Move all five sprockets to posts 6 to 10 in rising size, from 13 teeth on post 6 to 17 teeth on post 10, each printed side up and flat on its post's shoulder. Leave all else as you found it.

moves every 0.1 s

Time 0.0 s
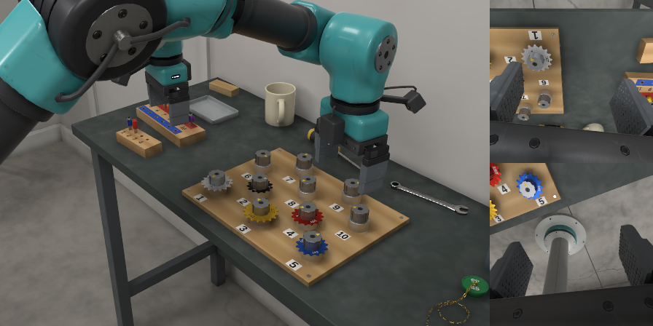C531 R539615438500600501550500413094 L462629518500600500450500586094

hold
R497500497 L502502499499499501500
R494500491 L505506498498498503495
R488500482 L510513497497496506500
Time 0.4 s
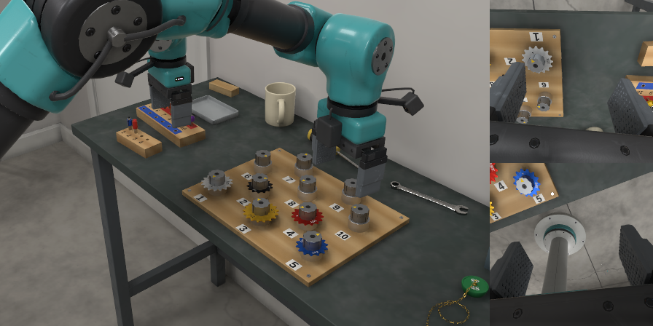C531 R537615435500600501550500413094 L463631518497600498448501585089

R481500473 L515521496494493509496
R481499473 L520526495492491512500
R486499480 L522527494491490513496
R493500489 L522528493491490512500
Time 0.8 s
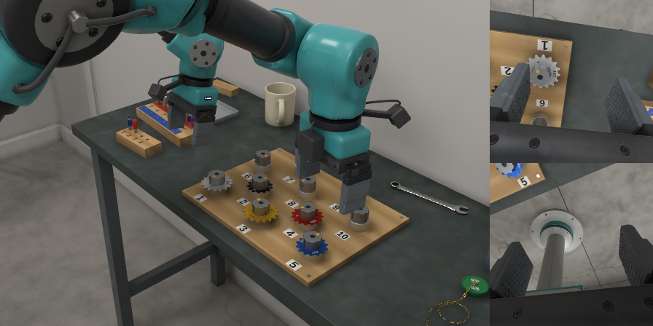C531 R530615425501600501550500413094 L472642516481597484436500577081

R497500496 L522528493491490512496
L522527493490491511500
L521525494490491510500
L517521495492492508500
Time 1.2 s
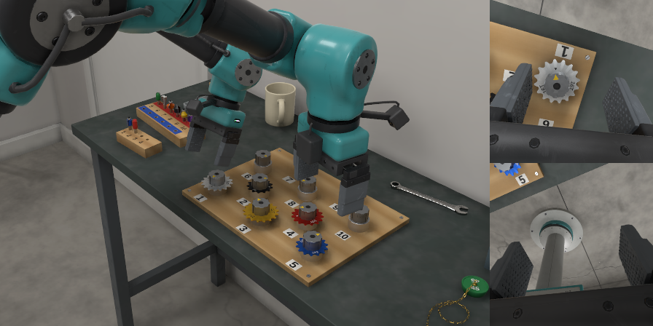C531 R530615425500600501550500413094 L482654513469589467426500567077

L511514496494495505500
L506507498497498503500
L503503499499499501500
hold
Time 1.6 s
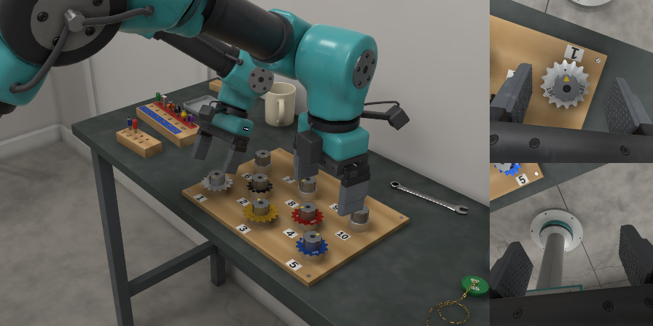C531 R530615425500600501550500413094 L484656512467587462424500565077

L500500500
hold
L500504500
L501511500
L502519500
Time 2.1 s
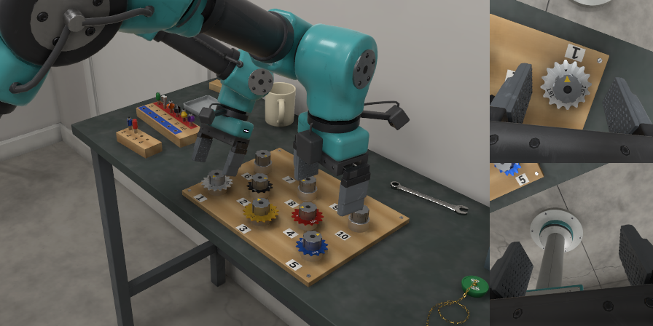C531 R530615425500600501550500413094 L484659512468587462424500565077

L501524500
L500523500
L500516500
L500509500
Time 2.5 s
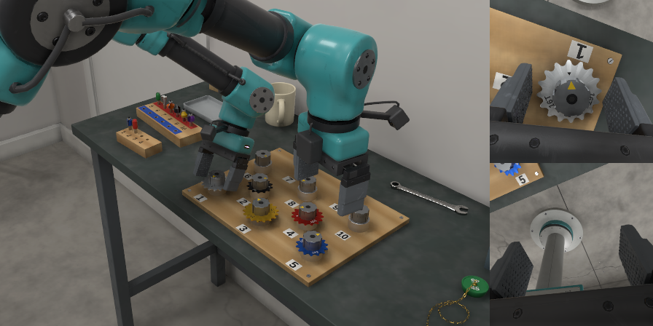C531 R530615425500600501550500413094 L484668512468587462424500565077

hold
hold
L500499500500500500478
hold
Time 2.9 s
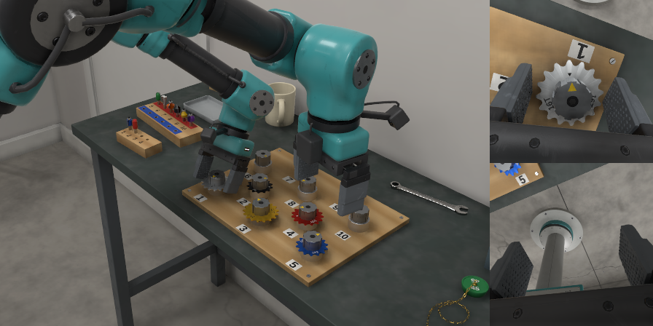C531 R530615425500600501550500413094 L484668512468587462424500565075

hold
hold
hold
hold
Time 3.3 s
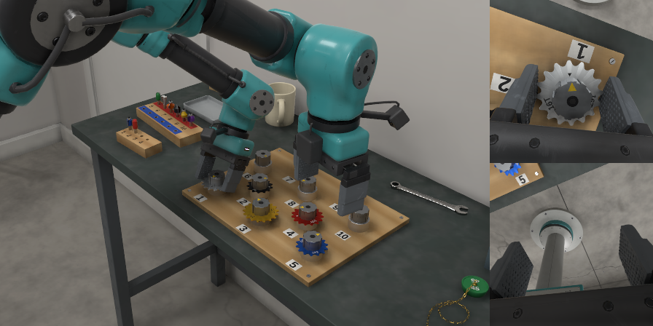C531 R530615425500600501550500413094 L484668512468587462424500565066

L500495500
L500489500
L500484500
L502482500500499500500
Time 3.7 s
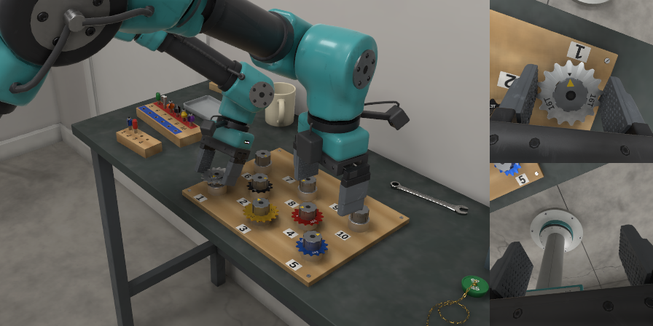C531 R530615425500600501550500413094 L484663512468587462424500565067

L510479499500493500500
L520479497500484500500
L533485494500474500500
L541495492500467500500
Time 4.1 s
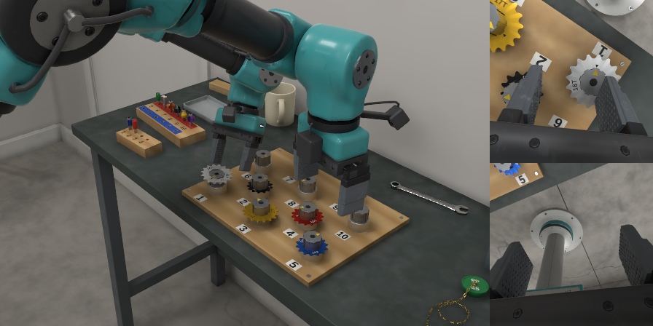C531 R530615425500600501550500413094 L495656510480587455408499540055

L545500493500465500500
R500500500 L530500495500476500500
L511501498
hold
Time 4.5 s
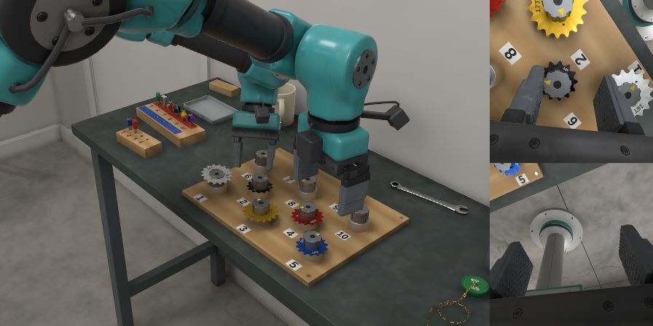C531 R530615425500600501550500413094 L505656509493587451401499513055

hold
hold
L497500500500502500500
L494499501500505500505
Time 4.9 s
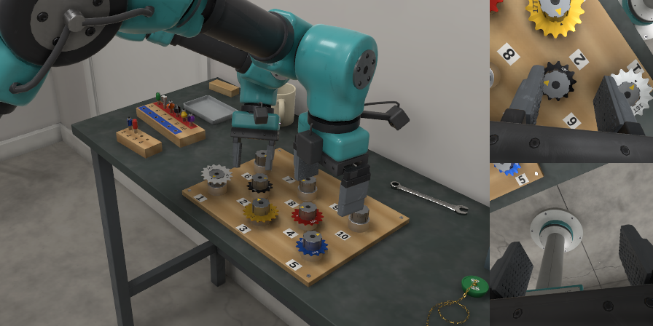C531 R530615425500600501550500413094 L504656509492587451401499515055

L488499502500510500500
L483499503500514500510
L480498503500516500500
L479498503500517500505
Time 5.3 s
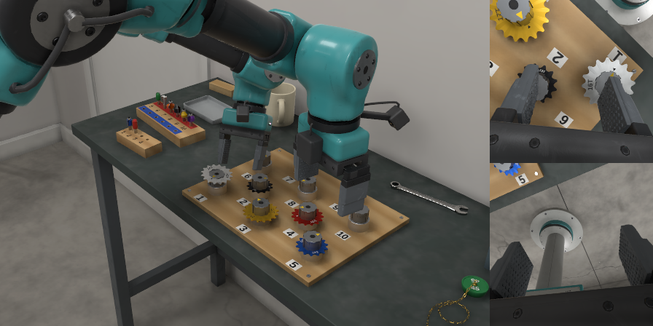C531 R530615425500600501550500413094 L497655510482587454407500536069

L479498503500517500500
L479498503500517500504
L480498503500517500500
L482499503500516501500
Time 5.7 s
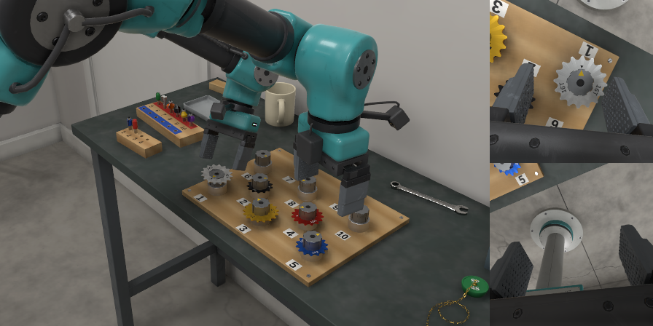C531 R530615425500600501550500413094 L488655511471587460419500558074

L487499503500511501500
L492499502500506500500
L496499501500503500500
hold
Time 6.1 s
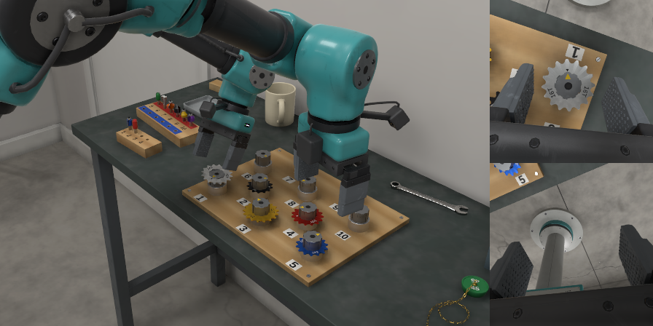C531 R530615425500600501550500413094 L484654512467587462424500565074

L500500500
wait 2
L500502500503500503500
L500504500506500506500
L500509500507500506500
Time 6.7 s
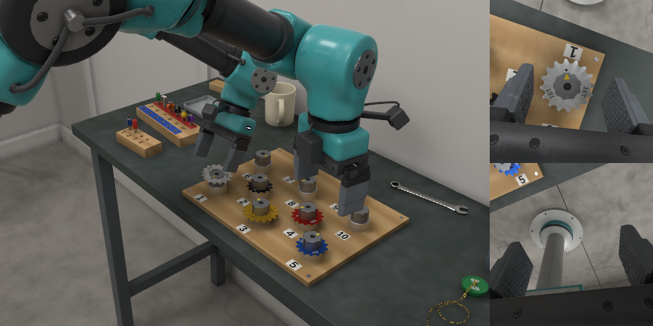C531 R530615425500600501550500413094 L484655512463587466424493565074

L499513501506500505500
L499516500
L500515500
L500512500
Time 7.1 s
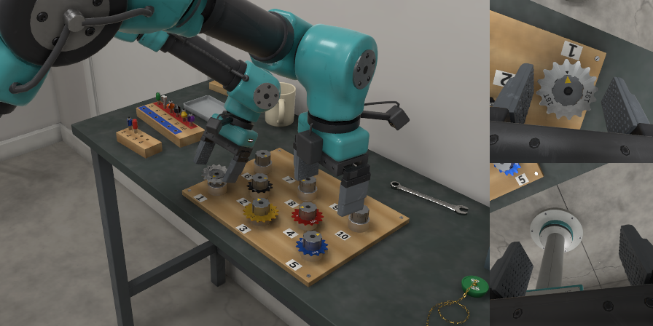C531 R530615425500600501550500413094 L484661512459587471425487565074

L500508500
hold
L500501500
L500500500501500500481
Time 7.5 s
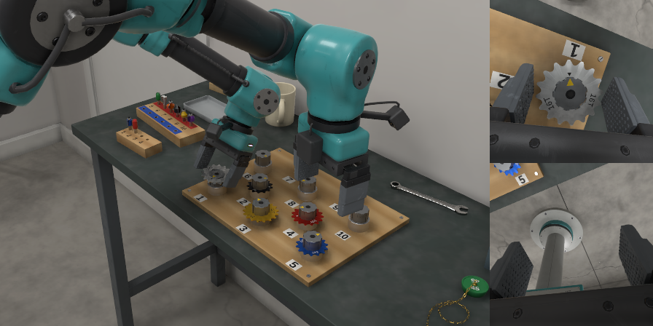C531 R530615425500600501550500413094 L484664512460587471425487565074

hold
L500499500500500500500
hold
hold
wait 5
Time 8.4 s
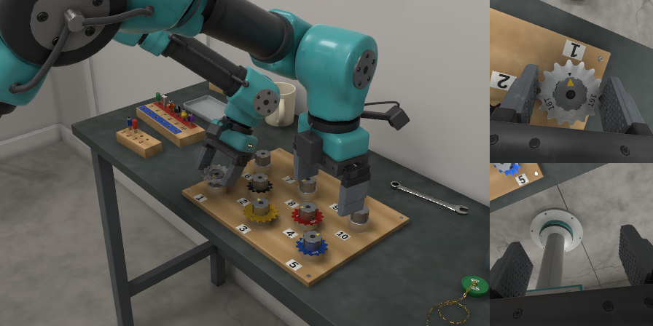C531 R530615425500600501550500413094 L484664512460587471425486565066

L500499500497500498500
L500499500495500495500
L500499500494500494500
L500499500494500495500
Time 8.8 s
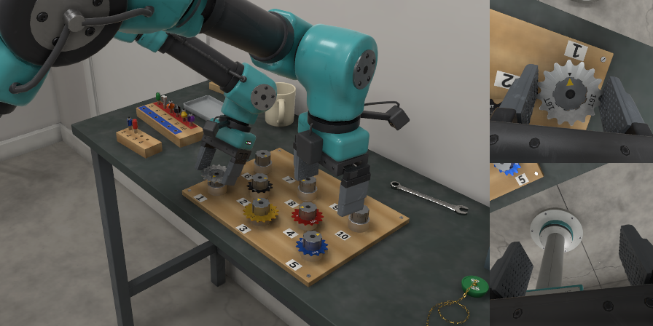C531 R530615425500600501550500413094 L484663512465587466424495565066

L501494500496500497500
L503488499498498499500
L513483497499490499500
L525482496500480500500
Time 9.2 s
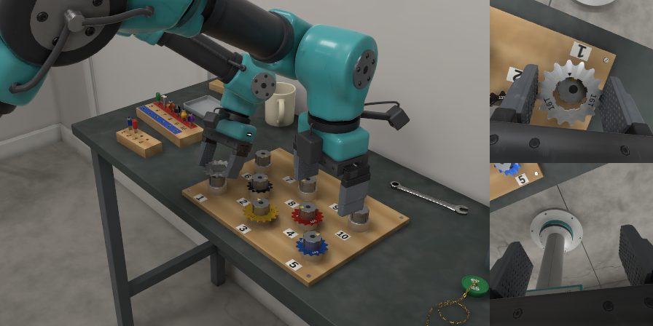C531 R530615425500600501550500413094 L487659512470587460420500560066

L535489494500471500500
L542497493500466500500
L544500493500464500500
L545501493500464500500
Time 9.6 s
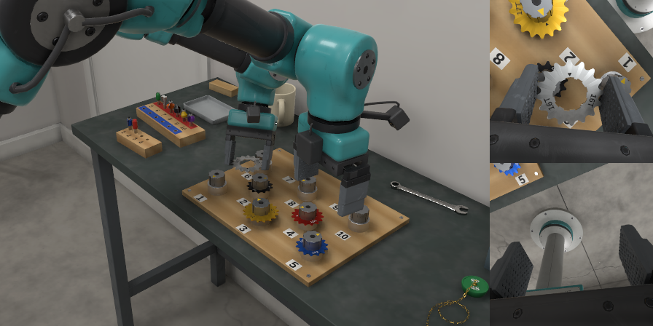C531 R530615425500600501550500413094 L504656509491587451401499516066

L545501494500464499500
L545501495500464499500
L545500496501464499500
L544501496501464499500
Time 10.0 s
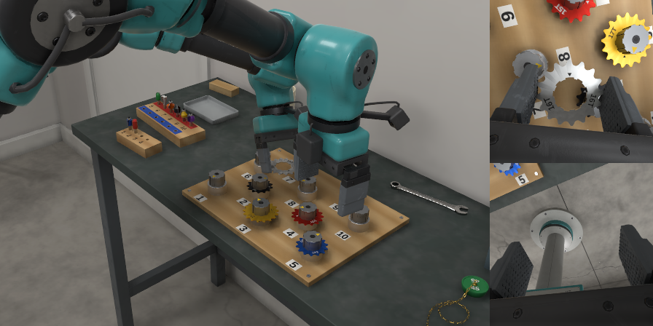C531 R530615425500600501550500413094 L523656507517587453407499463066

L544501496500464499500
L544501496500464500500
L544500497501464500500
L543501497501464499500
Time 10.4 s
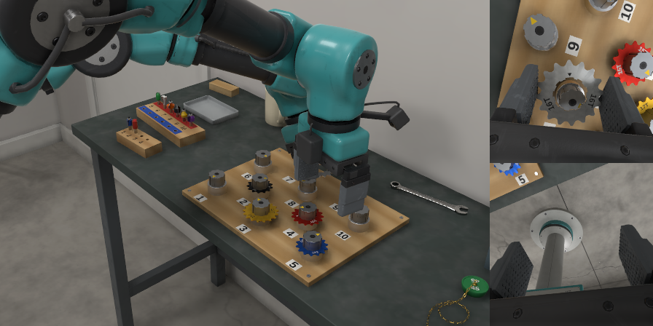C531 R530615425500600501550500413094 L542656506538587469439498421066

L540503497501466499500
L536506497501470499500
L525511498501479499500
L513514499501489499500
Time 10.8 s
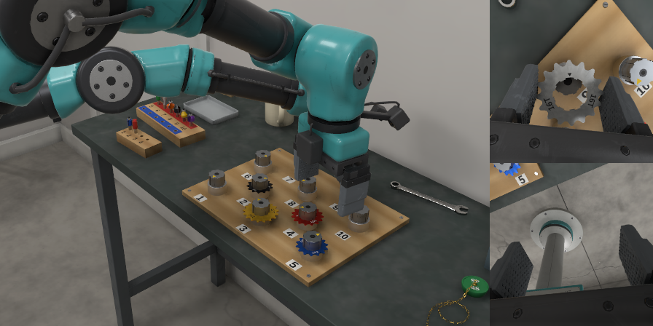C531 R530615425500600501550500413094 L557658505548587488477499403066

L506509500501495500500
hold
hold
hold
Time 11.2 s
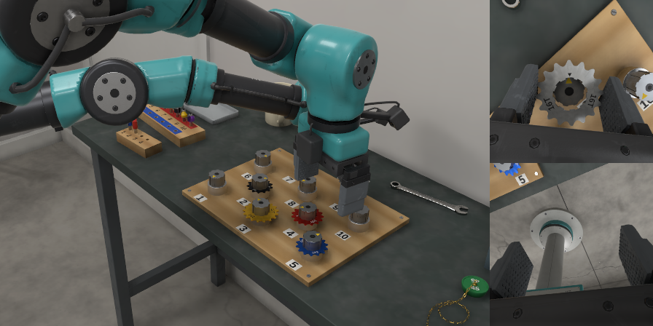C531 R530615425500600501550500413094 L558660505548587491482500402066

hold
hold
L500501500
hold
L500501500
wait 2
L500503500
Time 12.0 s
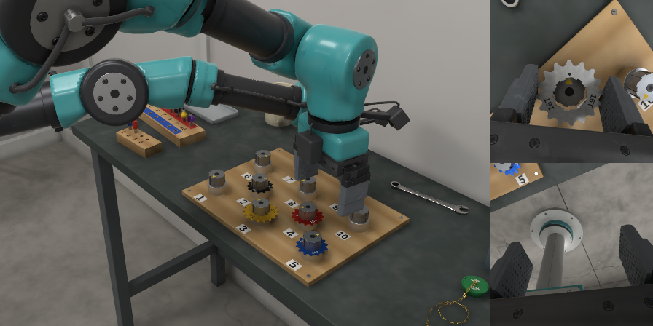C531 R530615425500600501550500413094 L558661505548587491482500402066

L500506500
L500507500500500499500
L500505500
L500503500
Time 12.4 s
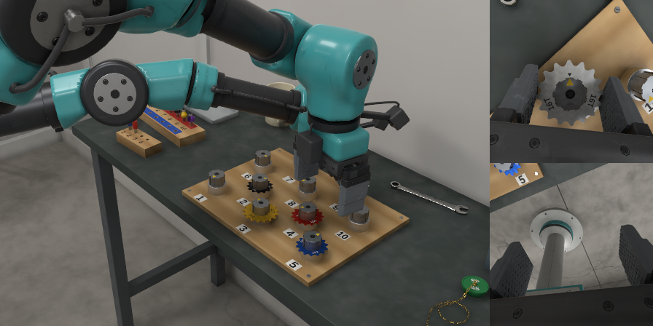C531 R530615425500600501550500413094 L558663505549587491482500402066

L500503500
hold
hold
hold
L500503500
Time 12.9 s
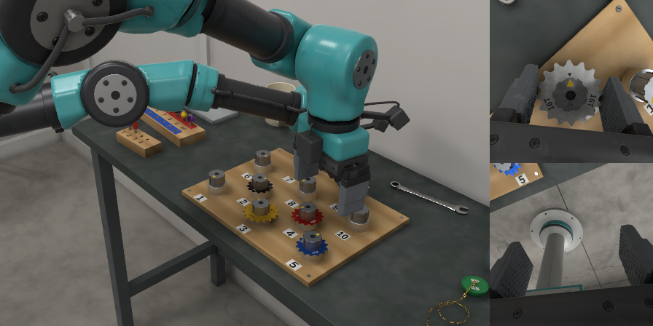C531 R530615425500600501550500413094 L558664505549587491482500402066

L500507500
L500510500500500501500
L500509500
L500507500
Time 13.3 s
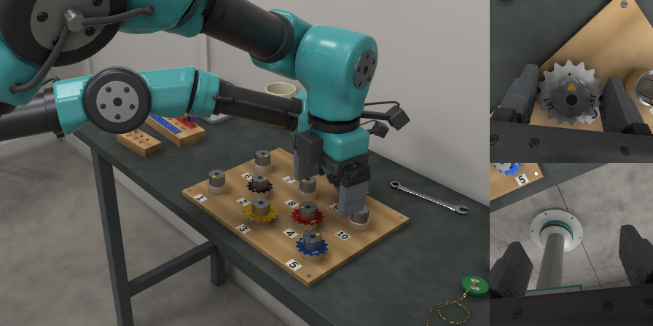C531 R530615425500600501550500413094 L558667505548587491482500402066

L500505500500500500510
L500503500500500500509
hold
hold
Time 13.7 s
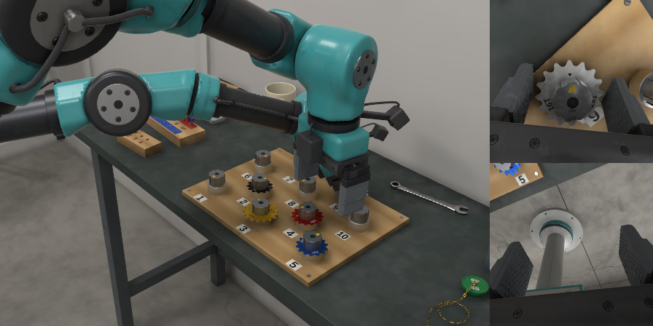C531 R530615425500600501550500413094 L558669505549587491482500402075

hold
hold
L500494500
L499486499
L495474496500503500500
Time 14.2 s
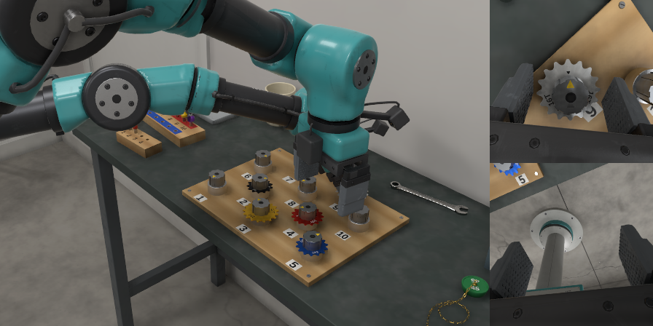C531 R530615425500600501550500413094 L558665504548587490481500402075

L489468491500506500500
L480475482500511500500
L470489474500515500497
L466497471500517500500
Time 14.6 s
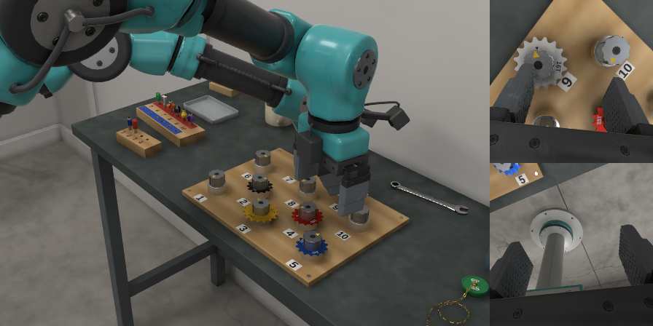C531 R530615425500600501550500413094 L548656495547587482464500407072

L465499471499517500500
L467501472499516500500
L471503475500515500500
L480506483500511501500
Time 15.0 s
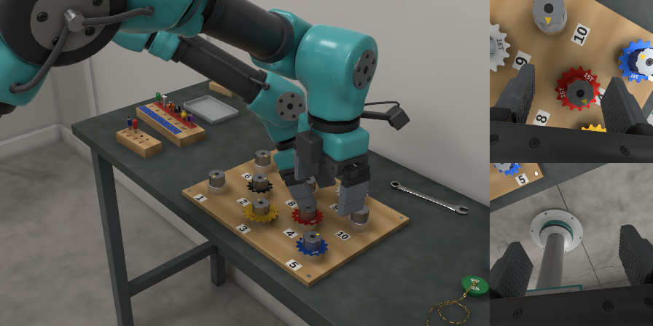C531 R530615425500600501550500413094 L535657484542586472444501417072

L488508491499506501500
L495506496
L499503499500501500500
hold
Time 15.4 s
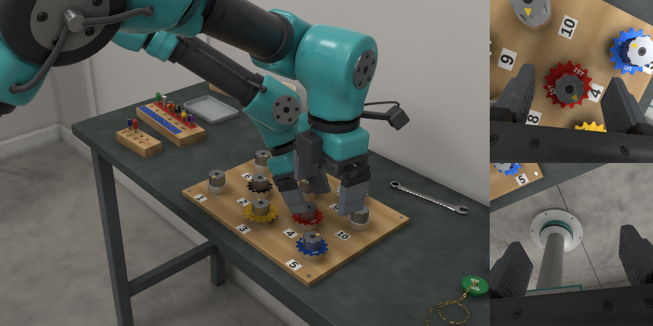C531 R530615425500600501550500413094 L533659482541586470441500420072

hold
L500505500
L500512500
L500518500
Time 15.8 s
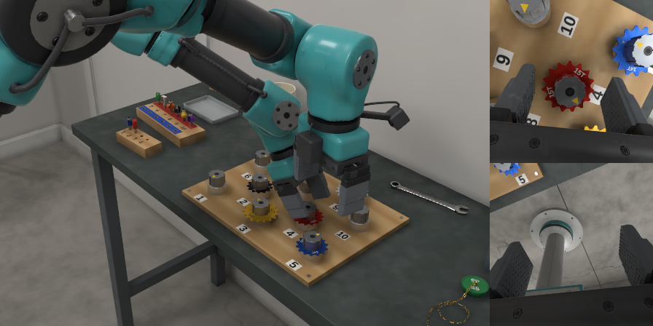C531 R530615425500600501550500413094 L533662482540587470441500420072

L500519500
L500516500
L500511500
hold
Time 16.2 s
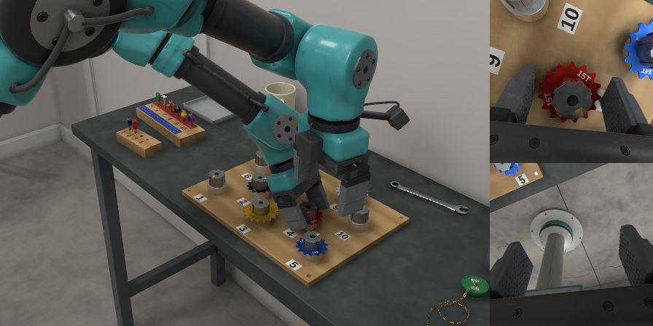C531 R530615425500600501550500413094 L533669482540587470441500419072

L500501500
L500500500500500500479
hold
hold
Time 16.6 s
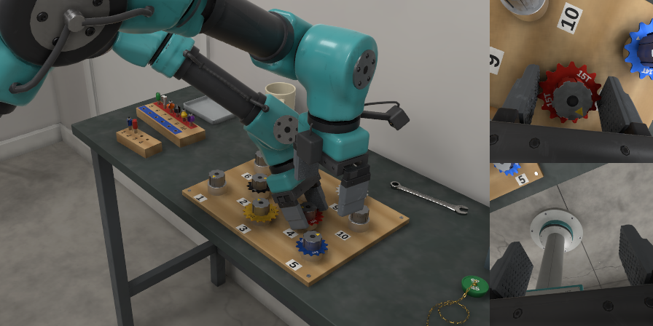C531 R530615425500600501550500413094 L533669482540587470441500419063

hold
hold
hold
L500495500
L500489500
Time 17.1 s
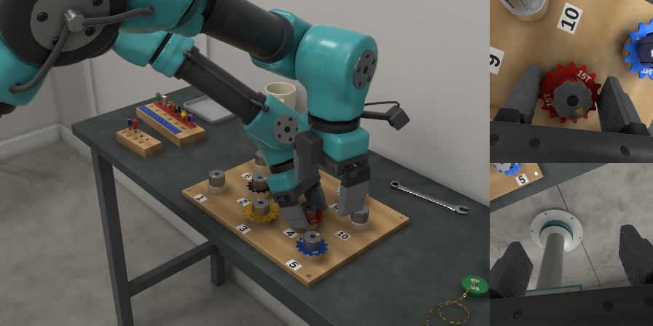C531 R530615425500600501550500413094 L533668482540587470441500419062

L500485500
L500483501
L501481506500497500500
L502480513500494500500
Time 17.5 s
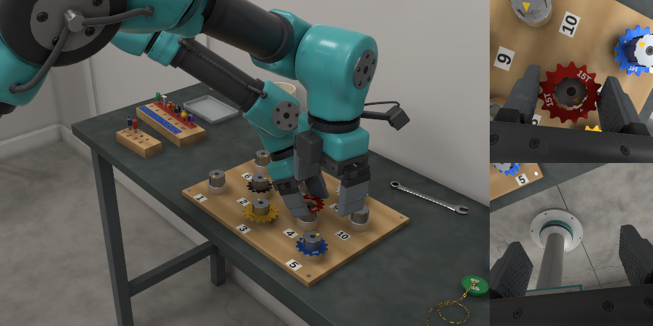C531 R530615425500600501550500413094 L533660483541587471442500418062

L503485522500489500500
L503493530500485501500
L503497534500484500500
L504499534500484500500
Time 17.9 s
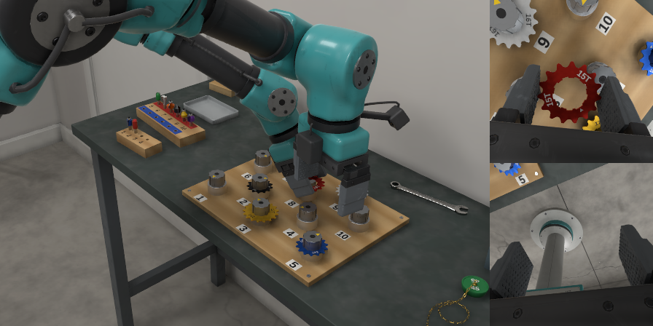C531 R530615425500600501550500413094 L534656495545587479459499409062

L504504533500484500500
L503508528500486500500
L502510519500491500500
L501511510500496500500
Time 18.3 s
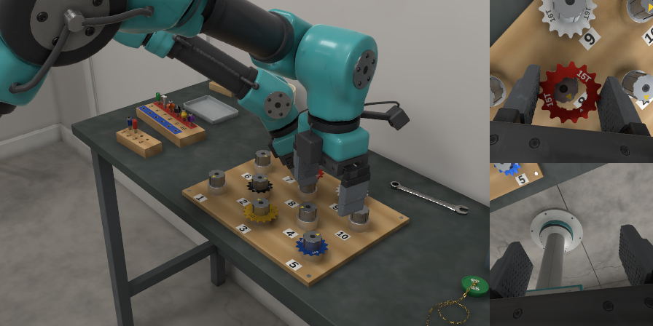C531 R530615425500600501550500413094 L535659507548587488478499402062

L500508503
hold
hold
hold
L500502500500499500500
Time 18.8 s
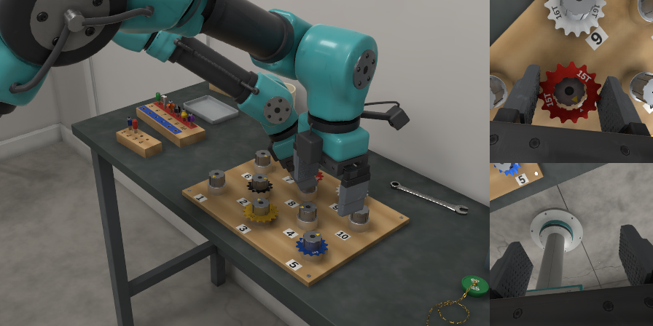C531 R530615425500600501550500413094 L535661508548587489479499402062

L501505500
L501506500
L500504500
L499503500
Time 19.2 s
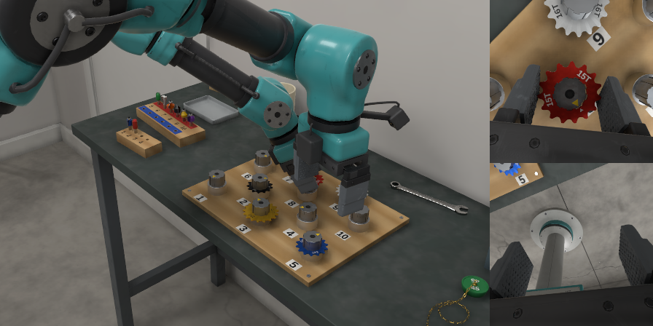C531 R530615425500600501550500413094 L536663508548587489480499402062

L500503500
hold
hold
L499502501500499500500
L499502502
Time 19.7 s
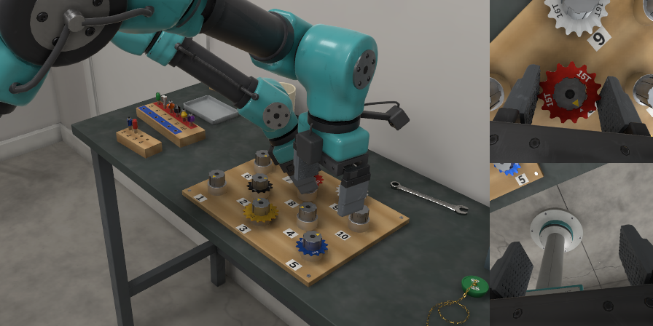C531 R530615425500600501550500413094 L535663508549587490480499402062

L500502501
L500501500
hold
hold
L500504500
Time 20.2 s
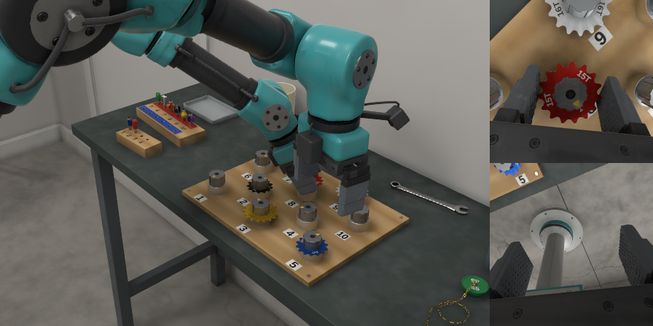C531 R530615425500600501550500413094 L535664508549587490481499402062

L500507500
L500509500
L500509500
L500508500
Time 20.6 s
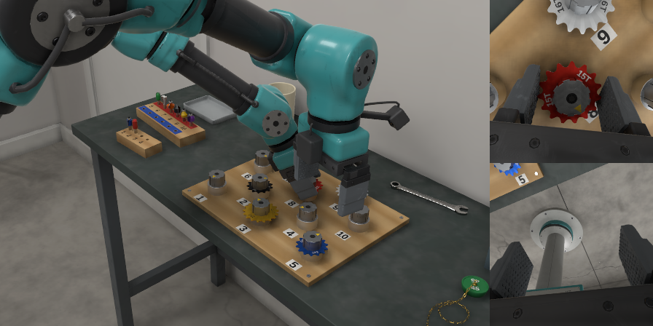C531 R530615425500600501550500413094 L535667508549587490481499402062

L500505500500500500510
L500502500500500500509
L500501500
hold
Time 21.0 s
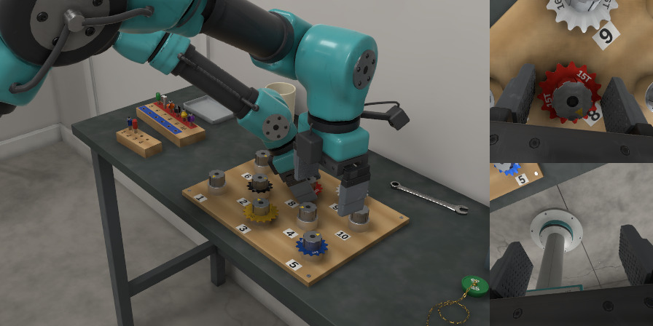C531 R530615425500600501550500413094 L535669508549587490481499402071

hold
hold
L500494500
L499486500500501500500
L494475501
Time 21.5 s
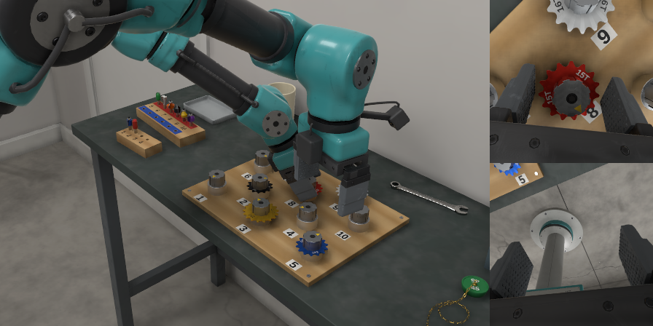C531 R530615425500600501550500413094 L535666508549587489480499402071

L486470501500503500496
L472475502500506500500
L460489502500508500493
L455498503500509500500
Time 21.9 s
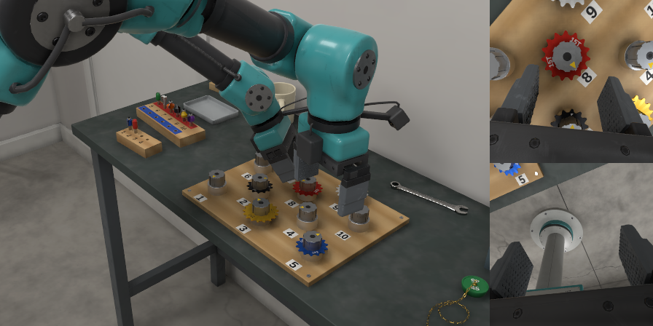C531 R530615425500600501550500413094 L524656509548586486473500404064

L459503503500508500500
L471506502500506500500
L484508501
L493506500500501501500
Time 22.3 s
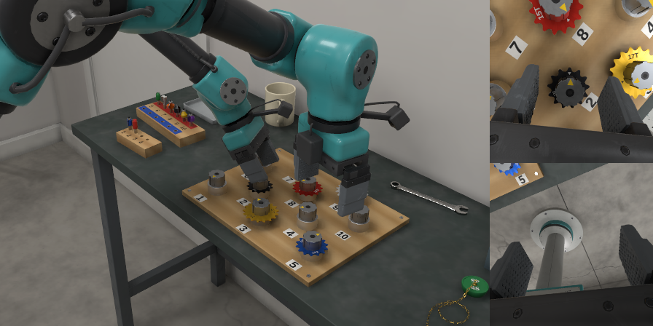C531 R530615425500600501550500413094 L511658510547586482465500407064

hold
hold
hold
L500506500
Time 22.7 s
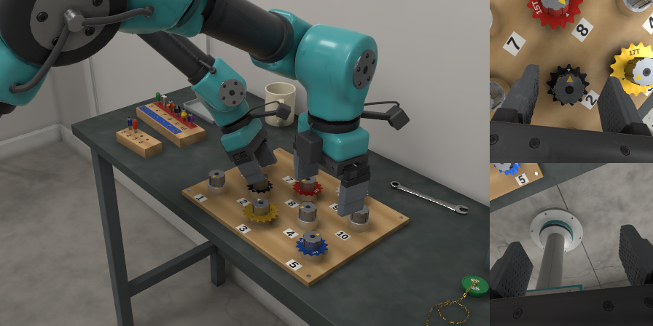C531 R530615425500600501550500413094 L510659510547587482464500407064

L500512500
L500517500
L500518500
L500517500
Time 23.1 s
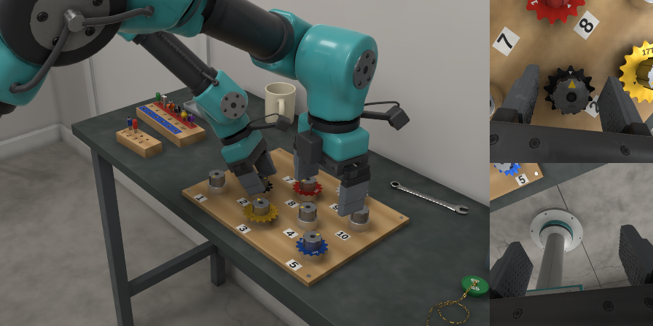C531 R530615425500600501550500413094 L510667509547587482464500407064

L500511501
L500505501
hold
hold
L500500500500501500479
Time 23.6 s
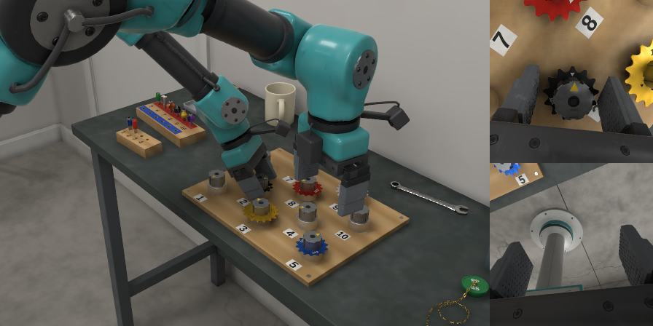C531 R530615425500600501550500413094 L510669510547587482464500407064

hold
hold
hold
hold
hold
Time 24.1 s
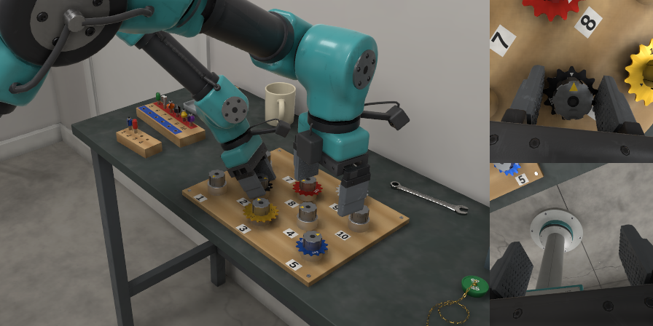C531 R530615425500600501550500413094 L510669510546587482464500407054

L500494500
L500487500
L500482501
L500480502500501500500
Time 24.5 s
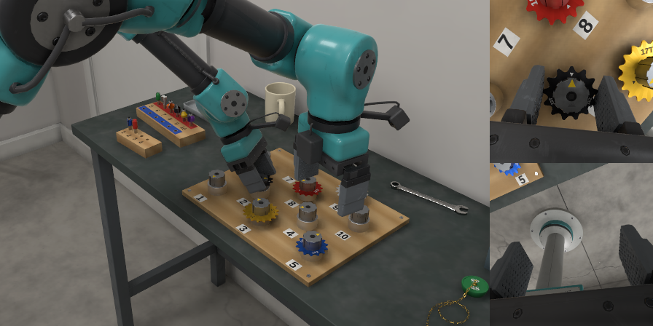C531 R530615425500600501550500413094 L510664510547587482464500407054

L501479507500506500500
L501481511500512501500
L501488515500517500500
R500500500 L501495517499519500500
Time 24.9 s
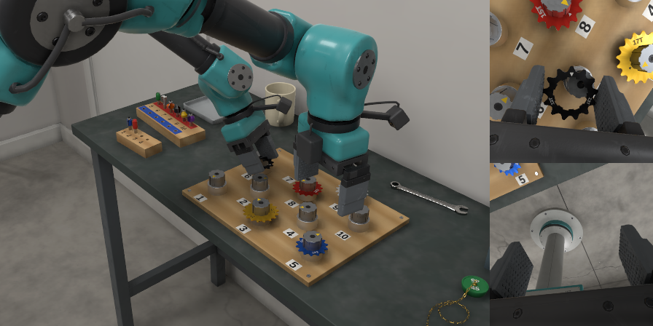C531 R530615425500600501550500413094 L511656514543587475449500414054

L501499517499519501500
L501500517500519501500
L501501518500519500500
L501500519499519500500
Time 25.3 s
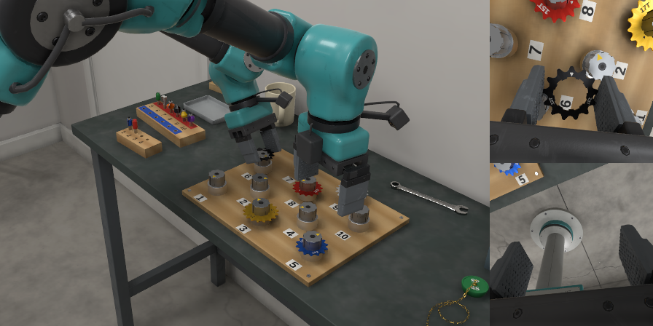C531 R530615425500600501550500413094 L511656522533587463426499432054

L501500518499519500500
L501501517500519500500
L501504518500518501500
L501507517500516501500
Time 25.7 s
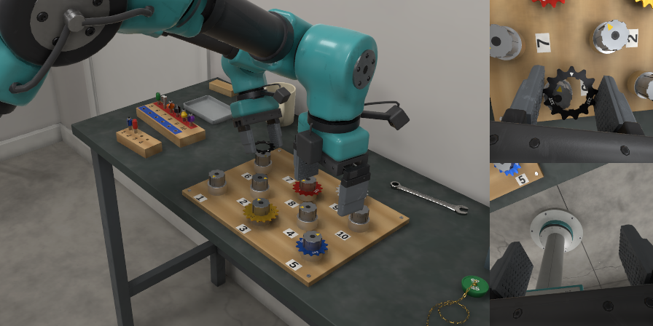C531 R530615425500600501550500413094 L511657530521587455410499456054

L501511512500512500500
L500512507500508500500
L500508503
hold
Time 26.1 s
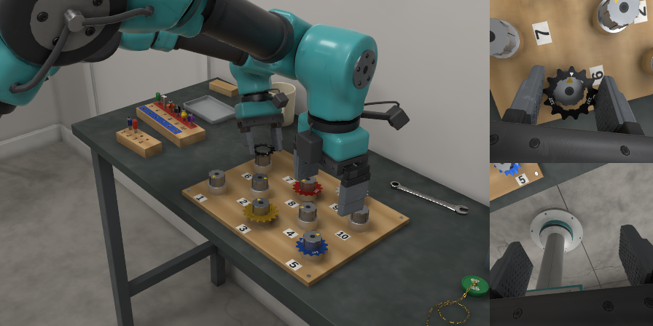C531 R530615425500600501550500413094 L511661533514587452405498468054

hold
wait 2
L500503500
L500506500499500499500
L500506500
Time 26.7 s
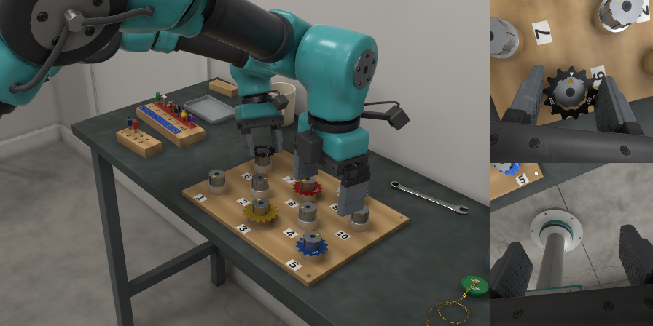C531 R530615425500600501550500413094 L511662533515586452405499468054

L500504500
L500503499
L500503500
L500502500
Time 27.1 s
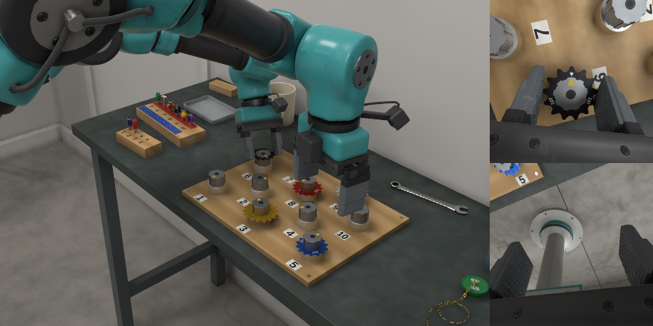C531 R530615425500600501550500413094 L511664533515586452405499468054

hold
hold
L500503500
L500507500
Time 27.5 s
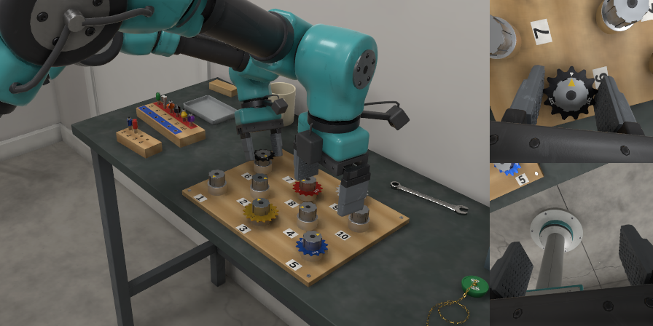C531 R530615425500600501550500413094 L511665533515586452405499468054

L500509500
L500509500
L500508500
L500506500500500500510
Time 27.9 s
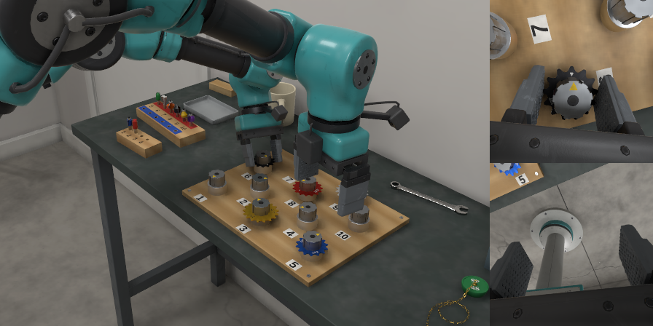C531 R530615425500600501550500413094 L511668533515586452405499468055

L500503500500500500509
hold
hold
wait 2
L500493500
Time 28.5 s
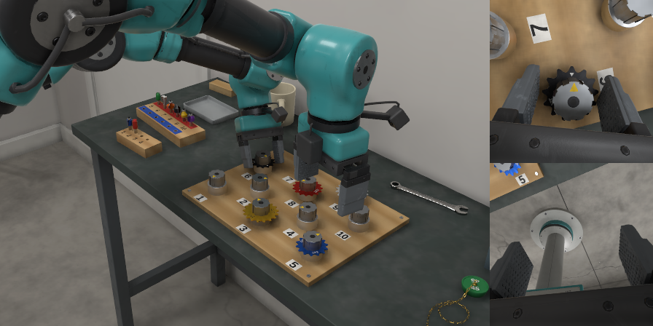C531 R530615425500600501550500413094 L511669533515586452405499468063

L500485499
L500474493
L499469484500501500505
L499476470499501500500
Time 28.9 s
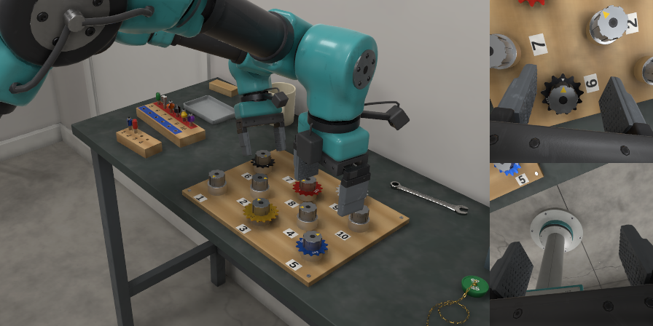C531 R530615425500600501550500413094 L511657528515586452405499469068

L498490457498501499504
L497497450497502499500
L497498450497502499504
L497499450498502499500
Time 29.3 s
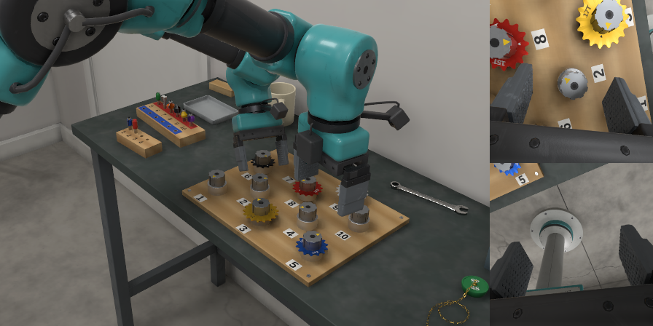C531 R530615425500600501550500413094 L510656507515584448404500471076

L497500450498502499503
L497501453497502499500
L497503458
L498505471498501500500
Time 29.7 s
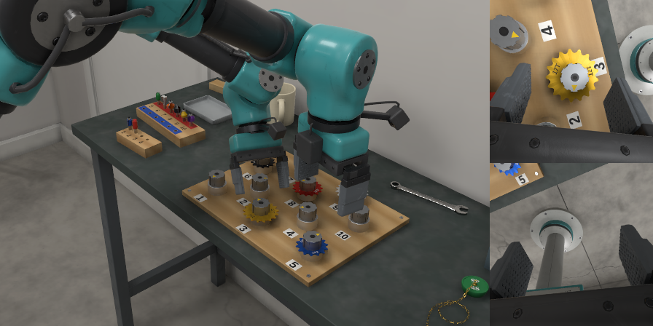C531 R530615425500600501550500413094 L509657487515582446404500473079

L499507483
L500505494
L500502498
hold
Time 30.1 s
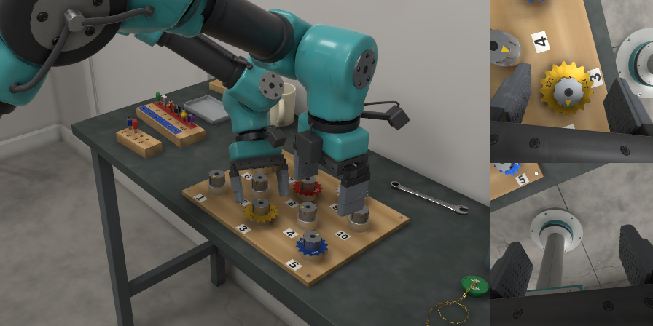C531 R530615425500600501550500413094 L509659485515582445404500473079

L500500500
L500501500
L500505500
L500511500
L500516500
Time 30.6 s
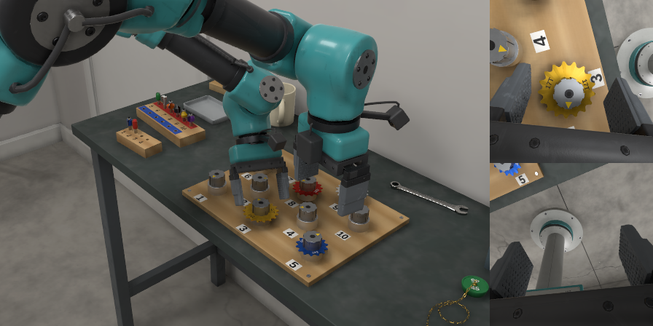C531 R530615425500600501550500413094 L509661485515582445404500473079

L500519500
L500516500
L500511500
hold
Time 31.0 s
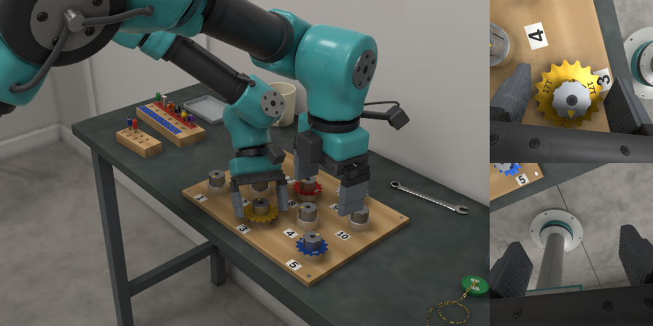C531 R530615425500600501550500413094 L509668485515582445404499473079

L500501500
L500500500500500499480
L500500500
hold
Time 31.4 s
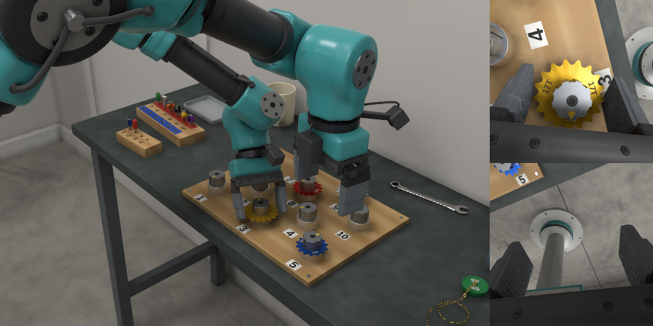C531 R530615425500600501550500413094 L509668485516582445404500473071

hold
hold
hold
L500494500
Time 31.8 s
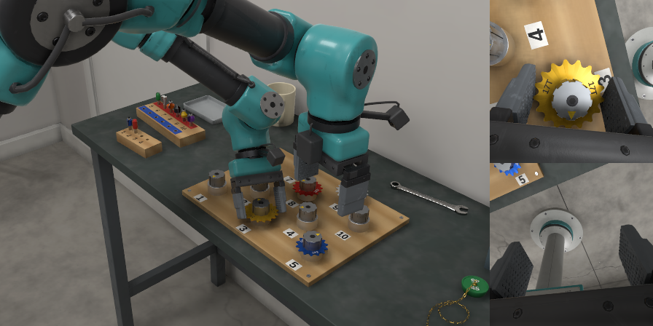C531 R530615425500600501550500413094 L509668485516582444404500473070

L500487500
L500482500
L503481500500499501500
L514479499500495500500
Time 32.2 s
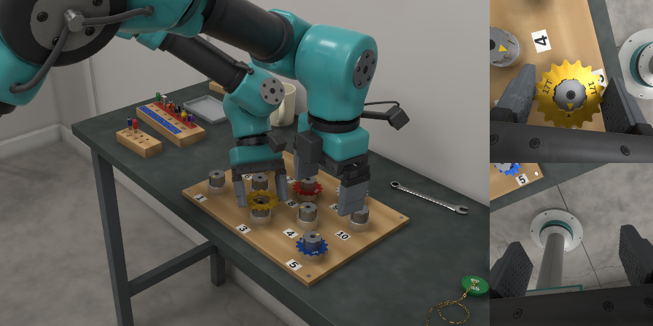C531 R530615425500600501550500413094 L510660485516582445404500472070

L527481497500489500500
L538489496500485500500
L545496495500482500500
L547500495500481500500
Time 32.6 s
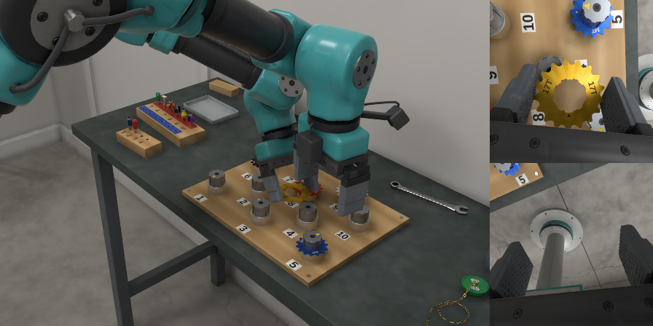C531 R530615425500600501550500413094 L527656483528582450413499450070

L547500496501481500500
L547501496501480499500
L546501496500480499500
L545503496500481499500
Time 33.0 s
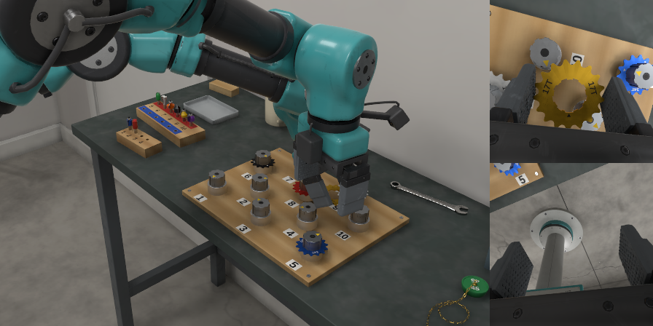C531 R530615425500600501550500413094 L548656481541582460431499427070

L542506496501483499500
L529511498501488499500
L515514499500493499500
L506509500
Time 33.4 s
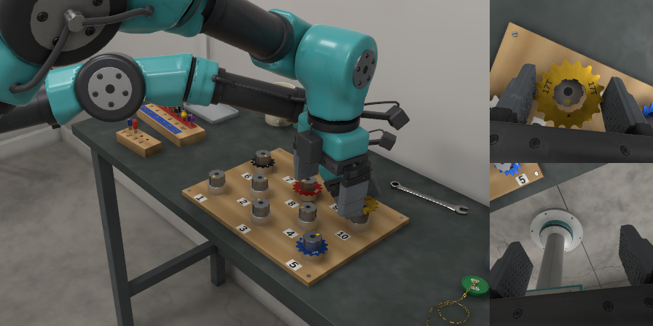C531 R530615425500600501550500413094 L558660480547582467443499418070

L502503500
hold
hold
L500503500
L500505500
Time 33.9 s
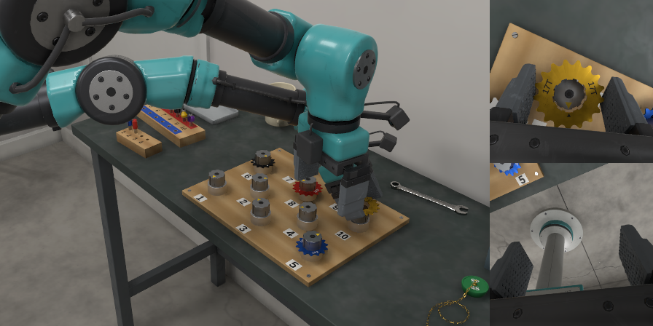C531 R530615425500600501550500413094 L558661480547582467443500418070

L500506500
L500504500
L500503500
L500503500
hold
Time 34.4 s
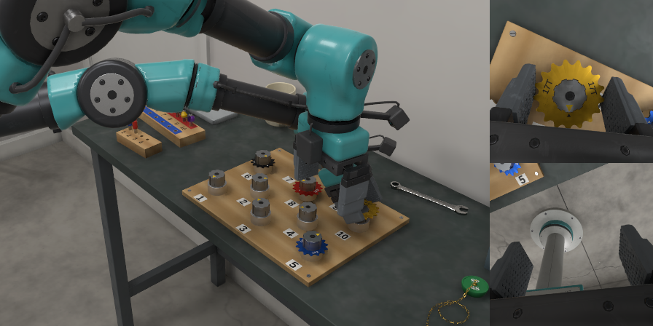C531 R530615425500600501550500413094 L559663480547582467443500418070

hold
L498502500
hold
hold
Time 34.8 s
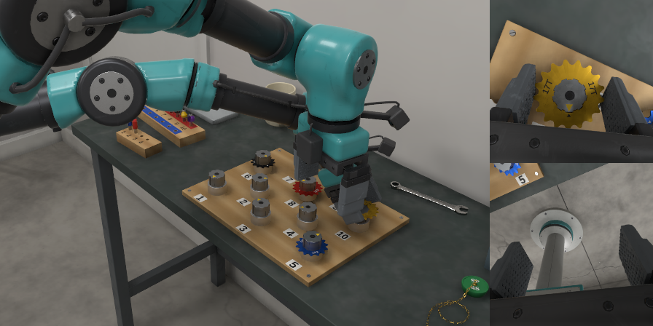C531 R530615425500600501550500413094 L558663480547582467443500418070

L499502500
hold
L500501500
hold
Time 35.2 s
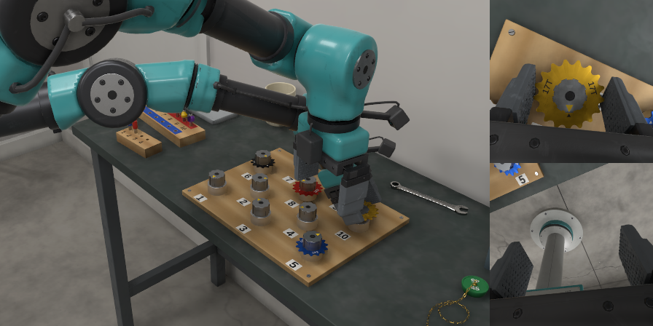C531 R530615425500600501550500413094 L558663480547582467443500418070

hold
L500503500
L500506500
L500509500
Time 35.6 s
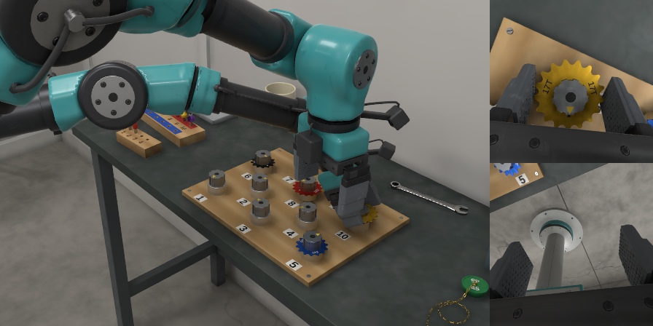C531 R530615425500600501550500413094 L558665480547582467443500418070

L500509500
L500508500
L500505500500500500510
L500503500500500500509
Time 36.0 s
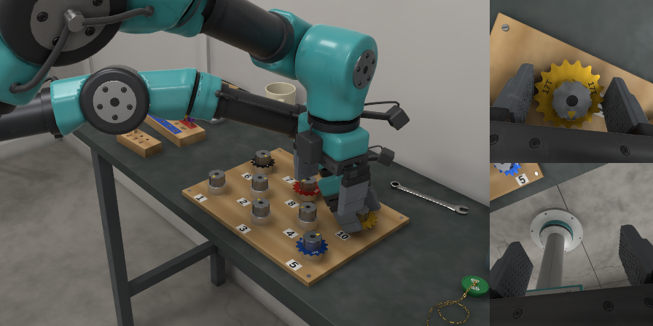C531 R530615425500600501550500413094 L558668480547582467443500418078

hold
hold
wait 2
L500494500
L499487500
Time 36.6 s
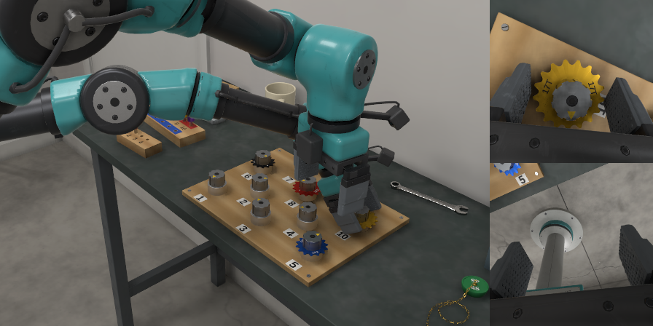C531 R530615425500600501550500413094 L558667480547582467443500418079

L496477497500501500500
L492471493501502501496
L481476484501504502500
L470488475502507502493
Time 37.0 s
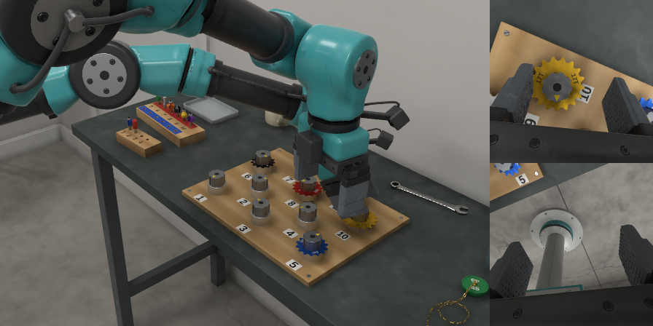C531 R530615425500600501550500413094 L554657477545583466441500420075

L464495471502509503500
L464499470502509503497
L466502472502508503500
L470504475502507503500
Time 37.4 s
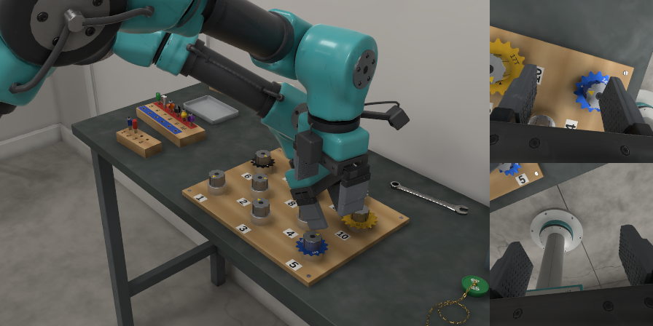C531 R530615425500600501550500413094 L539656464538585464431500428068

L480506483502505502500
L489507491
L495506496
hold
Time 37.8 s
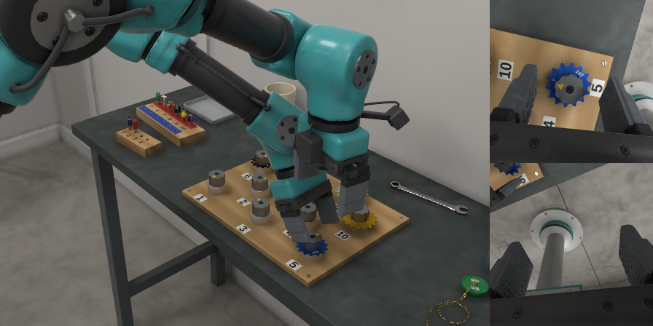C531 R530615425500600501550500413094 L533659459535587464428500431068

hold
hold
L500506500
L500512500
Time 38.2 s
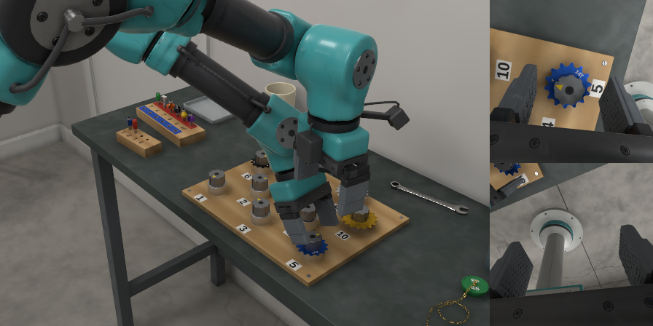C531 R530615425500600501550500413094 L533661459535587464428500431068

L500517500
L500519500
L500516500
L500511500
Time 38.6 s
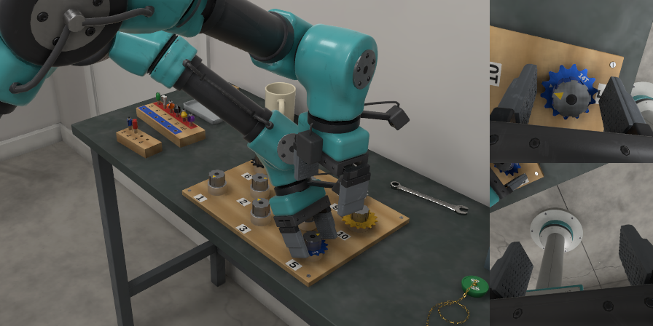C531 R530615425500600501550500413094 L533668459535587464428500431068

L500505501
hold
hold
L500500500500500500479
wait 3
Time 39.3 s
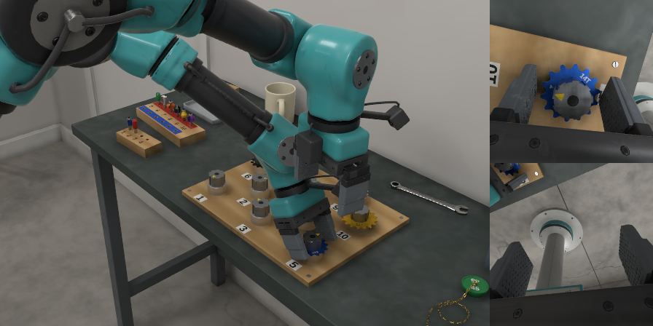C531 R530615425500600501550500413094 L533668459535587464428500431068

hold
hold
hold
hold
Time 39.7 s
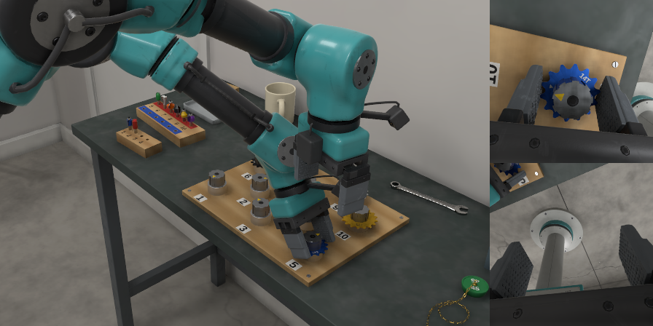C531 R530615425500600501550500413094 L533669459535587464428500431058

hold
hold
L500495500
L500489500
L500484500
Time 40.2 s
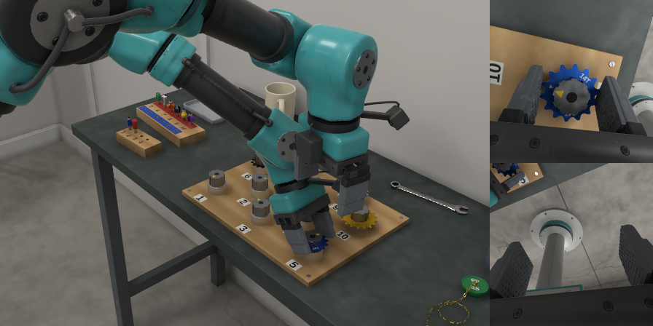C531 R530615425500600501550500413094 L533665459535587464428500431058

L500482501
L501480509500498500500
L502479519500496500500
L502486534500492500500
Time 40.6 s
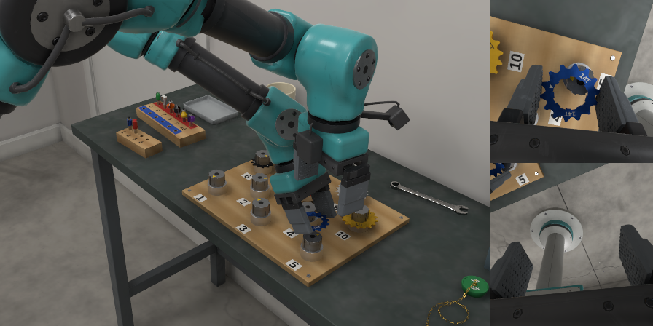C531 R530615425500600501550500413094 L533657465536587466431500428058

L502494545500489500500
L502499551500488500500
L503500552500487500500
L503500552500487500500
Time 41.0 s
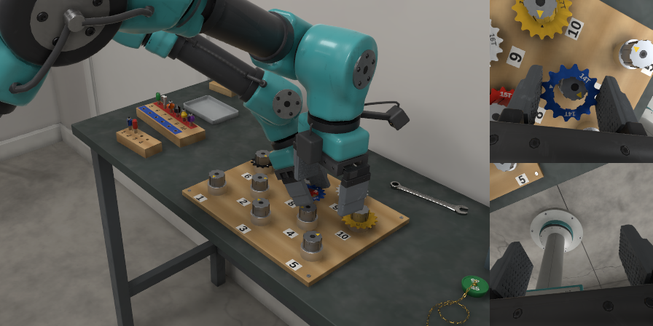C531 R530615425500600501550500413094 L534656487542587472446499416058

L503500551500487500500
L502500551500487500500
L502500552501487500500
L503500552501488501500
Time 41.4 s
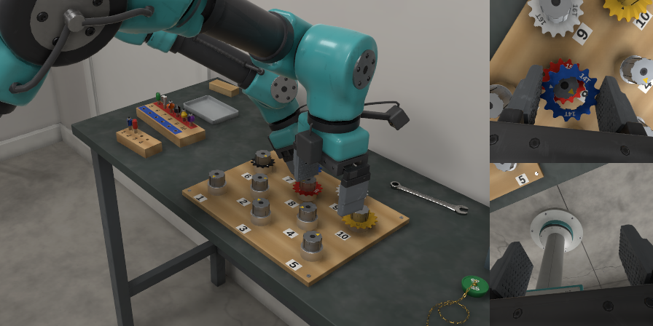C531 R530615425500600501550500413094 L535656510546587481463499407058

L503501551500488500500
L502504548500488500500
L502507542500489500500
L501510527500493500500
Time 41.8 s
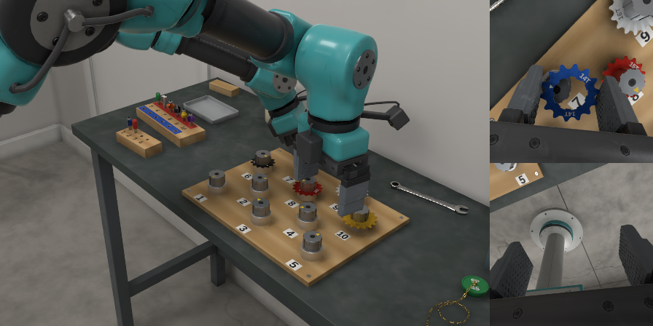C531 R530615425500600501550500413094 L535658529548587488479499402058

L500511513
L500506504501499500500
L500503502
hold
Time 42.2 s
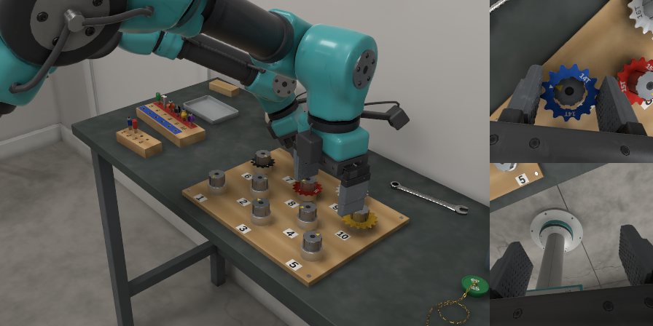C531 R530615425500600501550500413094 L535661531548587490480499402058

hold
L500503500
L500506500
L500506500
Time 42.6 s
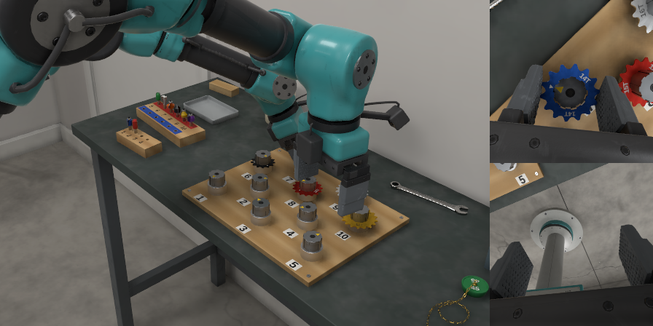C531 R530615425500600501550500413094 L535662531548587490480499402058

L500504500
L500504500
L500503500
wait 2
L499503500
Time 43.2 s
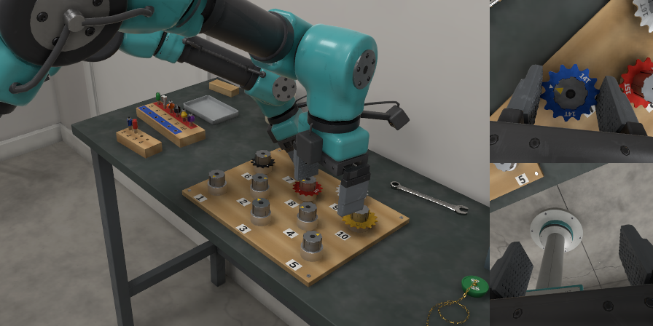C531 R530615425500600501550500413094 L535663531548587490480500402058

L498502499
hold
L500502500
hold
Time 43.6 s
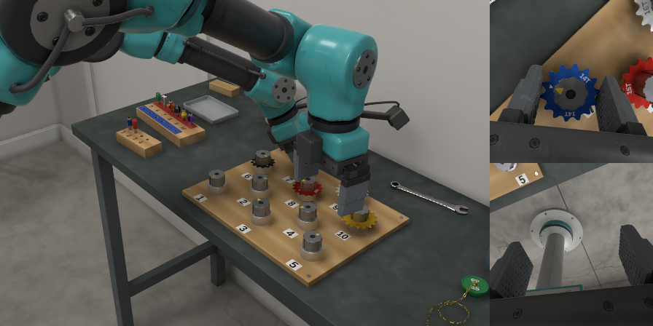C531 R530615425500600501550500413094 L535664531548587490480499402058

hold
hold
L500503500
L500506500
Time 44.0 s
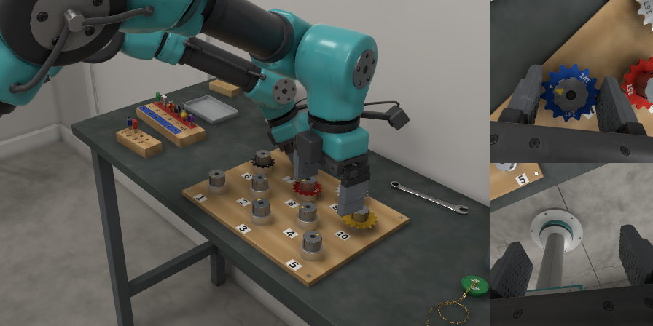C531 R530615425500600501550500413094 L535665531548587490480499402058

L500509500
L500509500
L500508500
L500505500500500500510
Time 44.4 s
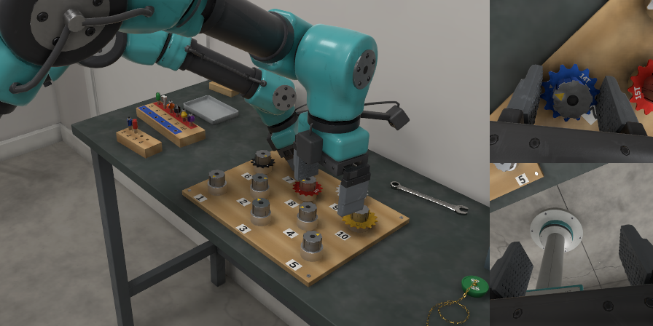C531 R530615425500600501550500413094 L535668531548587490480499402058

L500502500500500500509
L500501500
hold
hold
hold
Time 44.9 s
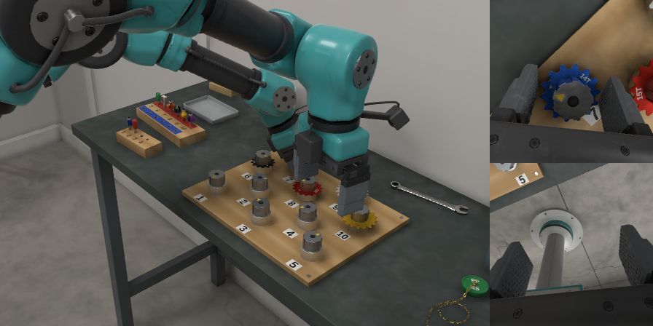C531 R530615425500600501550500413094 L535669531548587490480499402067

L500492500
L499483499500500500509
L492472496
L483466493500500500518
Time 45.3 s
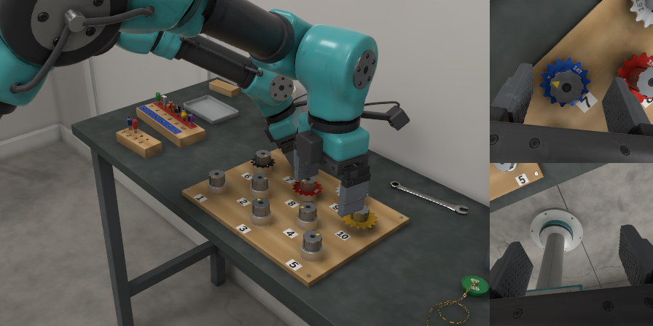C531 R530615425500600501550500413094 L533660530548587490480499402080

L474463491
L471468489500500500510
L477475491
L486484494
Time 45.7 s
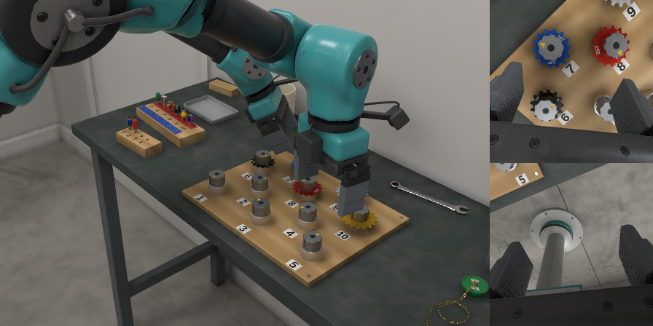C531 R530615425500600501550500413094 L523647526549587490480500402094

L494493497
L498497499
hold
hold
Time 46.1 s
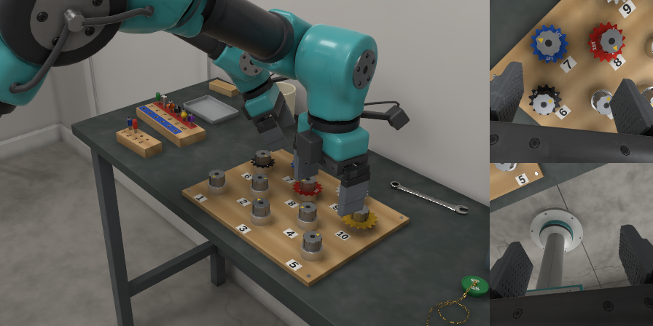C531 R530615425500600501550500413094 L522646526548587490480500402094

hold
hold
hold
hold
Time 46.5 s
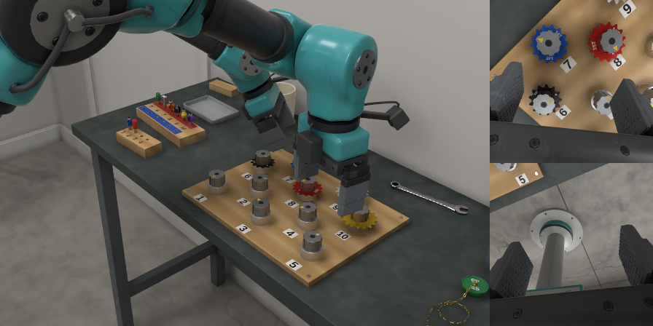C531 R530615425500600501550500413094 L522646526548587490480500402094

hold
hold
hold
hold
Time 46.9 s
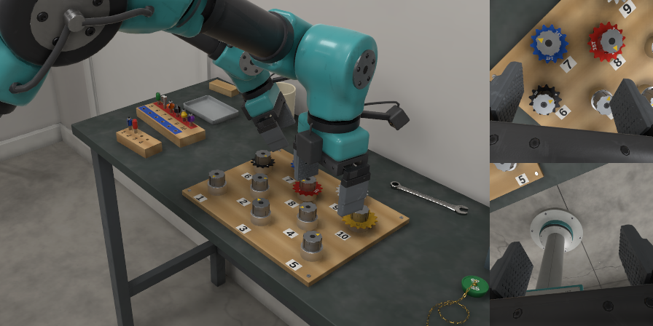C531 R530615425500600501550500413094 L522646526548587490480500402094

done
